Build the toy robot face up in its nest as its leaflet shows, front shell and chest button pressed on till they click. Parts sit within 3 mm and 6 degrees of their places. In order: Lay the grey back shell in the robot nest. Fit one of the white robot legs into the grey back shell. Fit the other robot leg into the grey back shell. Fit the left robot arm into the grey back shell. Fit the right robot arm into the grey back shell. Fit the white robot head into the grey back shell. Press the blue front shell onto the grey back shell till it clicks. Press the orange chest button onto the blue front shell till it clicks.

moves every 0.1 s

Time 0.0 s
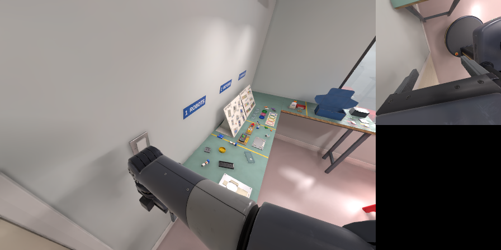C535 R478617297500600499585499447110e538528245 E532535

R501499499
B501499501
B503496505
R502500500 B505491509
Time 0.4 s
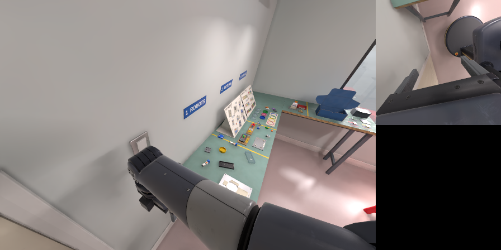C535 R478617297500600499585499447110e538528245 E532535

B508486514
B511482519
B513479523
B516475527
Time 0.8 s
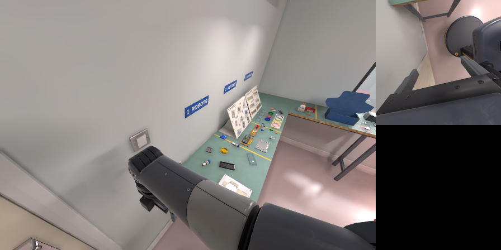C535 R478617297500600499585499447110e537528245 E532535

B519471531
B521466536
B523463540
B526460544
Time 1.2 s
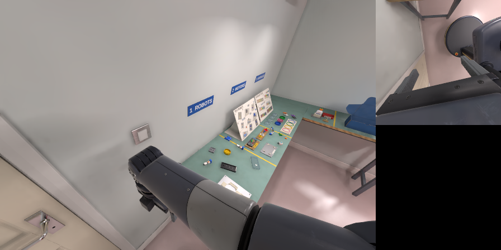C535 R478617297500600499585499447110e536528246 E532535

B529457547
B531454550
B531452552
B533450556
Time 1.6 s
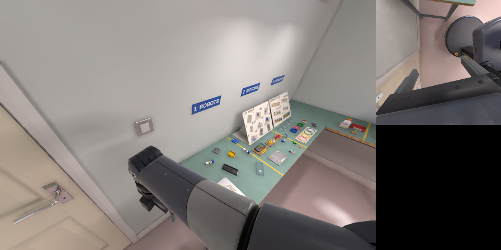C535 R478617297500600499585499447110e536528246 E532535

B536447559
B538444561
B539442563
B540441565
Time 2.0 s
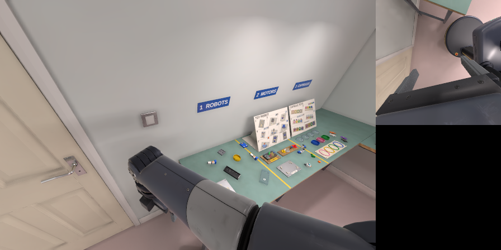C535 R478617297500600499585499447110e535528246 E532535

B540441566
B541439567
B542438568
B542439567
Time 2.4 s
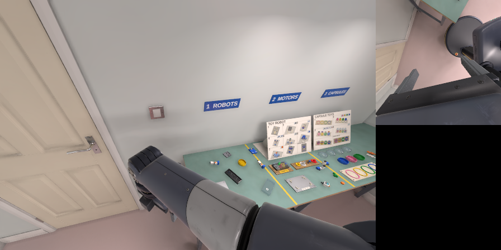C535 R478617297500600499585499447110e535528246 E532535

B542439567
B541440567
B541439568
B540440566
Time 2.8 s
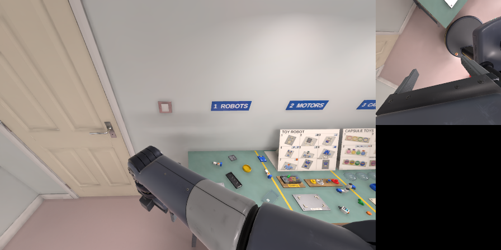C535 R478617297500600499585499447110e535528246 E532535

B540441564
B539443563
B537445561
B536447559
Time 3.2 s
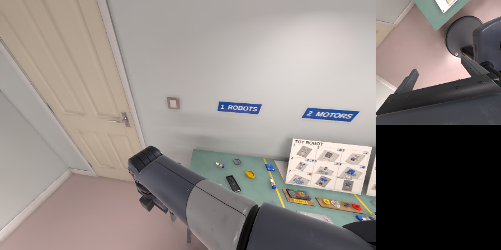C535 R478617297500600499585499447110e535528246 E532535

B535448557
B532451553
B531453551
B529456548
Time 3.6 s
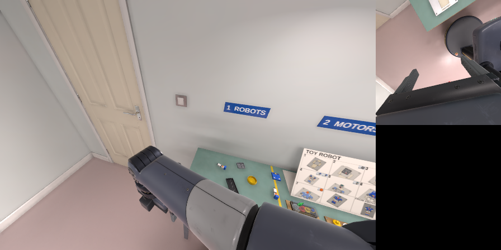C535 R478617297500600499585499447110e536528246 E532535

B527459545
B524463540
B522466537
B519469533
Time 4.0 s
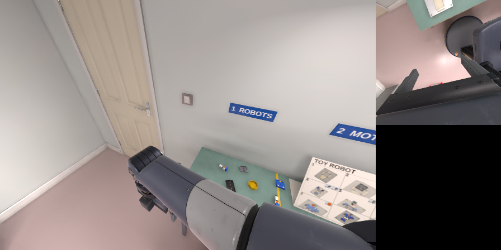C535 R478617297500600499585499447110e536528245 E532535

B516474528
B514478525
B512482520
B509486515
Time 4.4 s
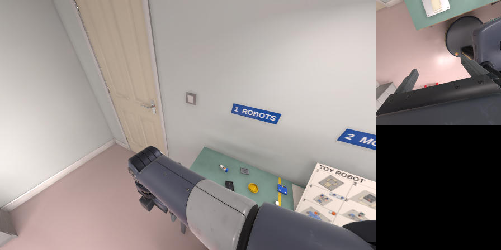C535 R478617297500600499585499447110e537528245 E532535

B506490511
B503494506
hold
hold
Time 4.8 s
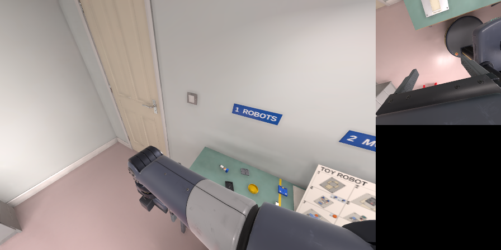C535 R478617297500600499585499447110e538528245 E532535

hold
E495501
E476506
E446514
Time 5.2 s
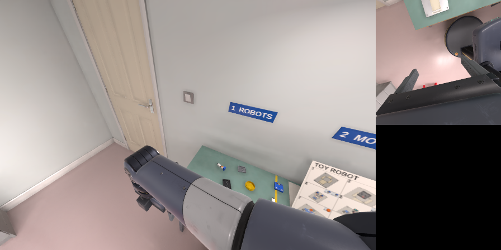C536 R474617296500600499588499452110e537528247 E529536

E413523
E384530
E366535
E361536
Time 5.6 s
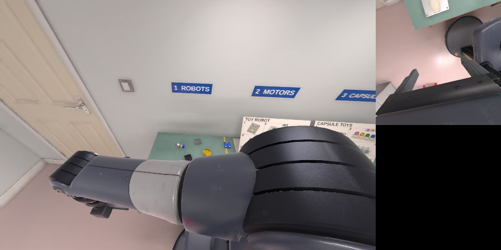C543 R446615276501600499600499499110e524526264 E500544

E372533
E394527
E428519
hold
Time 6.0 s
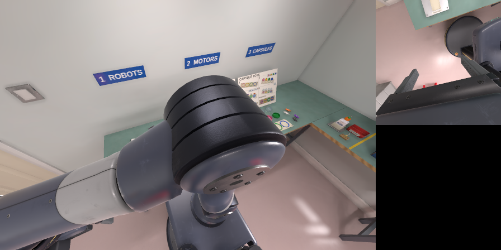C550 R432613250501600500591499542110e508523272 E475550

hold
hold
hold
hold
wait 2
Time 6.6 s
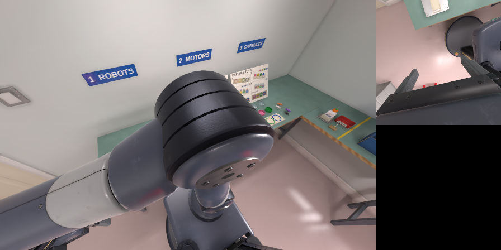C550 R432612248501600500589499545110e507523272 E474551

R501501506500500500460
R501504513500500500460
R500509525500500500460
R499513535500499500466
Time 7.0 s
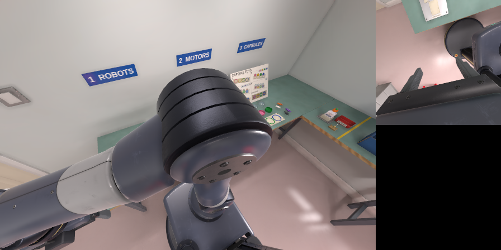C550 R431615255501600500589499545082e507523273 E474551

R499516547500498500500
R499519554500498500500
R499521557501497501500
R498521558501496501500
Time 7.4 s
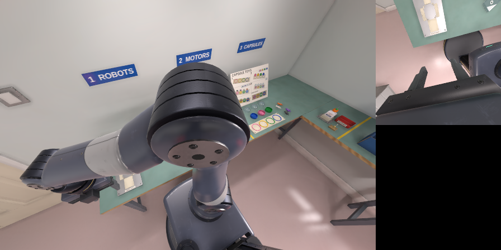C550 R430624278501600500587500549062e505524277 E474551

R498520557501496500500
R498521557501496500500
R498521558501496500500
R498520558501497500500
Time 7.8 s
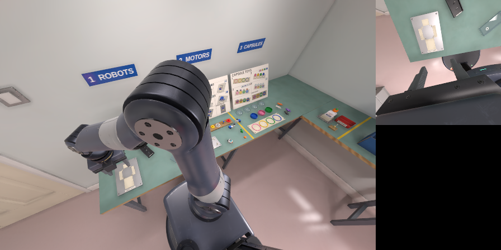C550 R429633303501600499584499554062e497526284 E474551

R498520559501497501500
R498521558501496501500
R498521558501496500500
R498520557501496500500
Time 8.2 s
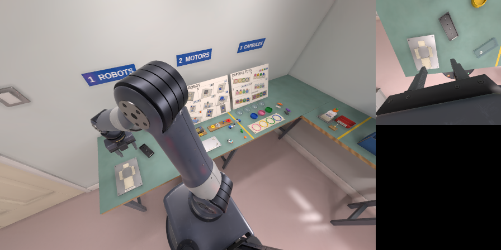C550 R428642325501600499582500557062e488531295 E474551

R498520557501496500500
R498521558501496500500
R498521558501497500500
R498520558501497501500
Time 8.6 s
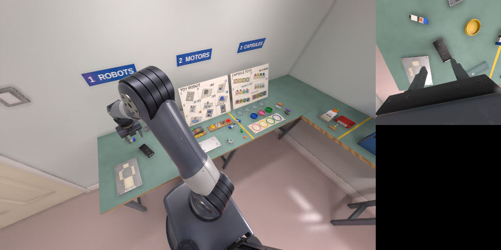C551 R426652353501600500578500562062e480540310 E474551

R498520558501496501500
R498520557500496500500
R497521557500496500500
R497521557501497500500
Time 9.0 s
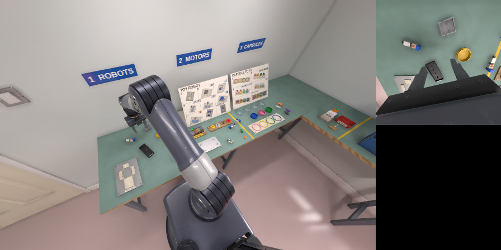C551 R425662378500600499574500567062e475554326 E474551

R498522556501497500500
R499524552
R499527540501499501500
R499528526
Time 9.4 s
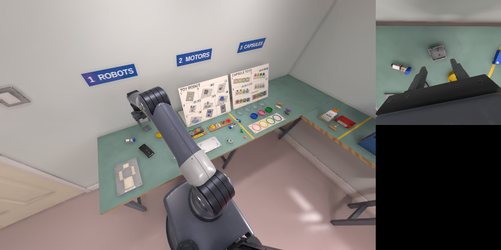C551 R424673398500600499573501569062e472572340 E474551

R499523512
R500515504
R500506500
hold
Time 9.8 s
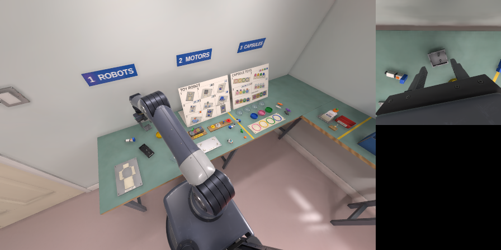C551 R423679400500600500573500569062e471579343 E474551

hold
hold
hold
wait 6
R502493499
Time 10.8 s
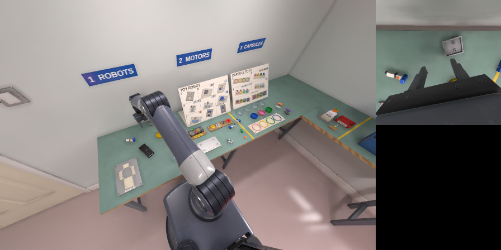C551 R423679400500600500573500569062e471578343 E474551

R502487501
R506484512503500503500
R510488524507500506500
R512503530510500509500
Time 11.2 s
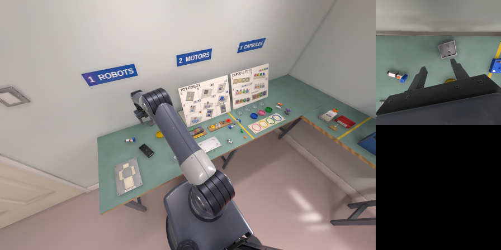C551 R425674405496600505573500569062e474575343 E474551

R510520530512500511500
R507530519510500509500
R503530506506500505500
R500523500
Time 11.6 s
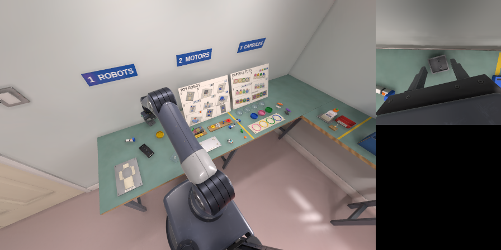C551 R428685414484597518573500569062e477577347 E474551

R500515499
R500506499
hold
hold
hold
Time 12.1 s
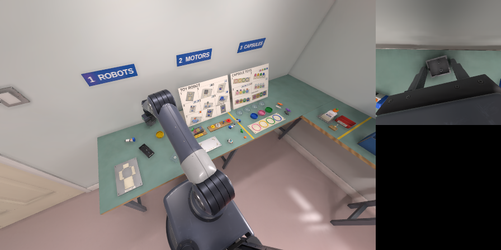C551 R428689414483597518573500569062e476580347 E474551

R501499500500500500460
R501499500500500500460
R501499500500500500460
R501499499500500500460
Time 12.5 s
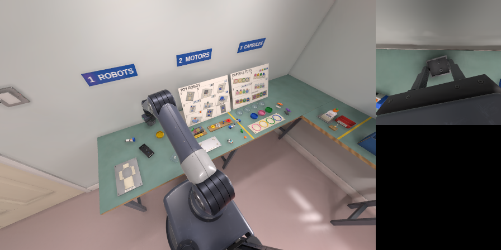C551 R428689414483597518573500569051e476580347 E474551

R501499499500500500490
R501499499500500501490
R501499500500500501490
R501499500
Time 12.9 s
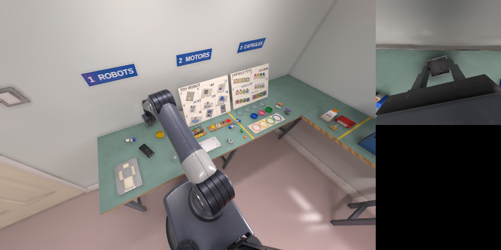C551 R428689414483597518573500569051e476580347 E474551

hold
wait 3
R501493499
R501486499
R501477499
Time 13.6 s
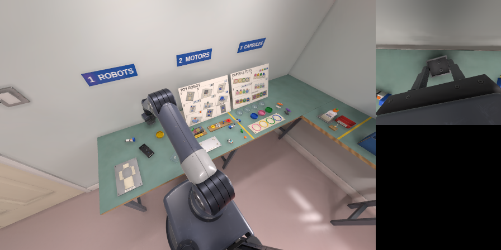C551 R428686414483597518573500569051e477578347 E474551

R501472498
R500469495500502499500
R498470490500504500500
R497475483500507500500
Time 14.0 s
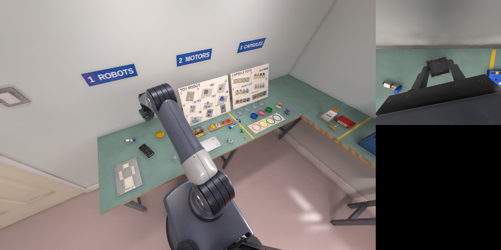C551 R427675412484597519574500567051e478569343 E474551

R497482478500510500500
R497488475500512500500
R497493473500514500500
R497497473500516500500
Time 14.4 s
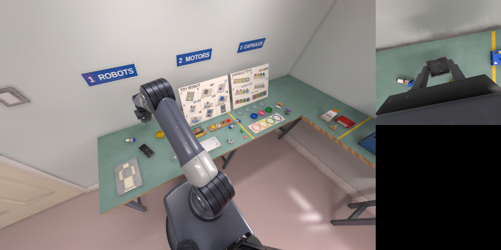C551 R426668401487597522585500552051e477561335 E474551

R496499471500517500500
R494499465500521500500
R493499457499526500500
R493499450499530501500
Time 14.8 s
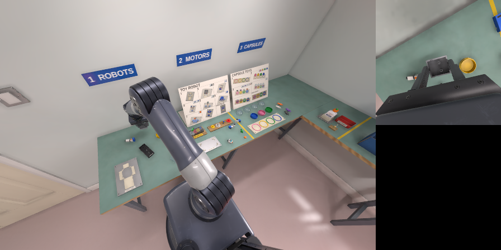C551 R423668386495597524598499522051e473556327 E474551

R492500444500533501500
R491499440500535500500
R491499439500536500500
R492500439499537500500
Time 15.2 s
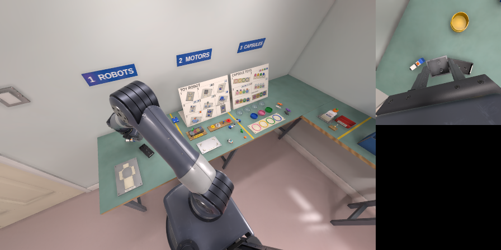C551 R419668360508597524596500471051e467552314 E474551

R492500440499536501500
R491499440499536501500
R490499439500536500500
R490503440499532500500
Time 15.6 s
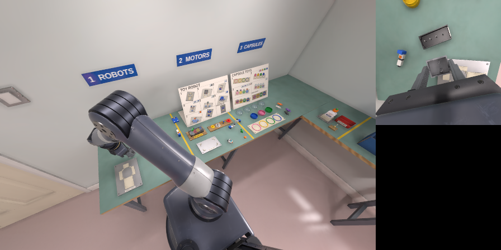C551 R416668338518597518572500430051e461551302 E474551

R491508444499526501500
R494518459499517501500
R496526476499508500500
R498523490
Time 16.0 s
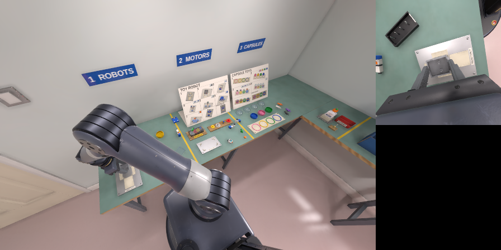C550 R413675316523597511545499411051e455556296 E474551

R500515498
R501507500
R501502500
hold
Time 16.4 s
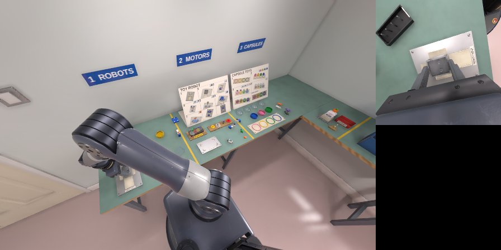C550 R412680315523597510545499411051e453558296 E474551

hold
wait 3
R500504499500501500500
R499509499
R499512499
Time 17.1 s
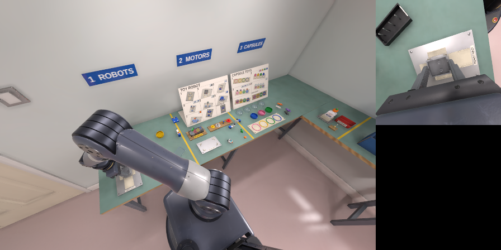C550 R412682315523597510544499410051e452560296 E474551

R500512499
R500509500
R500507500
hold
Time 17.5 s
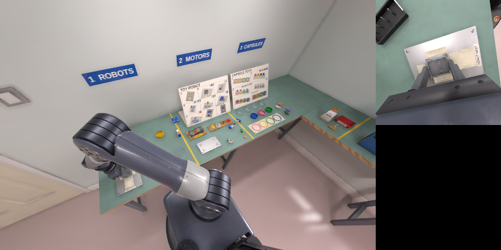C550 R412686315523597510544499410051e450563296 E474551

hold
R501499500
hold
R501500500500500500512
hold
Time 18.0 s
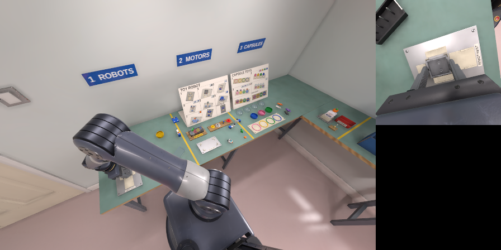C550 R412687315523597510544499410058e450563296 E474551

hold
hold
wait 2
R501494500
R501487500
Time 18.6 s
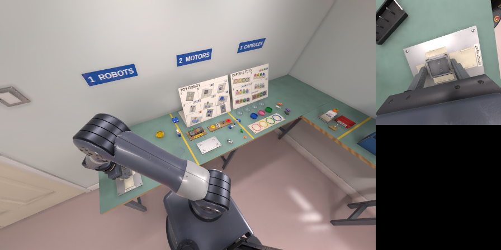C550 R412686315523597510544499410063e450562296 E474551

R501476501
R501468505500498501500
R500467518499489502500
R498471532498480503500
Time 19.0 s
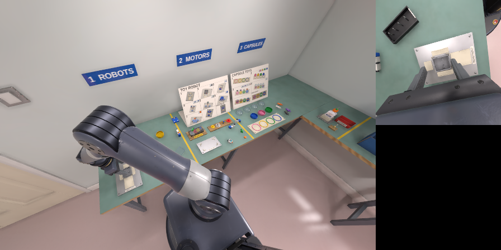C550 R411674319521597511550499414063e456555297 E474551

R497482543497473504500
R496492549496468505500
R496498551495466505500
R496499550495466504500
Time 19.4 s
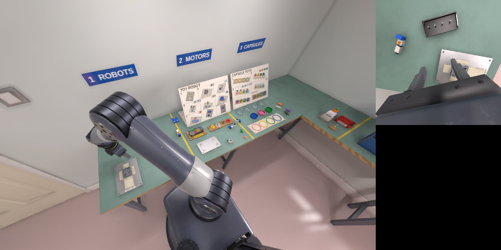C550 R409669339508599511583499445063e461553306 E474551

R496499549495467503500
R496499547494467502500
R497500546494468502500
R498502543495471501500
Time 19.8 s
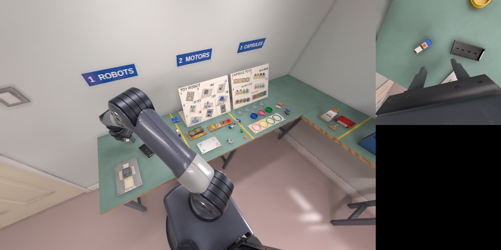C551 R406669360500600504600500491063e463560319 E474551

R499506537496479500500
R500510530498487500500
R501512517
R501510504
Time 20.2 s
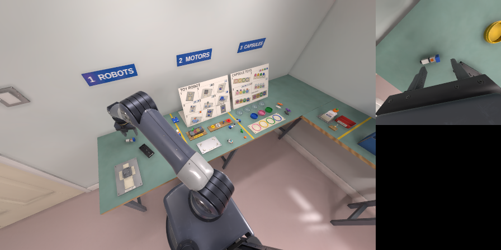C551 R406673372500600500599500513063e462569328 E474551

R501506499
R501502499500500500500
hold
hold
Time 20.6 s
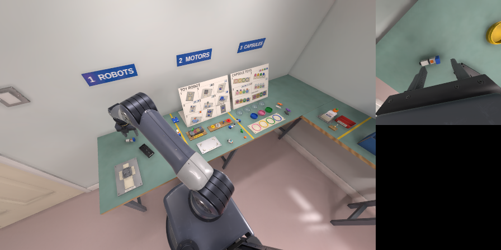C551 R406675372500600500599500513063e461570328 E474551

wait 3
R500503499500500501460
R499509498
R500518498
R500522499500501500500
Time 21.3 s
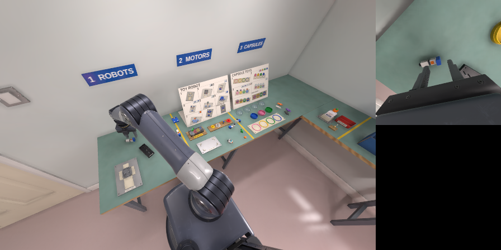C551 R405680372499600500599501513043e460572329 E474551

R501518499
R501511499
R501505500
R501501500
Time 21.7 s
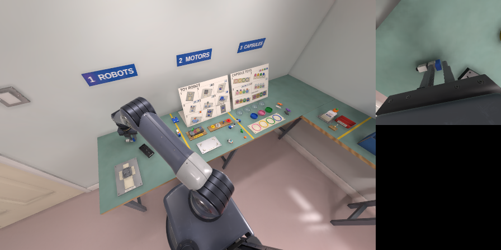C551 R405686372500600500599500512023e459576330 E474551

hold
hold
R501499500501500500477
hold
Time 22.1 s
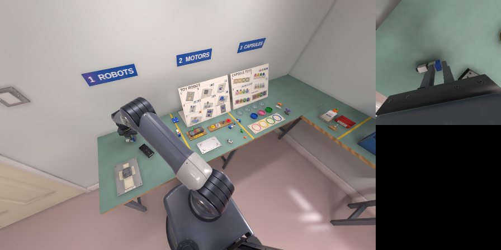C551 R405686372500600501599500512017e459576330 E474551

hold
hold
hold
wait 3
R502493499
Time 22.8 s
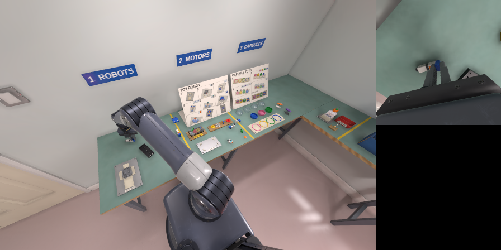C551 R405686372500600501599500512012e459576329 E474551

R502485499
R501473499
R501464496499501500500
R504459482499507500500
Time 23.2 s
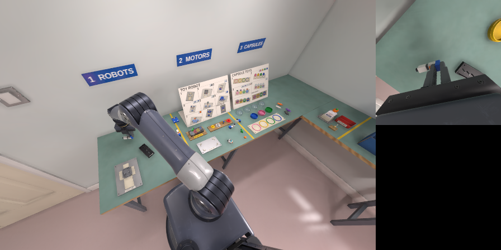C551 R405676371499600500599500511012e461569327 E474551

R507461466500514500500
R508474452500521500500
R509489443499527500500
R510498440499529500500
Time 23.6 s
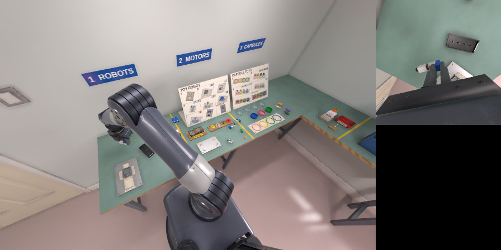C551 R409665349500600500597500476012e465554316 E474551

R511499439499529500500
R511499439499528500500
R511499440499529500500
R511499439499529500500
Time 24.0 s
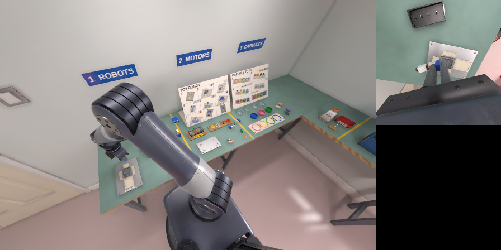C550 R413665323500600500578500437012e468545302 E474551

R510500440499529500500
R510504441499527500500
R509509445499523500500
R507519461500515501500
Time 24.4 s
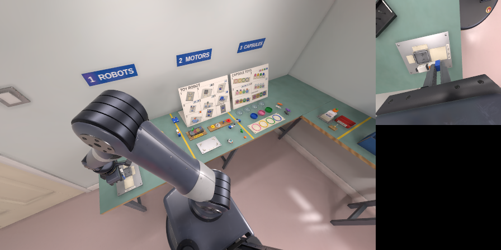C550 R417668299500600500550500413012e469541290 E474551

R504527479500507501500
R502525492499502500500
R501516498
R501508500
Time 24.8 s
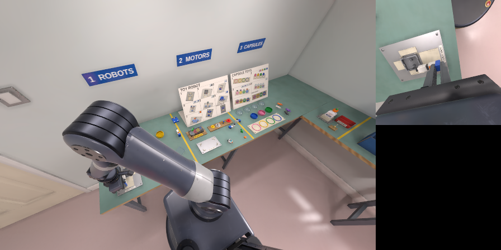C550 R418677295500600500547499412012e463546288 E474551

hold
hold
hold
hold
hold
R501499501
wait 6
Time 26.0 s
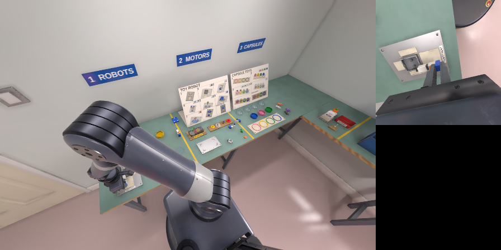C550 R418677295500600500547500412012e462546288 E474551

R501506500500501500500
R502511501501501500500
R501511501
R501508500
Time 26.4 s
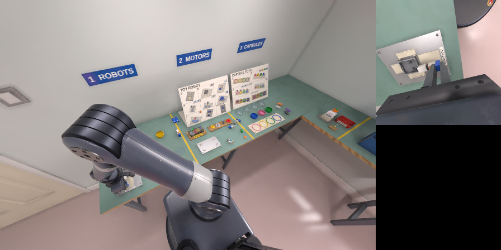C550 R418681295500600500546500411012e460548289 E474551

R501506499500500500500
R501504499
hold
hold
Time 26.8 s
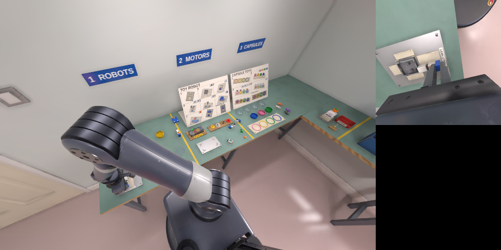C550 R418683295501600500546500411012e459549289 E474551

R501500500500500500514
hold
hold
hold
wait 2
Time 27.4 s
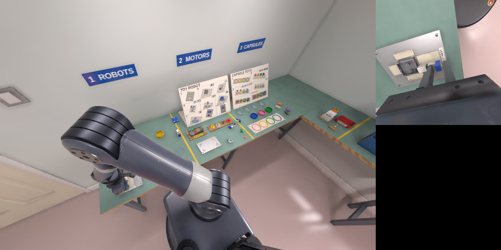C550 R418683295501600500546500411026e459550289 E474551

R501493500
R502485501
R506474506
R513469515
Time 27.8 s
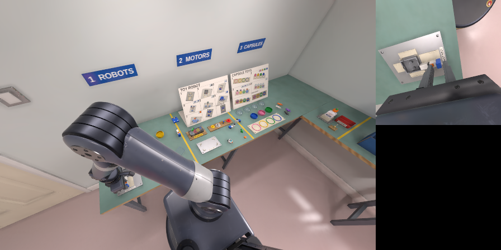C550 R419677296501600500546500411026e463545289 E474551

R524475530500501500500
R535486543
R540494549500501500500
R541498549500502500500
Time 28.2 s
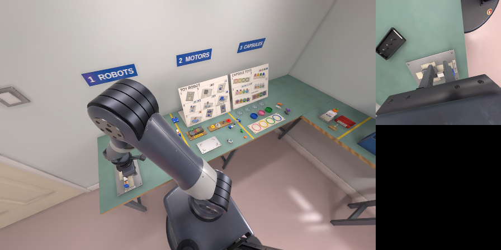C550 R432669313500600500545500411026e474539297 E474551

R542500550
R541500551
R542500551501501499500
R541500550501502499500
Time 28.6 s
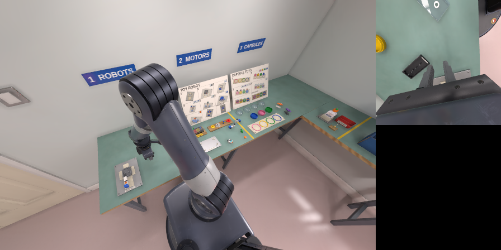C551 R449669335500600500543500410026e484537309 E474551

R542500551500502500500
R541500551500502500500
R541500551
R541500550501501499500
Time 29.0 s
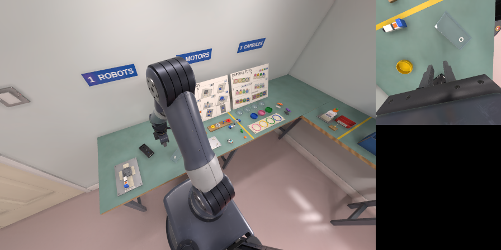C551 R467669357500600499541499409026e493539320 E474551

R542500551501502499500
R540501549
R535505543
R528510535
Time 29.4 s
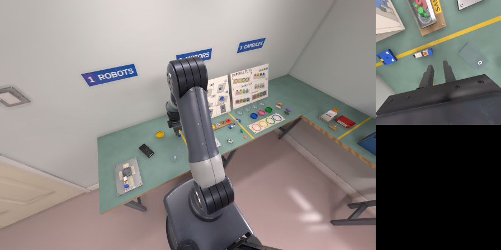C551 R483670378500600500539500408026e502543331 E474551

R516513520
R506513507
R501508501
hold
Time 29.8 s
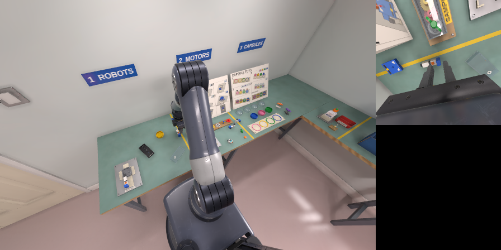C551 R487675383500600500539500408026e504547337 E474551

hold
hold
hold
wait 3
R498504499500501500497
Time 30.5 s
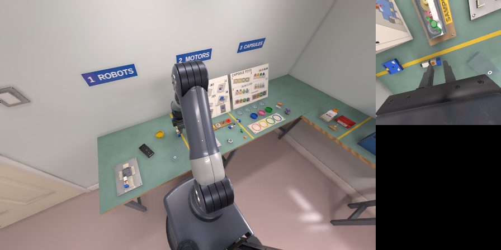C551 R487675383500600500539500408026e503547337 E474551

R495509499
R495517499
R497522498
R499520499
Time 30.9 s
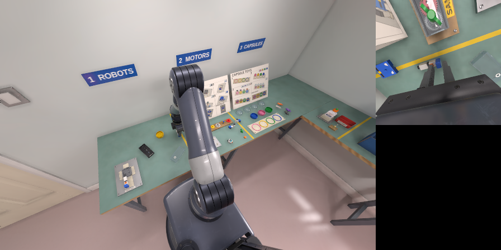C551 R485682383501600500538500408023e501552340 E474551

R500512499
R501505499
hold
hold
R500500500500500500477
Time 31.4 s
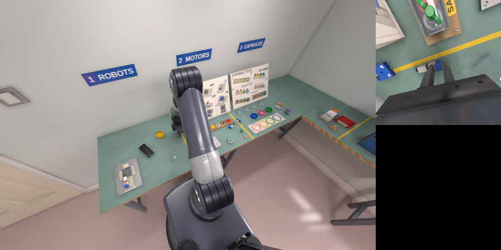C551 R485686383500600500538500408023e500554342 E474551

hold
hold
R501499499
hold
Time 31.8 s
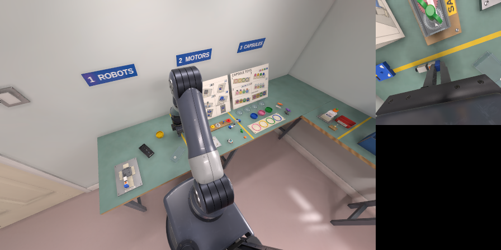C551 R485686383501600500538500408012e500554342 E474551

hold
hold
R500494500
R500486499
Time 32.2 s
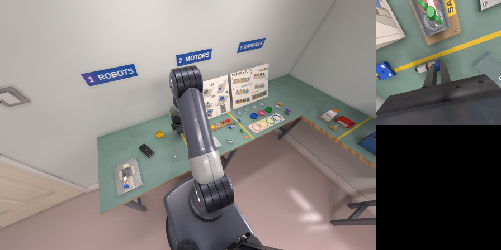C551 R485685383501600500538500408012e500553342 E474551

R500474499
R499465496
R491460485
R481462473
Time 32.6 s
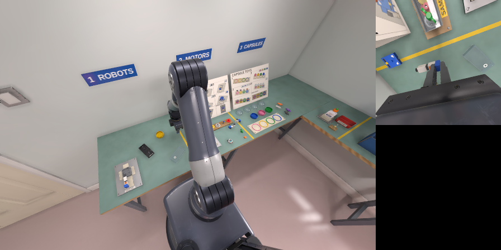C551 R483671380500600500538500408012e502544332 E474551

R473475463500499500500
R467490456
R464497452499499501500
R464499451499499501500
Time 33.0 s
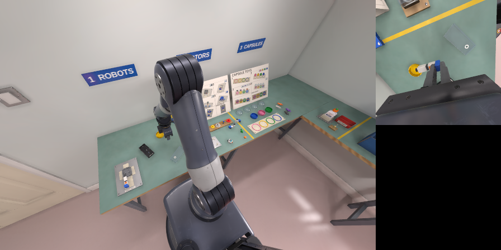C551 R468665359500600500540500408012e497537320 E474551

R464500451
R465500452500499501500
R465500452
R464500452499499501500
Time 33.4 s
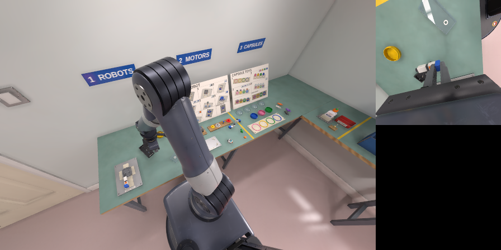C551 R452665338500600501541500409012e489535309 E474551

R464500452
R465500452499499500500
R464500451
R463500452499499501500
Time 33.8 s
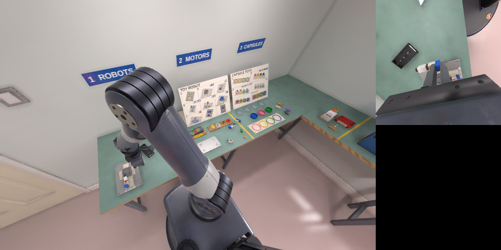C550 R437665317501600500542500409012e481535298 E474551

R464501452
R466505455499499501500
R473514464
R482521476
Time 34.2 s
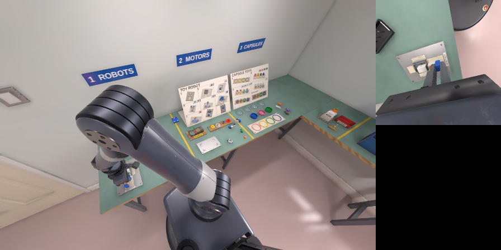C550 R424669299501600500543500410012e472539290 E474551

R491520489
R498514497
R500507500
hold
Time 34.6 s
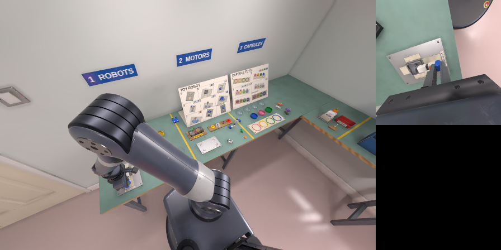C550 R423674297500600499543499410012e467543289 E474551

hold
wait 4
R501504500
R501509500
R500514500
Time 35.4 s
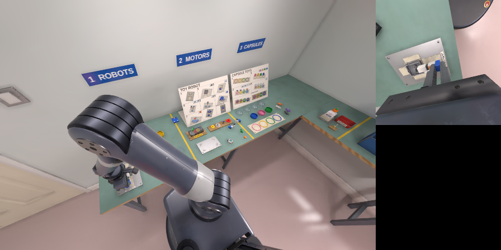C550 R423676297500600499543499410012e465544290 E474551

R500516500501500500500
R501514500
R501509500500500500500
R501508500
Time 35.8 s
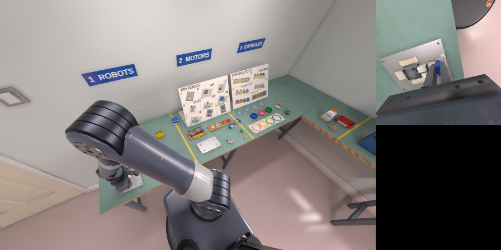C550 R423682297501600500543500410012e461548290 E473551

R501503500
hold
hold
R501500499500500500514
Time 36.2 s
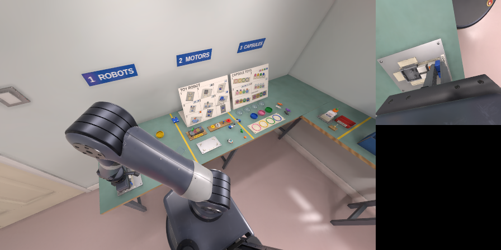C550 R423683297500600500543500410012e460548290 E474551

hold
R501500500
hold
hold
hold
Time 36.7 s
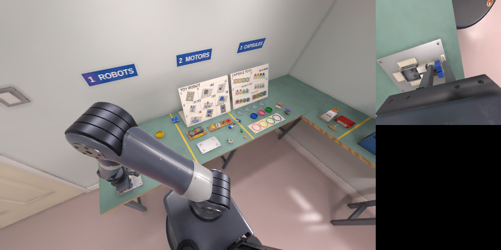C550 R423683297501600500543500410026e460548290 E474551

R501493500
R502485501
R506475503
R514469508500499500500
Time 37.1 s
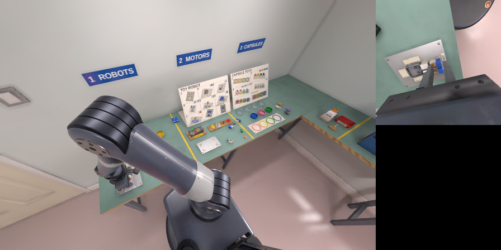C550 R424675298500600500543500410026e465544290 E474551

R530474518500497500500
R545484528500495500500
R551494532500492500500
R553498532500489499500
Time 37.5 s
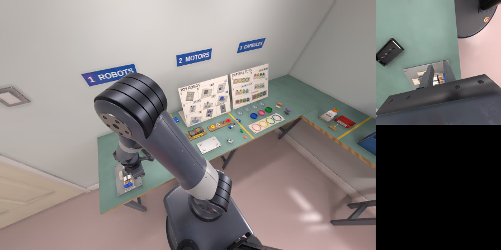C550 R443669310500600500552500415026e478536295 E474551

R555500533500488499500
R554500533501487500500
R554500534501486500500
R554500534501486499500
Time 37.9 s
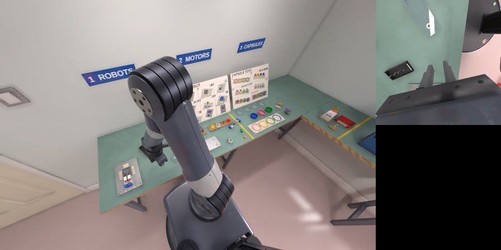C550 R466669325500600500568500426026e490532303 E474551

R554500534501486499500
R554500533501486499500
R555500534500486499500
R553500533500486499500
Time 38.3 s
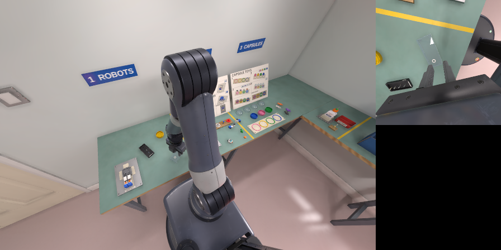C551 R489669339500600499582500442026e502531312 E474551

R554500533501486499500
R555500534501486499500
R554500534501486499500
R554500534501486499500
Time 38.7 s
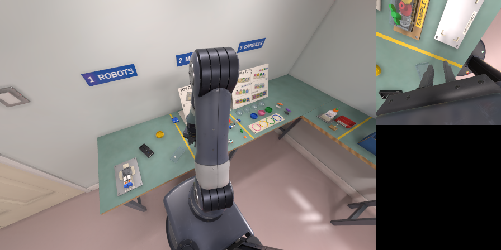C551 R512669354499600500592501461026e516533319 E474551

R555500534500486498500
R554500534500486498500
R553500534500486499500
R553500533500486499500
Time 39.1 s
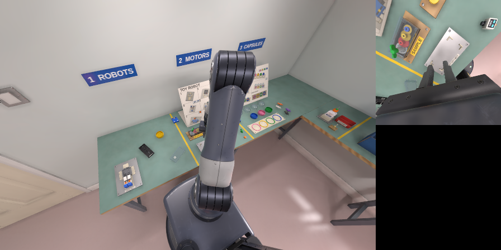C551 R535669369499600500598500481026e528536326 E474551

R554500534500486499500
R554500534501486499500
R553500533501486499500
R554500534500486499500
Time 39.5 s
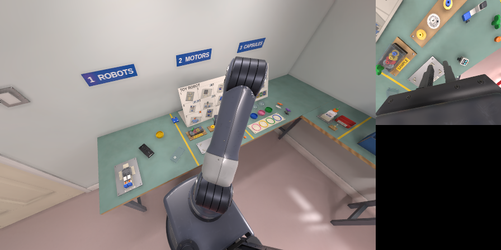C551 R558669383500600500600500502026e540543332 E474551

R554499534500487499500
R554499533500488499500
R552500532500490499500
R551501532500492499500
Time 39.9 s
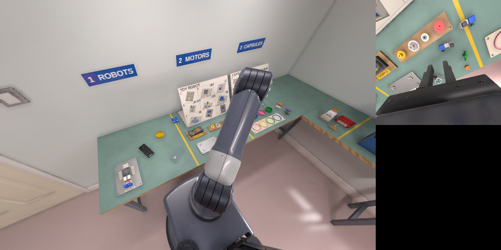C551 R581670398500600500598500519026e552554339 E474551

R544504527501495500500
R535508521501497500500
R520511512
R508511505
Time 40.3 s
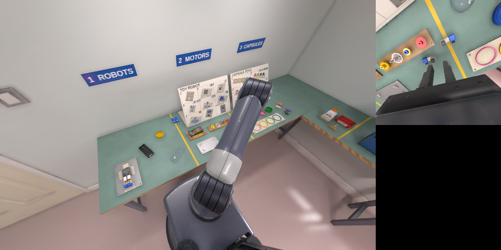C551 R593674406499600500597501523026e560565344 E474551

R501506501
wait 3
R499500499
hold
hold
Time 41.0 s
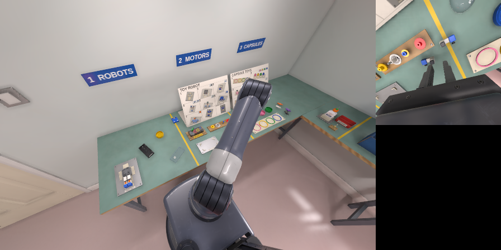C551 R593675406500600500597500523026e561567345 E474551

hold
hold
hold
hold
R498499499
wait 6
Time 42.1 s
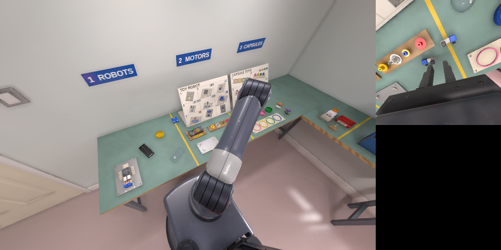C551 R593675406500600500597500523026e561566345 E474551

R494502499500501500497
R489506498500501500497
R489516498
R493525499500501499500
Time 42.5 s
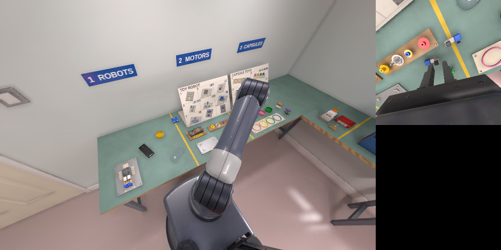C551 R590679406500600500598500522023e560567346 E474551

R496523499
R498514500500500500500
R500506500
hold
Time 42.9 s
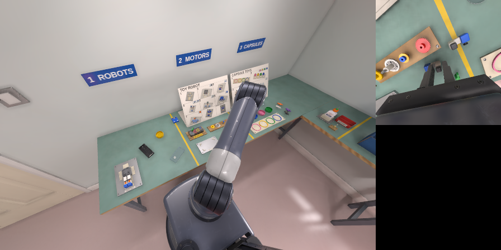C551 R589686406500600500598500521023e560571348 E474551

hold
hold
R499499499500500500477
hold
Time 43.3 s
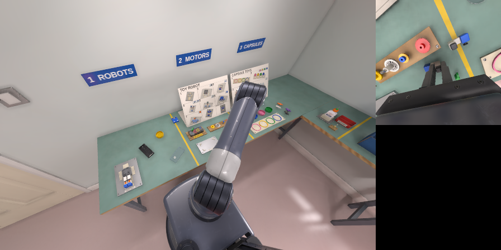C551 R589686406500600500598500521014e560571348 E474551

hold
hold
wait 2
R500493499
R500485499
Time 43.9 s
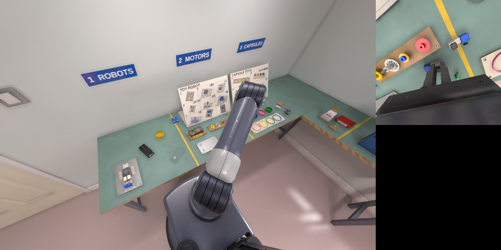C551 R589685406500600500598500521013e560571348 E474551

R499473499
R496463497
R482458490500502500500
R467462482500504500500
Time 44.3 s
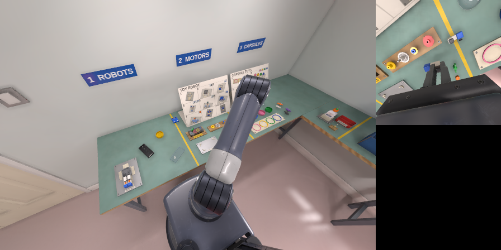C551 R585671404500600500598500520013e556560343 E474551

R455477476500507500500
R447490472500509500500
R444498470500512501500
R443499469500514501500
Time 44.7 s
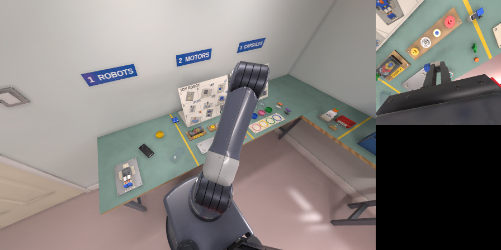C551 R567665394501600501600499510013e544546335 E474551

R444500470500514501500
R445500471500514501500
R444500470500514501500
R444500470500514500500
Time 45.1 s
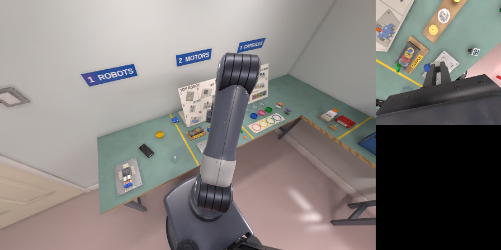C551 R540665379501600501599499485013e532538328 E474551

R445500471499514500500
R445500471499514501500
R445500471500513501500
R445500471500513501500
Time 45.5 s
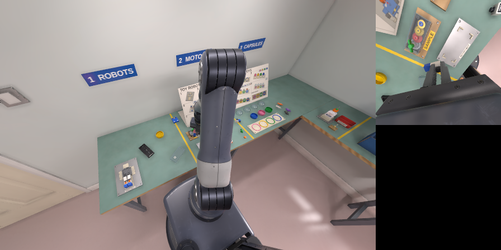C551 R516665367502600500594498465013e520534322 E474551

R444500471500514501500
R445499471500515502500
R444499471500514502500
R444500472500514501500
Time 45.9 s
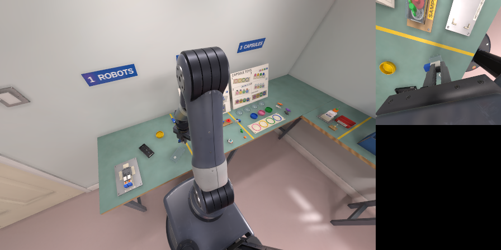C551 R492664353501600500584499446013e508532315 E474551

R444500471500514501500
R445500471499514501500
R444500471499514501500
R443500471499514501500
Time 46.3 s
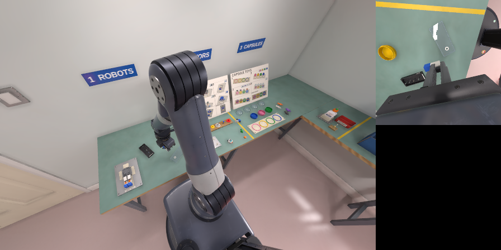C551 R468665340502600500570499429013e496532309 E474551

R444499471500514501500
R445499471500514501500
R444500471499514501500
R444500472499513501500
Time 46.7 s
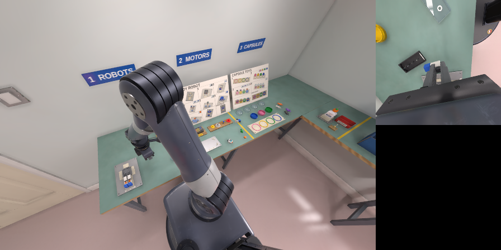C550 R445665327502600500554499416013e484535303 E474551

R444502472499510501500
R447507473500507501500
R460518480500504501500
R475527488
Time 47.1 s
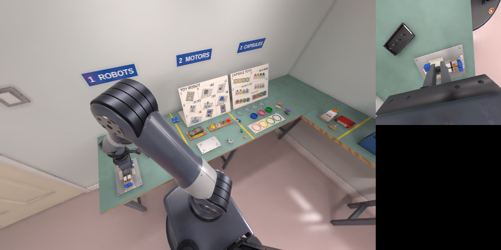C550 R424669316502600500544499410013e471542298 E474551

R489524495
R497517499
R500507500
hold
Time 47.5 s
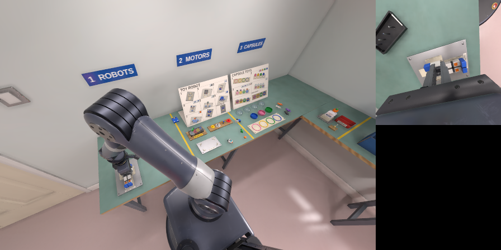C550 R421677315501600499544499410013e465547299 E474551

R501500500
hold
hold
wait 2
R502499501
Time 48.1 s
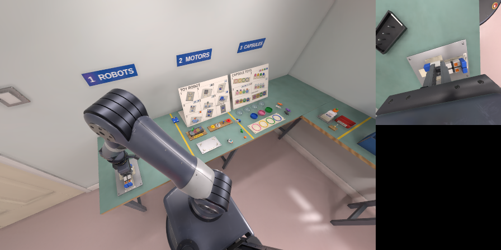C550 R421677315501600499544499410013e465547299 E474551

hold
hold
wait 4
R501503499
R500507498500500501500
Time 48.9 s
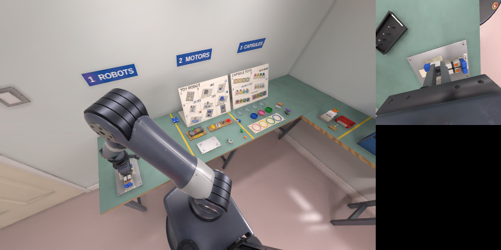C550 R421677315501600499544499410013e464547299 E474551

R500509499
R501508500
R501508500
R500507500
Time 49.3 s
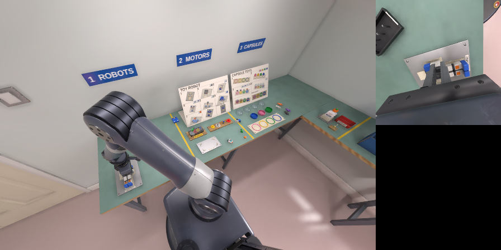C550 R421681314500600499544499410013e462549300 E474551

R500504500
R502502500
hold
hold
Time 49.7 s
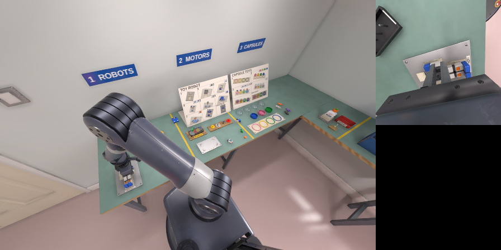C550 R421683315500600499544499410013e461550300 E474551

hold
R501500500500500500514
hold
hold
hold
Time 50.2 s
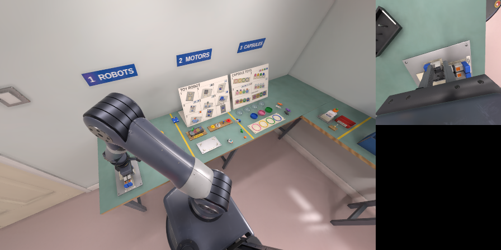C550 R421683315500600499544499410027e461550301 E474551

hold
hold
R501493500
R502485500
R507475503
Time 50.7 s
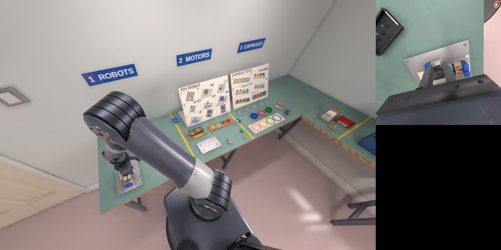C550 R421680315500600499544499410027e463549300 E474551

R516469508
R532475518
R546486526
R554495530
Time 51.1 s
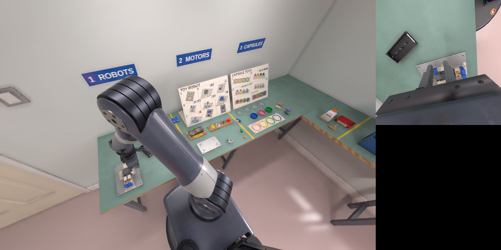C550 R433670322500600499544499410027e475540302 E474551

R555498531500501500500
R556500532
R557500532
R556500531501501499500
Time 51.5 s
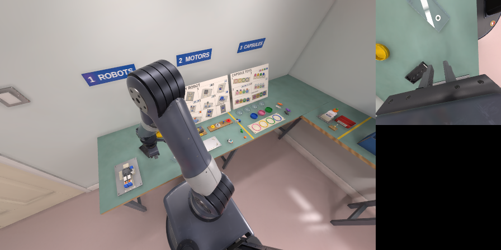C551 R457669336499600499543499410027e488536310 E474551

R556500531
R555500531
R556500532
R556500532
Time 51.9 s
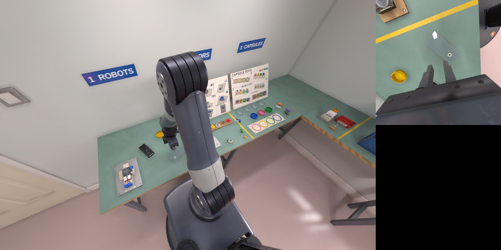C551 R481669350499600499542499409027e500535317 E474551

R556499532500501499500
R555499532
R556500532
R556500532501501499500
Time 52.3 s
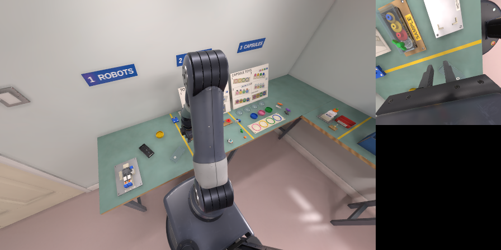C551 R504669364499600499541499409027e514536325 E474551

R556500531
R556500532
R555500532
R555500532
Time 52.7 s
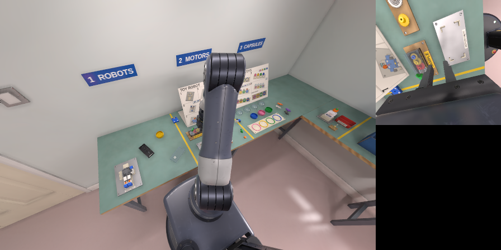C551 R528669377499600499540500409027e527540331 E474551

R555500532500501499500
R555500531
R554499531501501499500
R555499531
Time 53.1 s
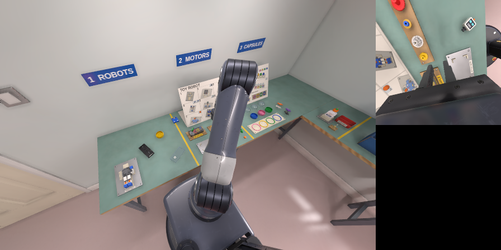C551 R552669392499600499539500408027e539547337 E474551

R555500531500501499500
R554500531
R554499531
R555499530
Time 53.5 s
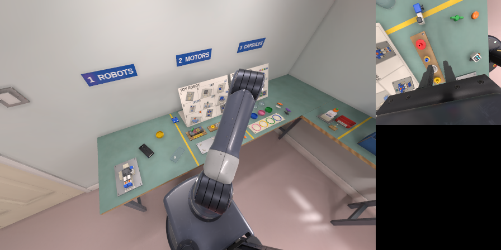C551 R576669406500600499538499408027e551558344 E474551

R553501529501501499500
R546504526
R536508520
R521511511
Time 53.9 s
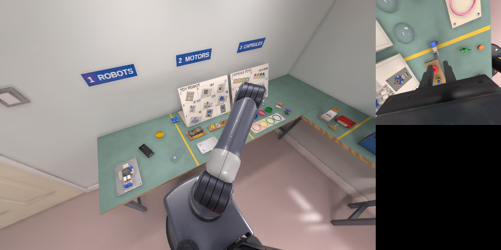C551 R595672417500600499538500407027e561574349 E474551

R508512505
R500507501
hold
hold
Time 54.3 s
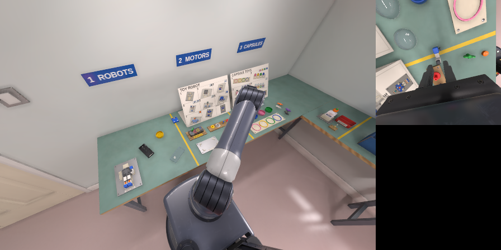C551 R597675418500600500538500407027e563578351 E474551

hold
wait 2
R499499499
R498499499
hold
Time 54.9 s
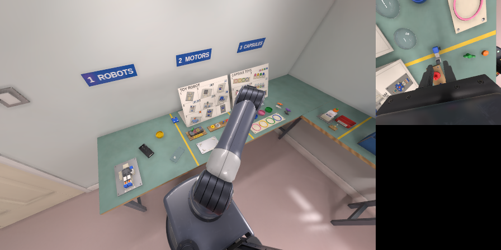C551 R597675418500600500538500407027e562578351 E474551

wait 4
R500499499
hold
hold
R499504499500500500497
R499510499
R499518499
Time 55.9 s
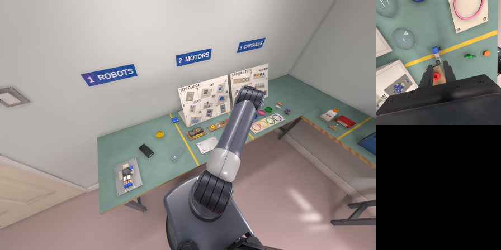C551 R597677418500600500538500407027e563579351 E474551

R499523500
R499520500
R499512499
R500505499
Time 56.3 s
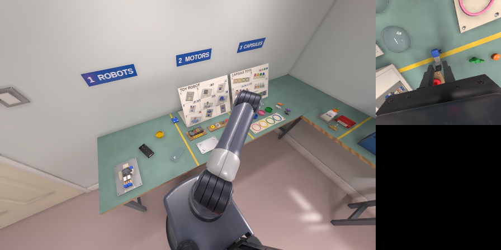C551 R597685418500600500538500407024e563584353 E474551

R500501499
hold
hold
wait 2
R499499499500500500476
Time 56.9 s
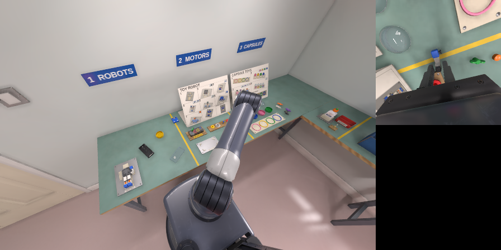C551 R597686418500600500538500407024e563584353 E474551

hold
hold
hold
hold
hold
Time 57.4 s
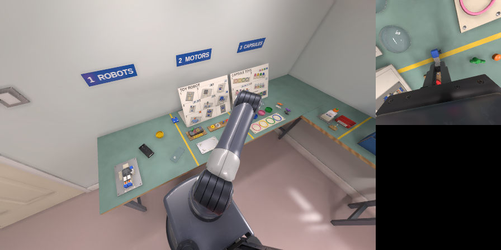C551 R597686418500600500538500407013e563584353 E474551

R500493499
R500485499
R499472499
R495462497500499500500
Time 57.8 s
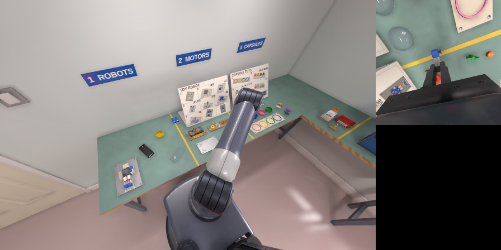C551 R596678418500600500538500407013e563580352 E474551

R482457489500498500500
R467462480500496500500
R454475474500493500500
R447491470499491500500
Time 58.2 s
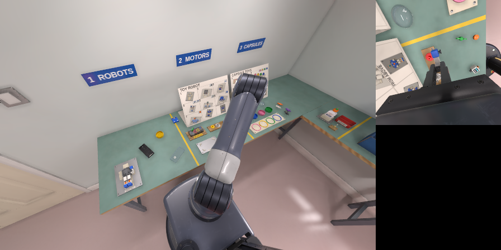C551 R581665409501600500545500411013e554561345 E474551

R444498468499488500500
R444499468500486501500
R444500468500485501500
R444500468500485501500
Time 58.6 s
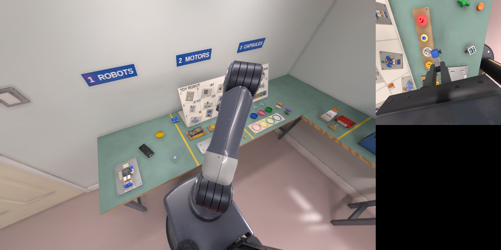C551 R557665395501600500563500422013e542548337 E474551

R446499469499485501500
R446499469499485500500
R445500469500485500500
R444500468500485501500
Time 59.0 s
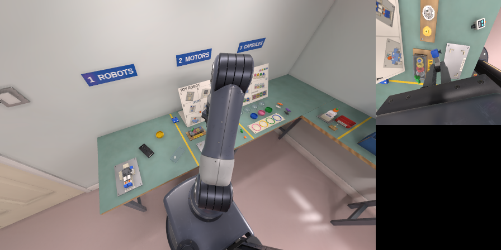C551 R533664382501600500579500439013e530539330 E474551

R445500468500485501500
R445500469500485501500
R444500469499485501500
R444500469499485501500
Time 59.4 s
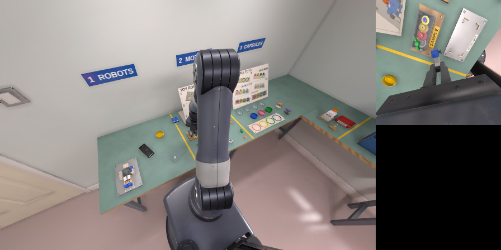C551 R509664368500600500591500458013e518535323 E474551

R446499470500485501500
R445499469500485501500
R445500470500485501500
R444500469499484501500
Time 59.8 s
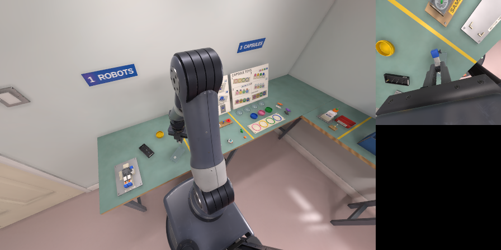C551 R486664354500600500598500480013e506532316 E474551

R445499470499485501500
R444499469500485501500
R444500469500485501500
R444500469499485501500
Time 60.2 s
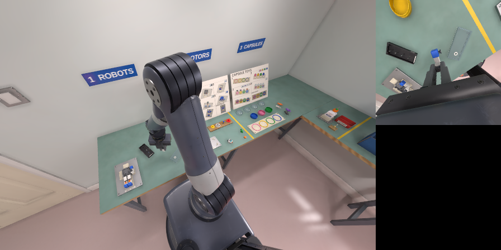C551 R462664340500600500600500503013e495533309 E474551

R444499470499485501500
R444499469499485501500
R445500469499485500500
R444500470500485500500
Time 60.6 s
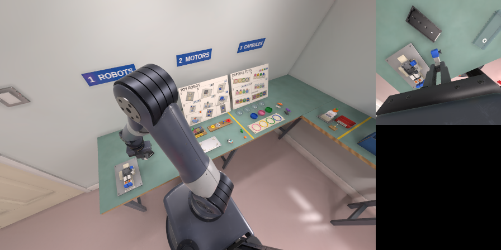C550 R441664328501600500597499523013e482536303 E474551

R443499470500486501500
R444499470499488501500
R445502469499490501500
R447507471500493501500
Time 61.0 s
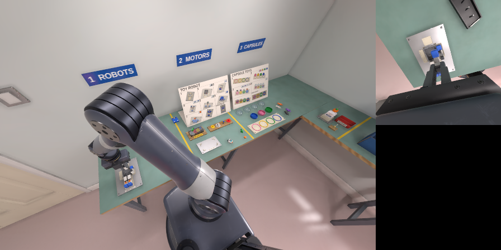C550 R415665312500600500590500543013e470542296 E474551

R461517479500497501500
R475526487499499501500
R488524494
R497516498
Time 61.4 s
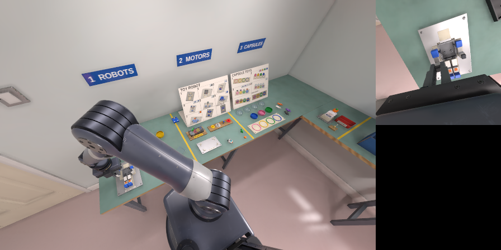C550 R405675307500600499590500544013e459551294 E474551

R500507500
R501502501
hold
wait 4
R502500500
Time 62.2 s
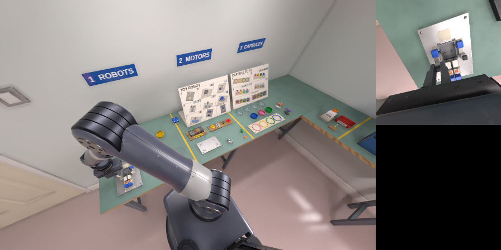C550 R405676307500600499590501544013e458552294 E474551

hold
hold
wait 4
R502503499501500500500
R503507499
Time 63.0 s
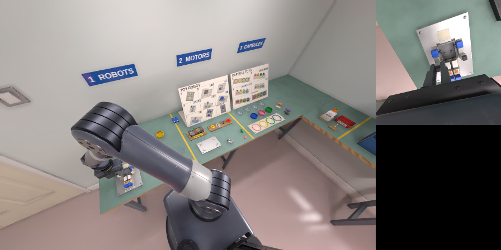C550 R406677307500600500590500544013e458552294 E474551

R502510499
R501510499
R501508500
R502506500
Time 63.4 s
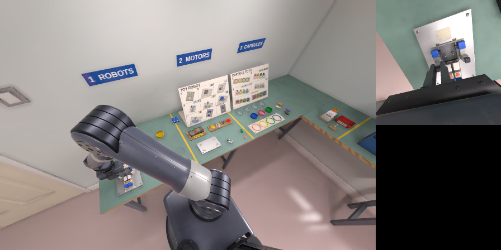C550 R406682307500600500590500544013e456554295 E474551

R501505500
hold
hold
hold
R501500500501500500523
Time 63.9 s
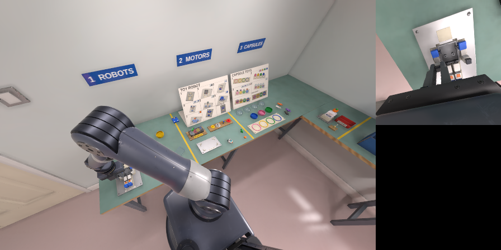C550 R406683307500600500590500544013e455555295 E474551

hold
hold
hold
hold
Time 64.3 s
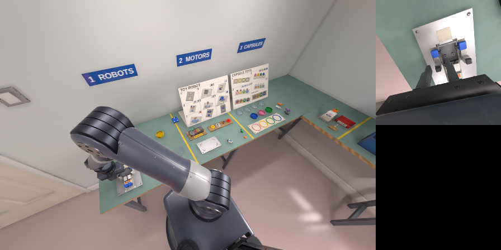C550 R406683307500600501590500544036e455555295 E474551

hold
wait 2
R501493500
R502486500
R507476502
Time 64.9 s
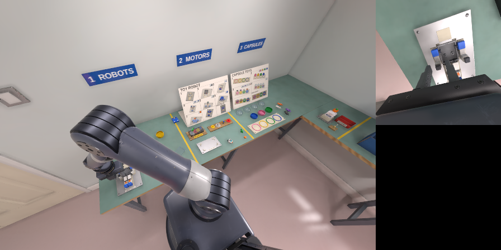C550 R406680307500600501590500544036e457553294 E474551

R514470505
R531474511500499500500
R547485517500497500500
R555493520499496500500
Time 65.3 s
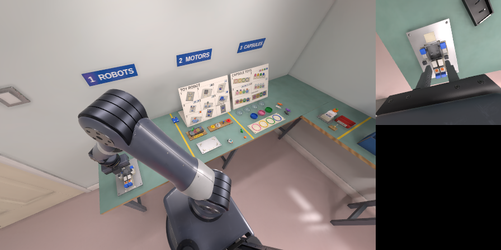C550 R418670312500600501589500546036e468543296 E474551

R558497520500496500500
R557500520500496500500
R558500521500495500500
R558500521500495499500
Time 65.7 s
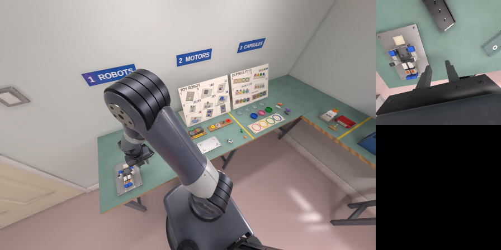C550 R440669320499600500586501551036e480536301 E474551

R558500521500495499500
R558500521500495499500
R559499521501495499500
R558499521501494499500
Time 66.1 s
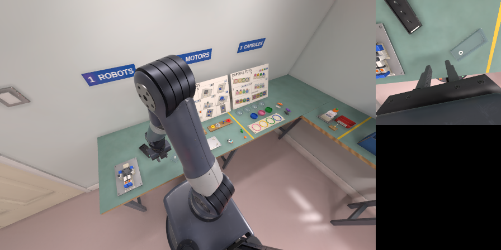C551 R468669330499600500581501558036e493532307 E474551

R557500521500494499500
R558500521500495499500
R557500521501495499500
R558500521501495499500
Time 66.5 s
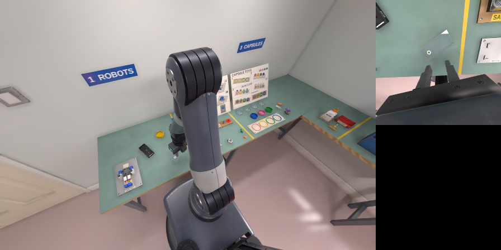C551 R493669339499600500576501565036e506531313 E474551

R558500522500495499500
R558500522500495499500
R559500522500495499500
R558500521500495499500
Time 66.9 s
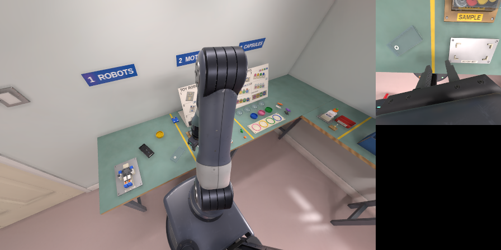C551 R517669349498600499571501570036e521532318 E474551

R559499522500495499500
R559499522500495498500
R558500522500495498500
R558500522500495499500
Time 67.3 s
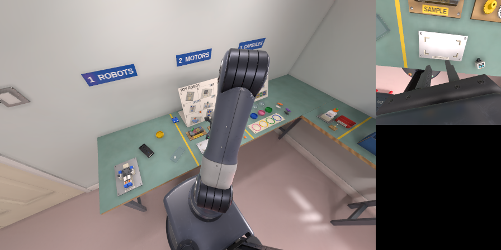C551 R542669358499600499565501576036e534534322 E474551

R558500522500495499500
R558501522500496499500
R556503521500497499500
R545511517
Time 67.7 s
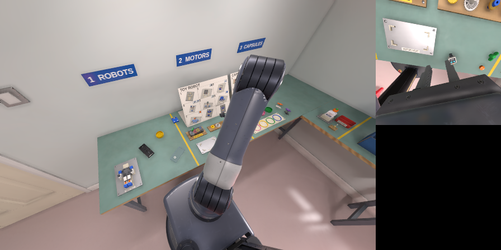C551 R567670367499600499560502580036e547540326 E474551

R531519512
R516519506
R505514502
R500507501
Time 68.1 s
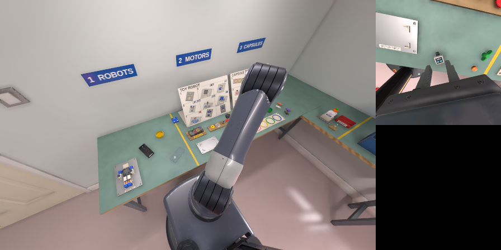C551 R575678370499600499560501580036e554547331 E474551

hold
hold
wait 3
R499500500
R498500500
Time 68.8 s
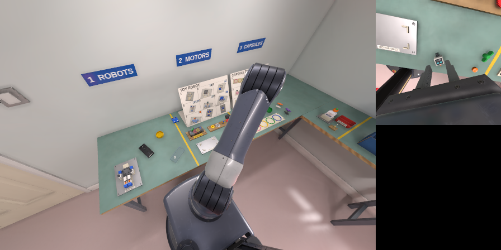C551 R575678371500600499560501580036e554547331 E474551

hold
hold
R500499499
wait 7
R501505500501499500500
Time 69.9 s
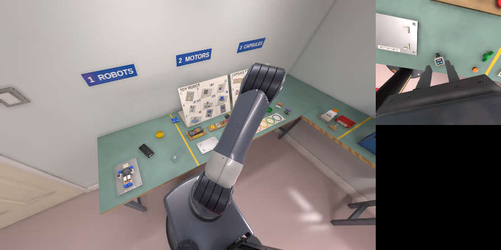C551 R575678370500600499560501580036e554547331 E474551

R502510501
R501517500501499499500
R500522500
R500519500500499500500
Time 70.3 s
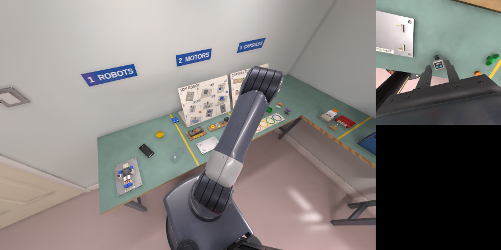C551 R575685371500600500559500581036e556552335 E474551

R500512500
R500506499
hold
hold
hold
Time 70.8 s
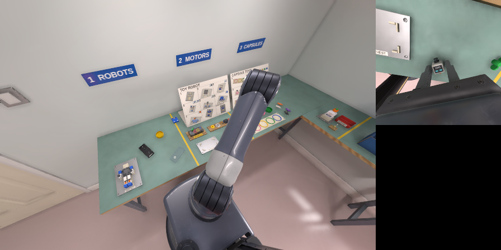C551 R575689371500600500559500581036e557554337 E474551

R499499499500500500464
hold
R500500500
R500500500
hold
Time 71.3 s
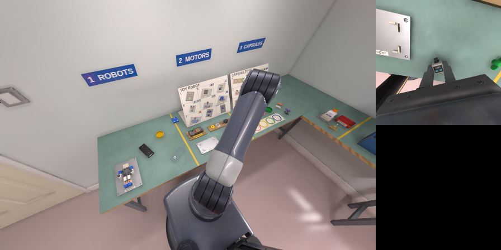C551 R575689371500600500559500581025e557554337 E474551

hold
R500494500
R500486499
R499474499
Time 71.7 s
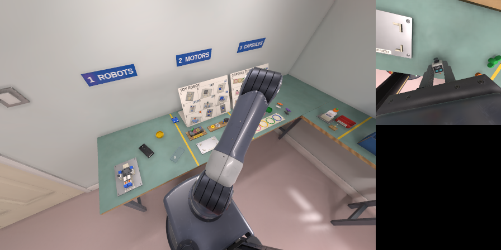C551 R575685371500600500559500581025e556552335 E474551

R495463498500499500500
R480459494500496500500
R464463490500492500500
R451477487500485500500
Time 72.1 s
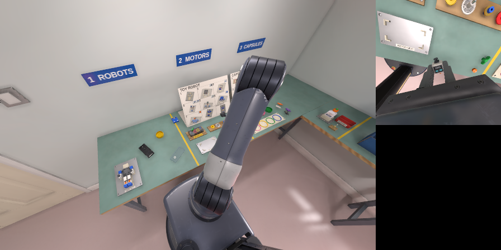C551 R564668368501600501551499586025e547540326 E474551

R444491485499478500500
R441498484499474500500
R439500484500471501500
R439501484500469501500
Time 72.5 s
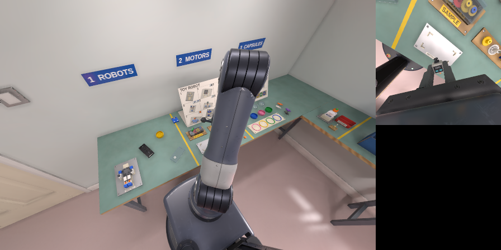C551 R539667361501600500512500599025e533534321 E474551

R441500484500470501500
R440500484500470501500
R439500484500469501500
R440500485500470501500
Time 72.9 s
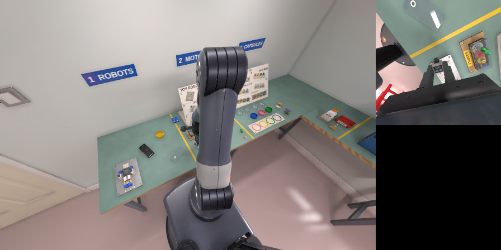C551 R513667353501600500467500594025e519532318 E474551

R439500484500470501500
R440500484499470501500
R440500484499469501500
R439500485500469501500
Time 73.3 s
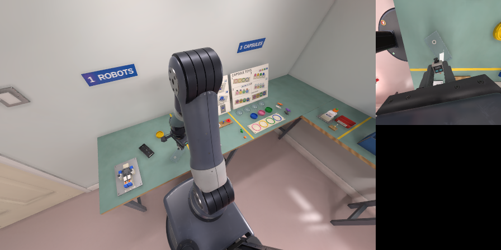C551 R490667347501600500432500574025e506532314 E474551

R439500485500470501500
R440500484499470501500
R441500484499470501500
R439500484500469501500
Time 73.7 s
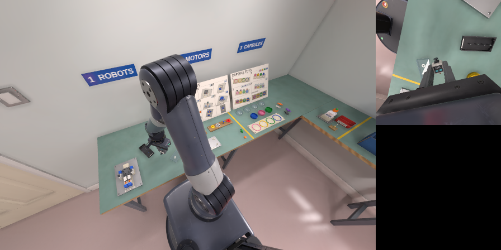C551 R461667339501600500405501531025e492534310 E474551

R440500485500470501500
R439500485499470501500
R440500485499470501500
R439500484500470501500
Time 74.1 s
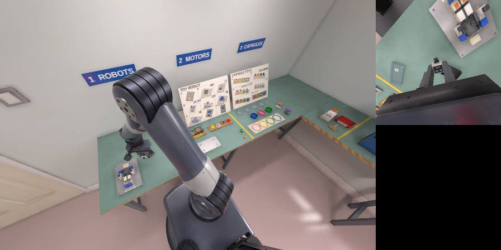C551 R435667332500600500401500485025e479539306 E474551

R439500484500473500500
R440503485500478500500
R445509486500484501500
R460519490500491501500
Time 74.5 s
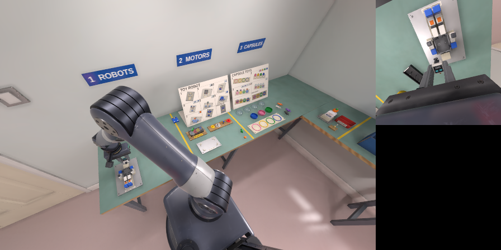C550 R410670325501600500410501457025e465548303 E474551

R476528495500496501500
R490525498
R498516499
R501507500
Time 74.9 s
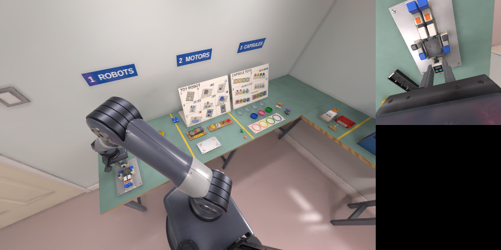C550 R406680324500600500411500455025e458556304 E474551

hold
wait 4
R502499500
hold
R502499500
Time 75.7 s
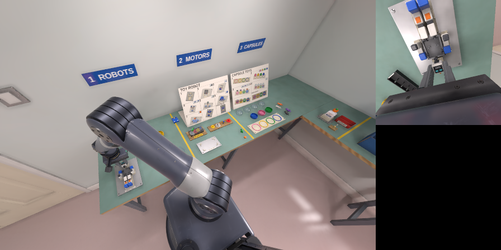C550 R406680324500600500411500455025e458556304 E474551

hold
hold
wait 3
R500505500
R500510501
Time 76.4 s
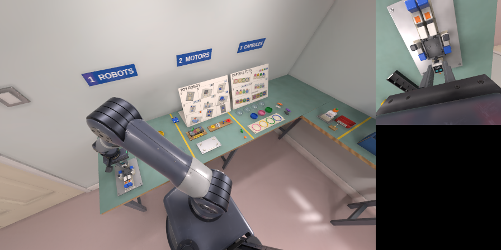C550 R406682324500600500411500455025e457557304 E474551

R500511501
R501508500
R501506500
R501504500
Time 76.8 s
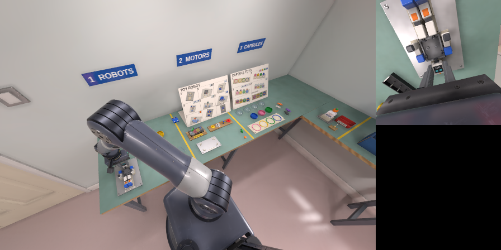C550 R406685324500600500411500455025e455559305 E474551

hold
R501503500
R501503500500501501500
hold
hold
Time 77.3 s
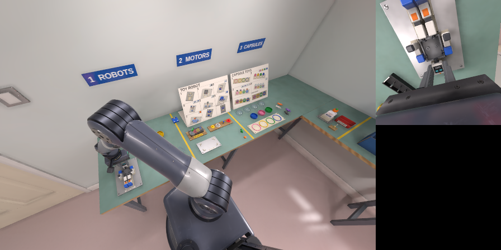C550 R406685324500600499410500456025e455559305 E474551

R501499500
R501495500
R501491500500500500500
R501490500
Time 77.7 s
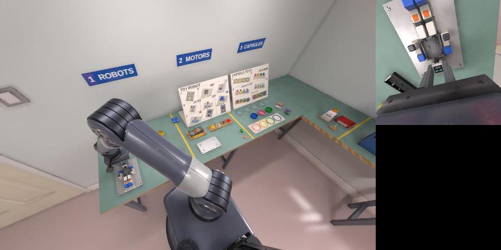C550 R406683324500600499410500456025e456558305 E474551

R501493500
hold
hold
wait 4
R501503499
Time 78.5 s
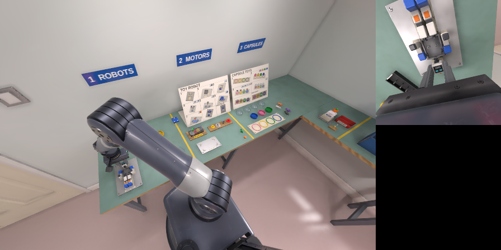C550 R406682324500600499410500456025e457557305 E474551

R501506499
R501507499
R501506500
R501505500
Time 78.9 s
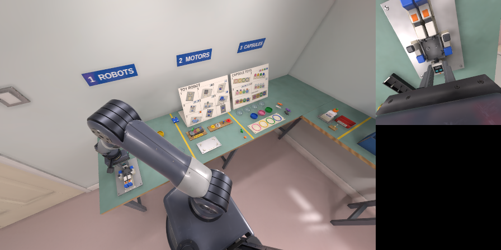C550 R406685324500600499410500456025e456559305 E474551

R501503501
hold
R501500500
R501500500501499500500
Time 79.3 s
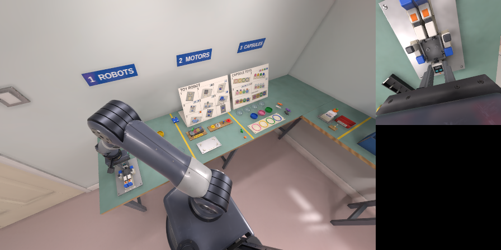C550 R406686324500600499410500456025e455560306 E474551

hold
hold
R501500500500500500531
hold
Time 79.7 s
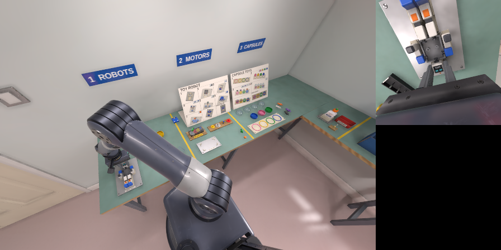C550 R406686324500600500411500455031e455560305 E474551

hold
hold
hold
hold
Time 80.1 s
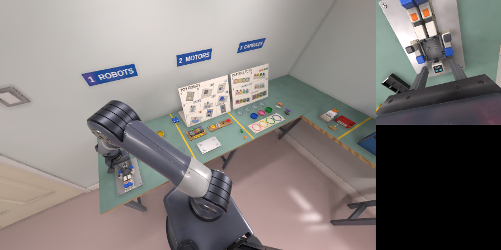C550 R406686324500600500411500455056e455560305 E474551

hold
hold
R501493500500500500524
R501485501
R503473503500501500500
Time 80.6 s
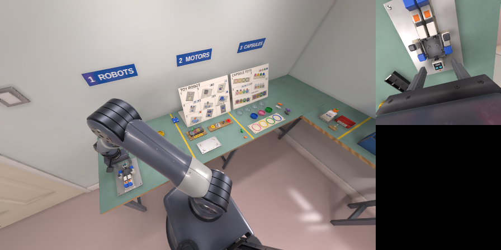C551 R406682325500600500411500455069e456558305 E474551

R507465508500505500500
R518468523500515501500
R528478537500526500500
R531488542500536500500
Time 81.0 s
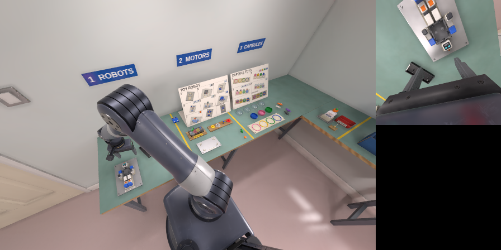C550 R413670334500600500403500476080e465550308 E474551

R530496541500542500500
R530499541500544500500
R531500542500544500500
R530499540500543500500
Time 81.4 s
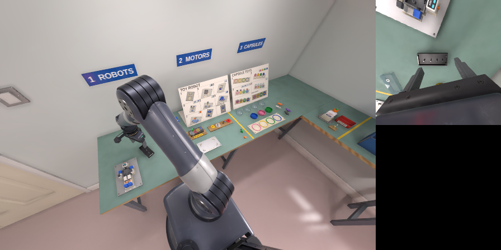C551 R427670354500600499412500547080e472549317 E474551

R530499540500543500500
R531499541501544500500
R530499540501543500500
R529499540500543500500
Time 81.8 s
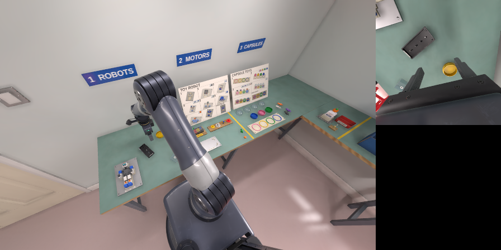C551 R438669370500600500452500588080e479550326 E474551

R530500541500544500500
R531500540500544500500
R530499540500544500500
R530499540500544500500
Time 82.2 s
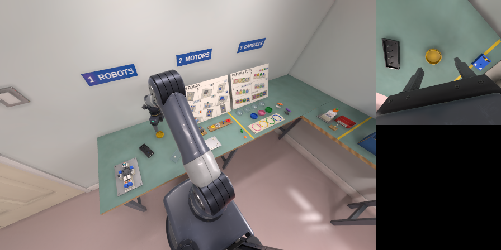C551 R451670388500600499518501598080e486554336 E474551

R529499539501543500500
R527499535501539500500
R524499531500534500500
R519499526500527500500
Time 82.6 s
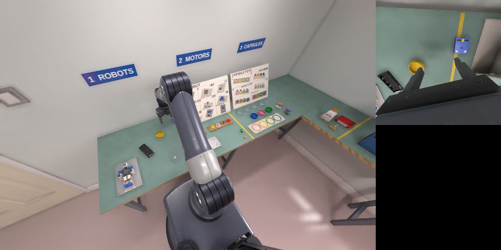C551 R463670406500600500574501567080e492559343 E474551

R517500522501521500500
R517501521501517500500
R517505522500514500500
R515512521500509500500
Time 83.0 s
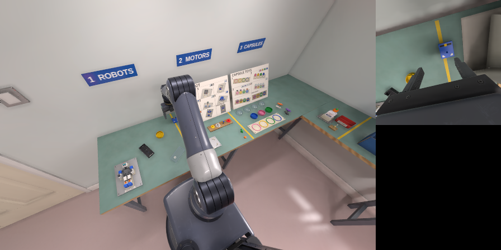C551 R469671415500600500587500549080e496565349 E474551

R512517516500505500500
R508517509
R503514503
R500507500501500500500
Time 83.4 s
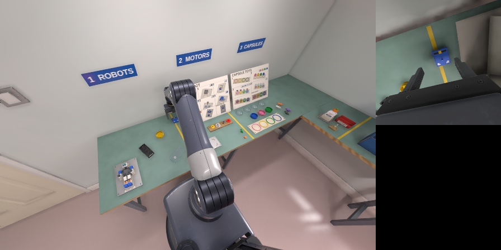C551 R472678419500600499589500545080e497572353 E474551

R500502499
hold
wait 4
R500499498
hold
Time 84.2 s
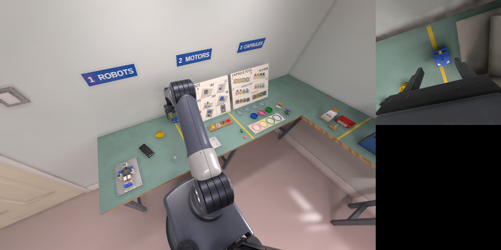C551 R472679419500600500589500545080e496572353 E474551

hold
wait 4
R500504500
R500510500
R500518499
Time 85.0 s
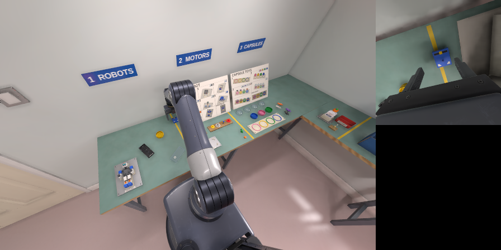C551 R472681419500600500589500545080e496573354 E474551

R501521499500499500500
R501518499
R501511500
R500505500
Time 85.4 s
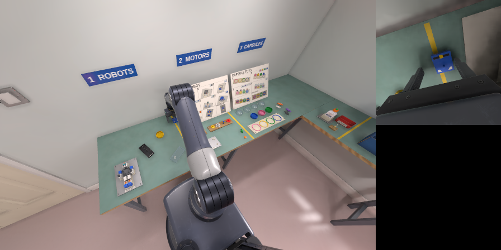C551 R472689419500600500589500546080e495578356 E474551

hold
hold
hold
R501499499500500500460
R501499499500500500460
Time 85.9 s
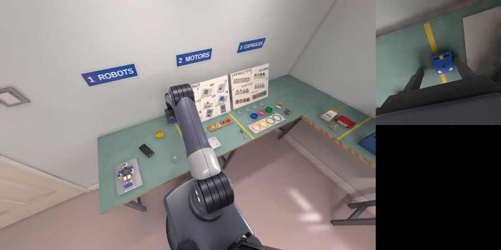C551 R472689419500600500589500546075e495578356 E474551

R501499499500500500460
R500500499500500500460
R500500499501500500460
R500499499501500500460
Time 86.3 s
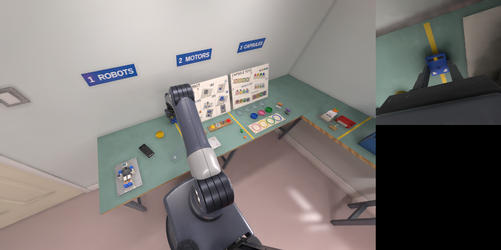C551 R472689419500600500589500546046e495578356 E474551

R500499499500500500490
R501499500500500500490
R501499500500500500490
hold
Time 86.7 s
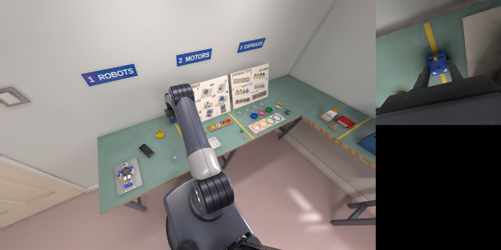C551 R472689419500600500589500546045e495578356 E474551

hold
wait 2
R500493499
R500486499
R501476499
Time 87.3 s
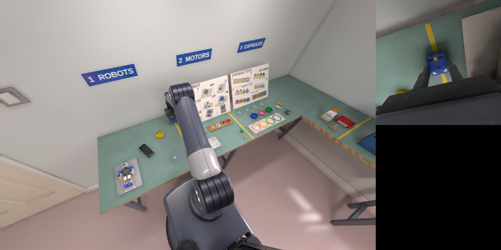C551 R472686419500600500589500546045e496576355 E474551

R500470498
R498467494500498500500
R494470489500495500500
R491475484500491500500
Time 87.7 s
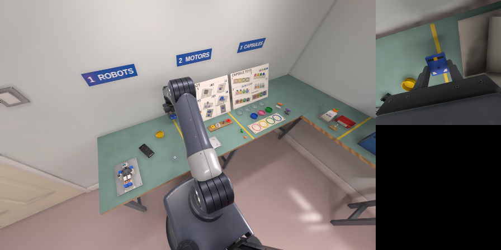C551 R471673417500600501587500549045e496567350 E474551

R489482479499487500500
R487489477499484500500
R486494477500481500500
R487497478500480500500
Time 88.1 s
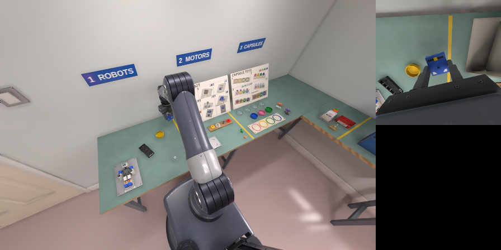C551 R465668408500600500574500568045e494560344 E474551

R486498476500478500500
R483499470500472500500
R479499465500466500500
R476500459499461500500
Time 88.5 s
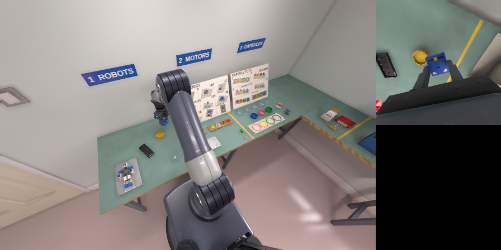C551 R457668395500600501539499592045e490554338 E474551

R474500455499458500500
R473499454500457500500
R473499454500456500500
R473499454499456500500
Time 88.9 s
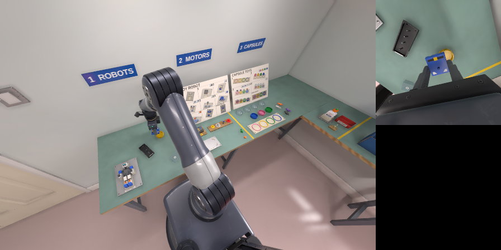C551 R446668375500600500474500597045e483549328 E474551

R473499455499456500500
R473499454500456501500
R473499454500455501500
R474499454500456500500
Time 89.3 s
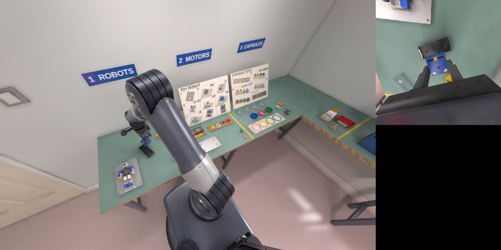C551 R434668355500600500420500560045e477546318 E474551

R473500453499455500500
R472499454499455500500
R472499454500456500500
R473500454500459500500
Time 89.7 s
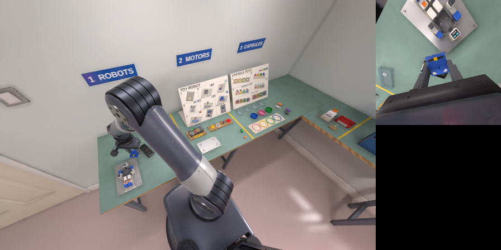C551 R421668335501600500400500495045e471545307 E474551

R474501454499464500500
R476506459499476501500
R480512467500487501500
R490515482
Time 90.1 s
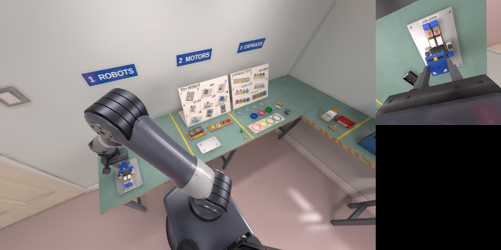C550 R411671317500600500409500458045e464548299 E474551

R497513494
R501507500499500501500
R501502500
R501500500500500500500
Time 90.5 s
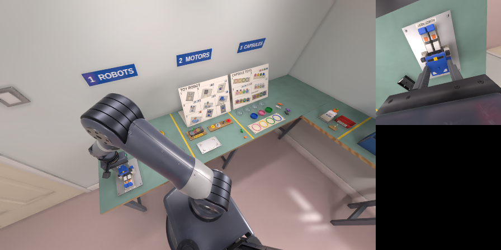C550 R410675315500600499410500456045e461550299 E474551

R501499500
hold
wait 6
R502499501
hold
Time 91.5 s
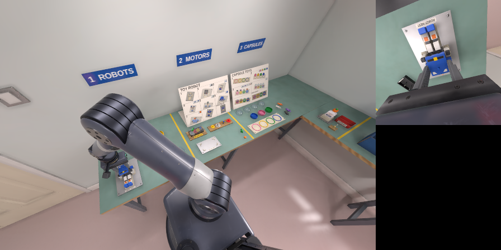C550 R410675316500600499410500456045e462550299 E474551

R501500500
hold
hold
hold
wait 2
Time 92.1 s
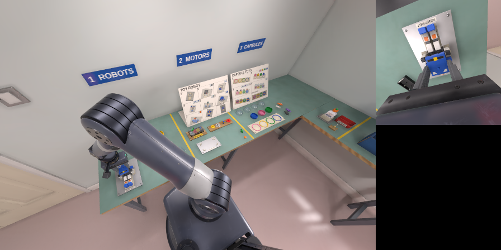C550 R410675316500600499410500456045e461550299 E474551

R501505500500499500500
R501511501
R501515501
R501515500
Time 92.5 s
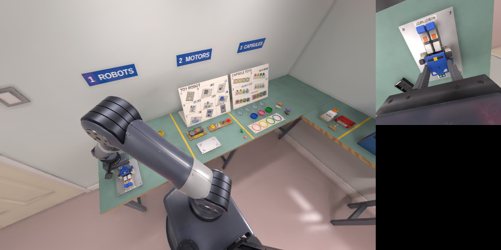C550 R410680316500600499410500456045e459552300 E474551

R501512500
R501509500
hold
hold
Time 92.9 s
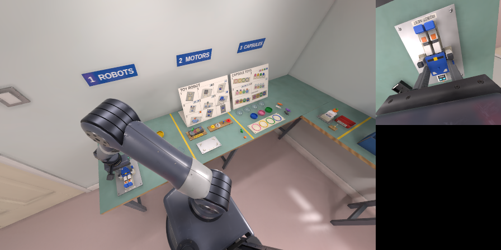C550 R410683316500600500410500456045e457554301 E474551

R501502500
hold
R501501500
R501498500
R501494500
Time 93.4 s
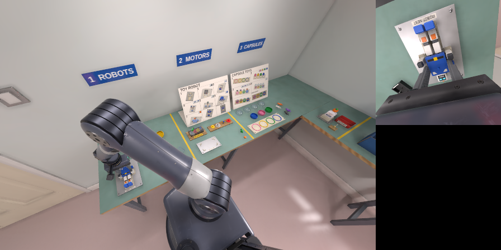C550 R410682316500600500410500456045e457554300 E474551

R501491500
R502491500
R501494500
hold
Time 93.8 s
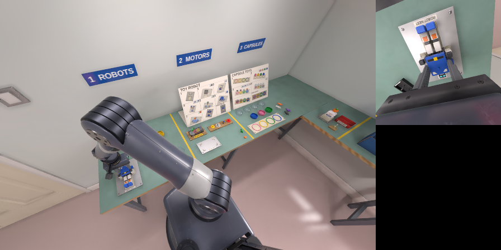C550 R410679316500600499410500456045e459553300 E474551

hold
hold
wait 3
R501503500499500500500
R502507500
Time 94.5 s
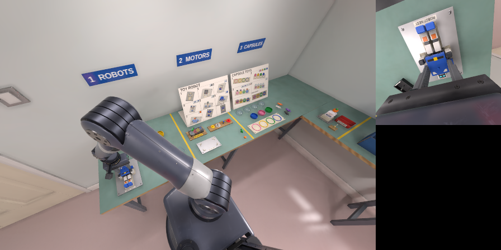C550 R410680316500600499410500456045e459553300 E474551

R501509500
R501507500
R501504499
hold
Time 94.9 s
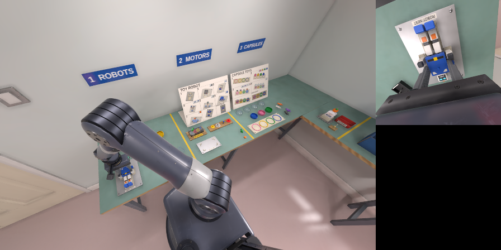C550 R410683316500600499410500456045e457555301 E474551

R501502500
hold
hold
R501498500
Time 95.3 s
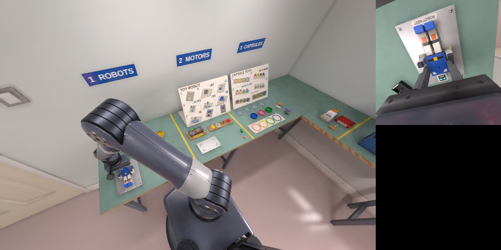C550 R410683316500600499410500456045e457555301 E474551

R501495500
R501492500
R502490500
R501493500
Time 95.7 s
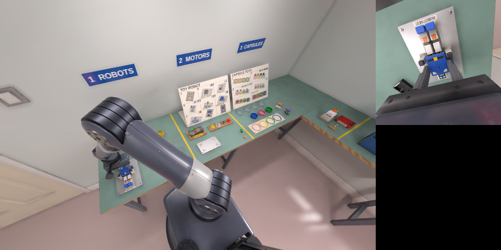C550 R411680316500600499410500456045e459553300 E474551

hold
hold
hold
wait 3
R501503500
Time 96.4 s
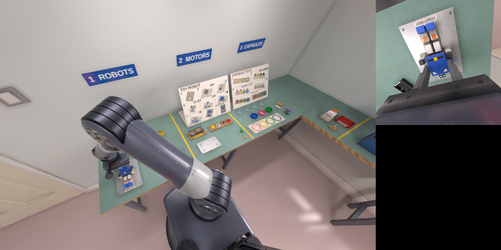C550 R410679316500600499410500456045e459553300 E474551

R501507500
R501509500
R501507500
R501504500
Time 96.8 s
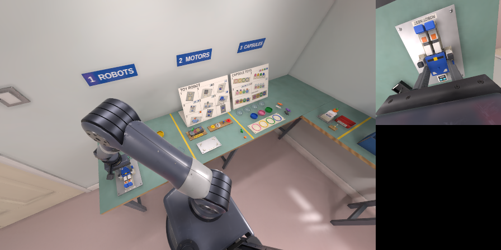C550 R411683316501600499410500456045e457555301 E474551

hold
hold
R501499500
hold
R501499500500500500512
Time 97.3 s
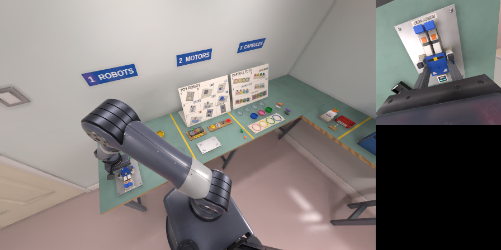C550 R411683316500600499410500456045e457555301 E474551

hold
hold
hold
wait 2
R501497500
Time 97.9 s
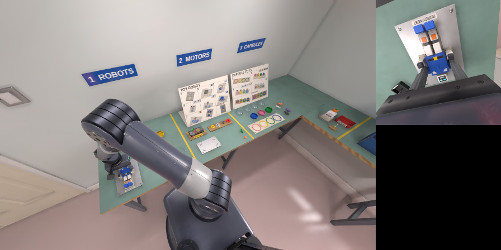C550 R411683316501600498410500456057e457555301 E474551

R501495500
R501494500
R501494500
hold
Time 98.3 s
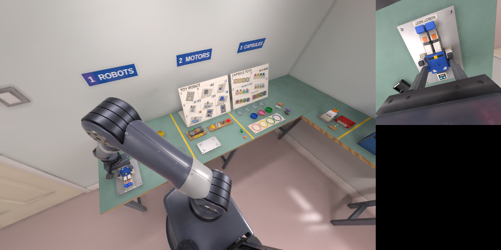C550 R411681316501600498410500456057e458554301 E474551

hold
hold
R501499500500500500465
hold
hold
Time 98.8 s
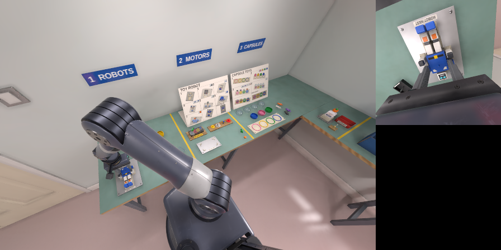C550 R411681316501600498410500456043e458554301 E474551

hold
hold
hold
hold
hold
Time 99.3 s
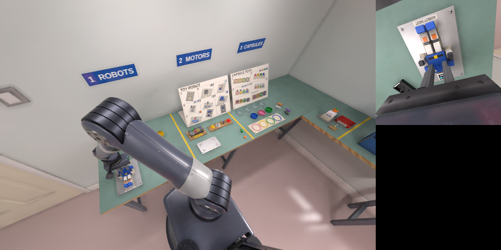C550 R411681316501600498410500456022e458554301 E474551

R502500498
R503502495
R503505495
R503507497
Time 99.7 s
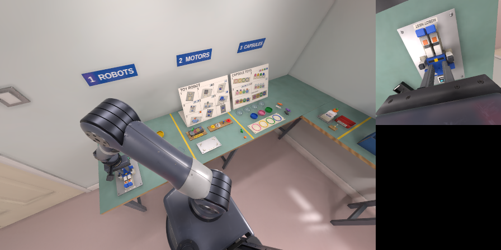C550 R411682314501600499410500456022e458554300 E474551

R502508499
R502510499
R502511499
R502511499499500500500
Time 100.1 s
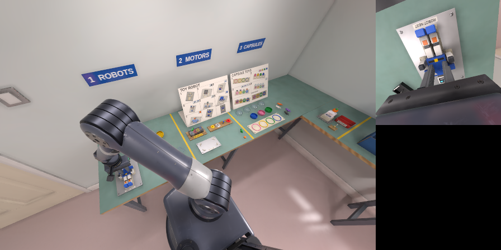C550 R411683315500600499410500456022e457555300 E474551

hold
hold
R502505499499500500505
R503497499
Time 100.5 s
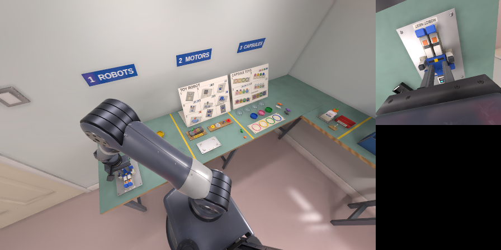C550 R411683314500600498410499456027e457554300 E474551

R505483500
R510468503500501500500
R528467509500502500500
R545477514500504500500
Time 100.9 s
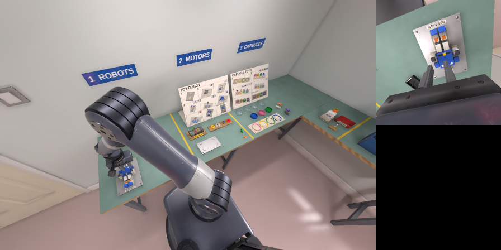C550 R417673316500600498410499457027e466546299 E474551

R555488518500508500500
R558496519500510500500
R559499519500512500500
R559500519500514499500
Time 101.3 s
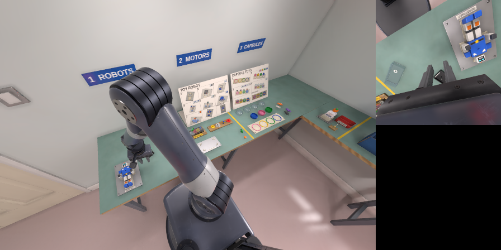C551 R441669324499600498404499471027e479538304 E474551

R559500519500515499500
R560500520501515499500
R559500519501514500500
R559500519500514500500
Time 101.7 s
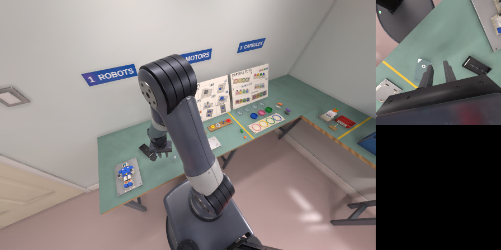C551 R470669334499600498400499495027e492534309 E474551

R560500520500515499500
R559500520501515499500
R559500519501514499500
R559500520500514499500
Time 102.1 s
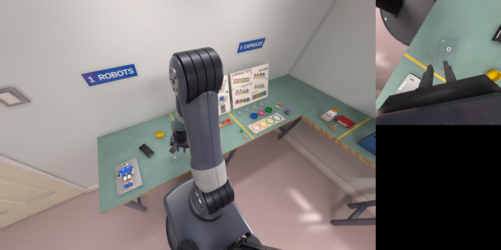C551 R495669343499600499401499517027e506532314 E474551

R560500520500515499500
R560500520500515499500
R559500520500515499500
R559500520501515498500
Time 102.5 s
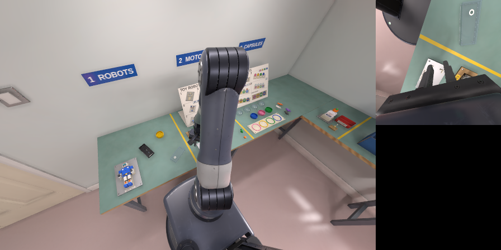C551 R520670351498600498408499539027e521532319 E474551

R559499520501514498500
R560499520500514499500
R560500520500515499500
R560500520500515499500
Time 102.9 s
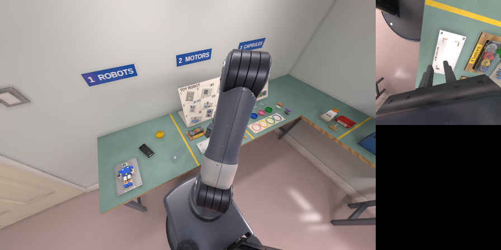C551 R542669359498600499417499556027e534535322 E474551

R560500520500515499500
R558500520500514499500
R559500521500514499500
R559499520500514499500
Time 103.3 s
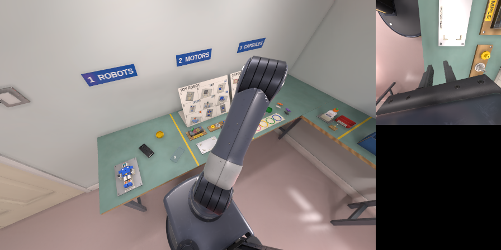C551 R571670369498600499433499574027e548540325 E474551

R559499520500514499500
R559500520500513499500
R558502519500510499500
R555505518500507499500
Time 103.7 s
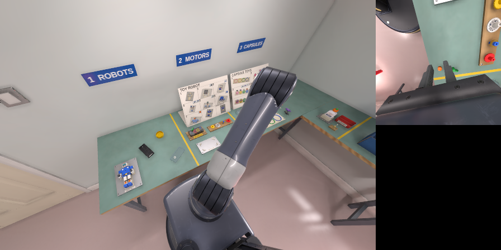C551 R596670377499600499447500585027e561549329 E474551

R542514514500504499500
R527523509
R513522504
R504515501
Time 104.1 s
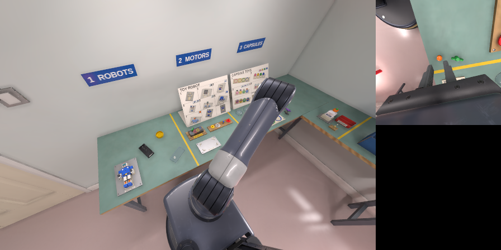C551 R606679381499600499449500586027e569560334 E474551

R499507500
hold
hold
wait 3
R498499499
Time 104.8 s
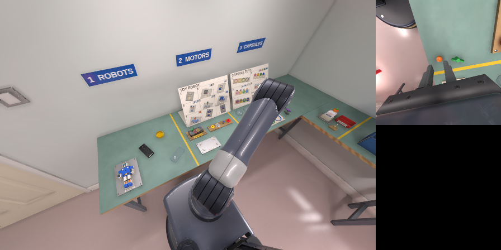C551 R606680381499600499449500586027e570561334 E474551

hold
hold
hold
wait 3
R499504500
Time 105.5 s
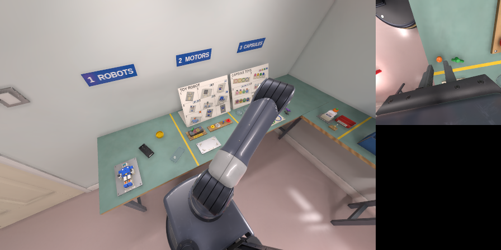C551 R606680381499600499449500586027e570560334 E474551

R498510501
R497518501501501499500
R498522501
R499519500
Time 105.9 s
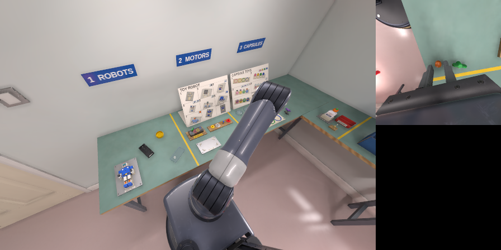C551 R605688382500600500450500586027e571564337 E474551

R500512500
hold
hold
hold
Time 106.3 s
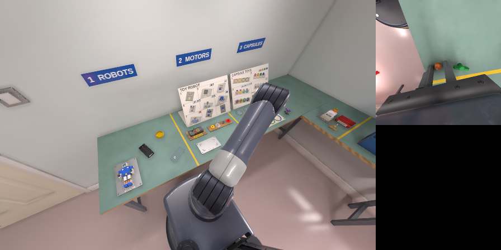C551 R605690382500600500450500586027e572567338 E474551

R499500499500500500473
hold
hold
hold
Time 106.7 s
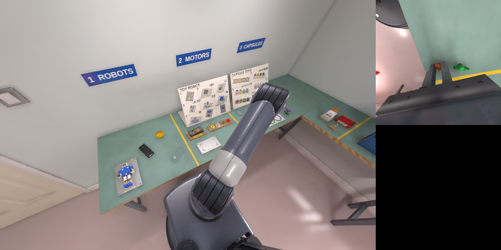C551 R605690381500600500450500586016e572567338 E474551

hold
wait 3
R500493500
R500485500
R498473499
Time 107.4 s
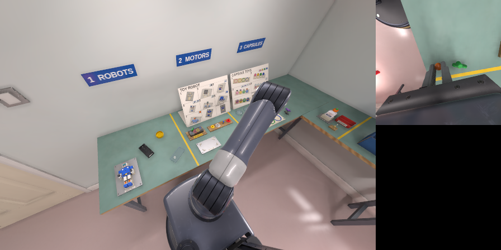C551 R605688382500600500450500586016e571565337 E474551

R495463497
R481459493500498500500
R465463488500497500500
R451476484500495500500
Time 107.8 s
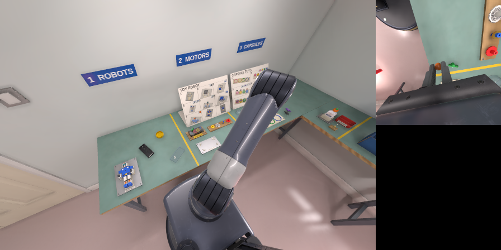C551 R595670378501600501447500585016e563551330 E474551

R444491482500492501500
R441498482500490501500
R440500481500489500500
R440500480500489500500
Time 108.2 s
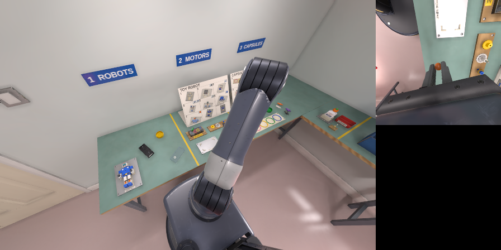C551 R569669370501600501435500576016e549541326 E474551

R441500480500488501500
R441500481499488501500
R440500481499488501500
R441500481500489501500
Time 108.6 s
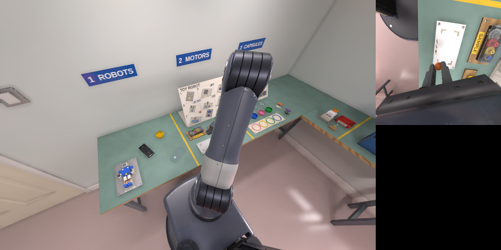C551 R543669361500600500422501563016e536535323 E474551

R441500481500489501500
R442500481500488501500
R440500481500488501500
R441500482500488501500
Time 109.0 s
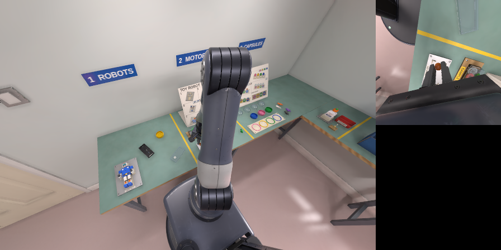C551 R518669352501600500412501548016e522532319 E474551

R441500482500488501500
R440500481500488501500
R439500481500488501500
R441500482499489501500
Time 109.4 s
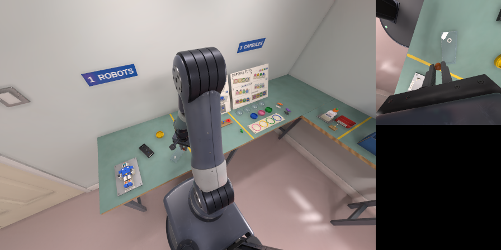C551 R492669344501600500405501531016e508532315 E474551

R441500482499489501500
R440500481500488502500
R440499481500488502500
R439499481499489501500
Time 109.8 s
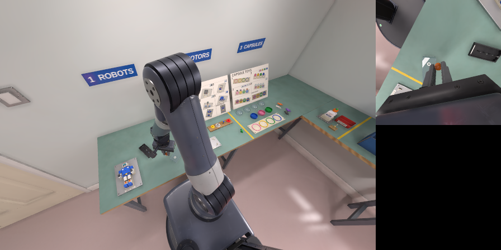C551 R467669335500600500401500514016e494533310 E474551

R439500482499489500500
R441500482499488501500
R440499481499488501500
R441499482500489501500
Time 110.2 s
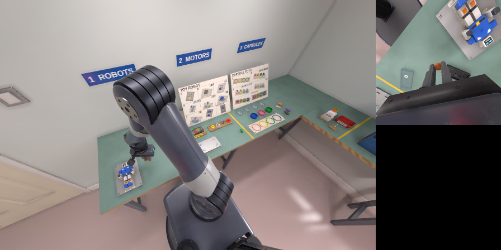C551 R441669326501600500400501496016e481537304 E474551

R441500482500490501500
R441501482500492501500
R442503482499494501500
R455510486499497501500
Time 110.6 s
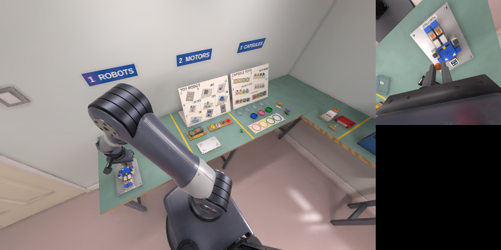C550 R416670318500600500401500485016e468544300 E474551

R468517491500499501500
R483518495
R495514499
R500508500
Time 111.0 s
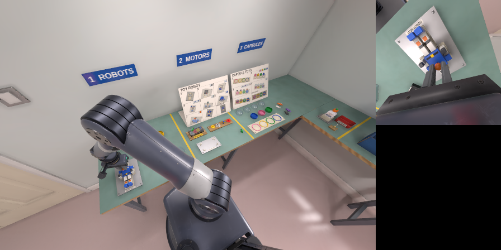C550 R410678316500600500401500485016e460551299 E474551

hold
R501499500
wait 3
R502499500
hold
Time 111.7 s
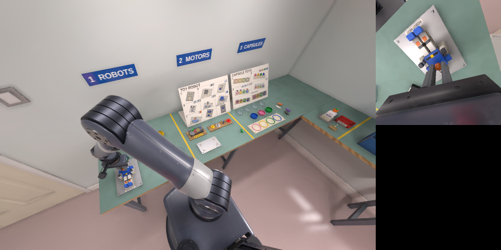C550 R410678316500600500401500485016e460552300 E474551

R502499500
hold
hold
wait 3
R502504500
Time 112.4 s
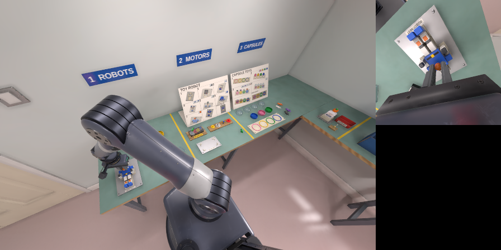C550 R410678316500600500401500485016e460551300 E474551

R502509500
R501510500
R501508500
R501504500
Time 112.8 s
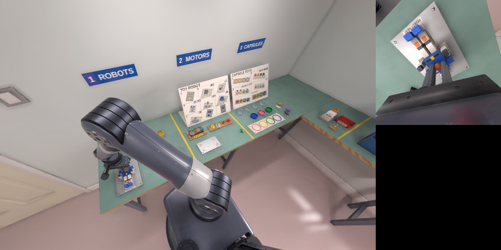C550 R411682316500600500401500485016e458554300 E474551

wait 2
R501501500
R501503500
R501505500
R501506500
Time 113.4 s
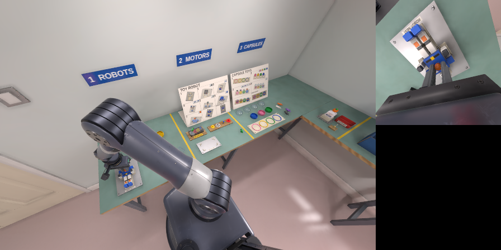C550 R410683316500600500401500485016e457554301 E474551

R501506500
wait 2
R501503500
R501500500
R501498500
R501497500
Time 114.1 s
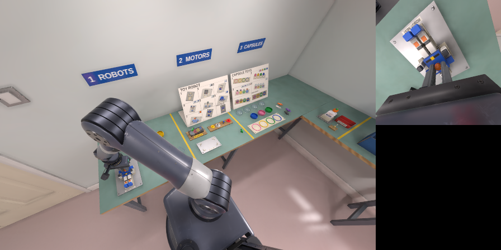C550 R411682316500600500401500485016e458554301 E474551

hold
hold
hold
hold
hold
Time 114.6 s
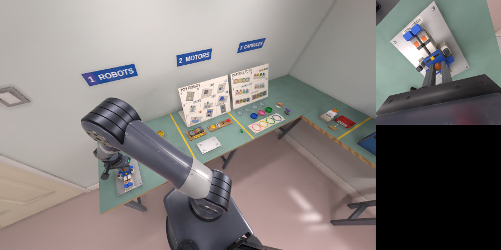C550 R411682316500600500401500485016e458554301 E474551

hold
hold
R501500500
R501501500
R501501500
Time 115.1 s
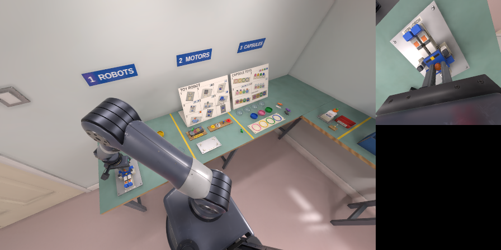C550 R411682316500600500401500485016e458554301 E474551

hold
hold
R501500499500500499524
hold
hold
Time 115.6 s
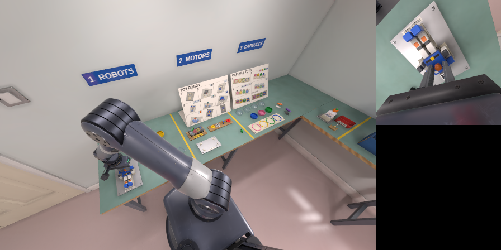C550 R411682316501600500401501485028e458554300 E474551

hold
hold
hold
R501498500
R501493500
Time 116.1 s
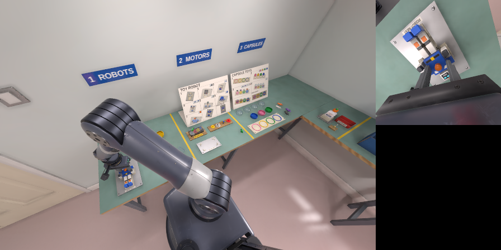C550 R411682316501600500401501485040e458554300 E474551

R501486500
R501475500
R501464500
R502459500
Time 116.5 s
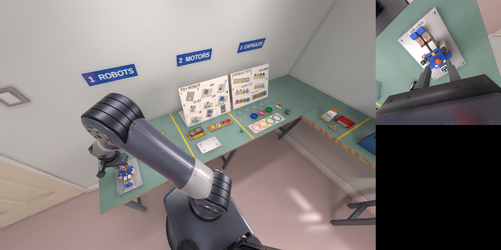C550 R411672316500600500401500485040e463548299 E474551

R502461500
R501470500
R501482500
R501492500
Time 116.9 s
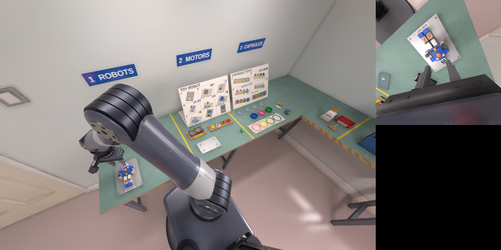C550 R411659316500600500401500485040e469542296 E474551

R501497500
hold
hold
hold
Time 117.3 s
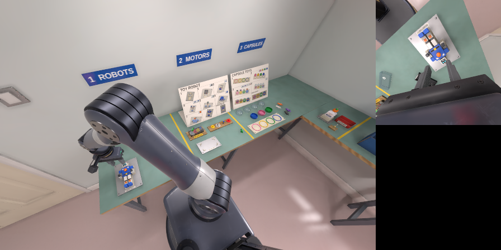C550 R411659316501600500401501485040e470542296 E474551

hold
hold
hold
hold
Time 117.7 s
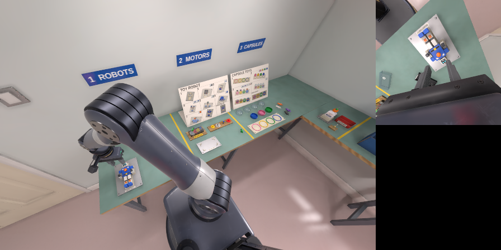C550 R411659316501600500401501485040e470542296 E474551

done
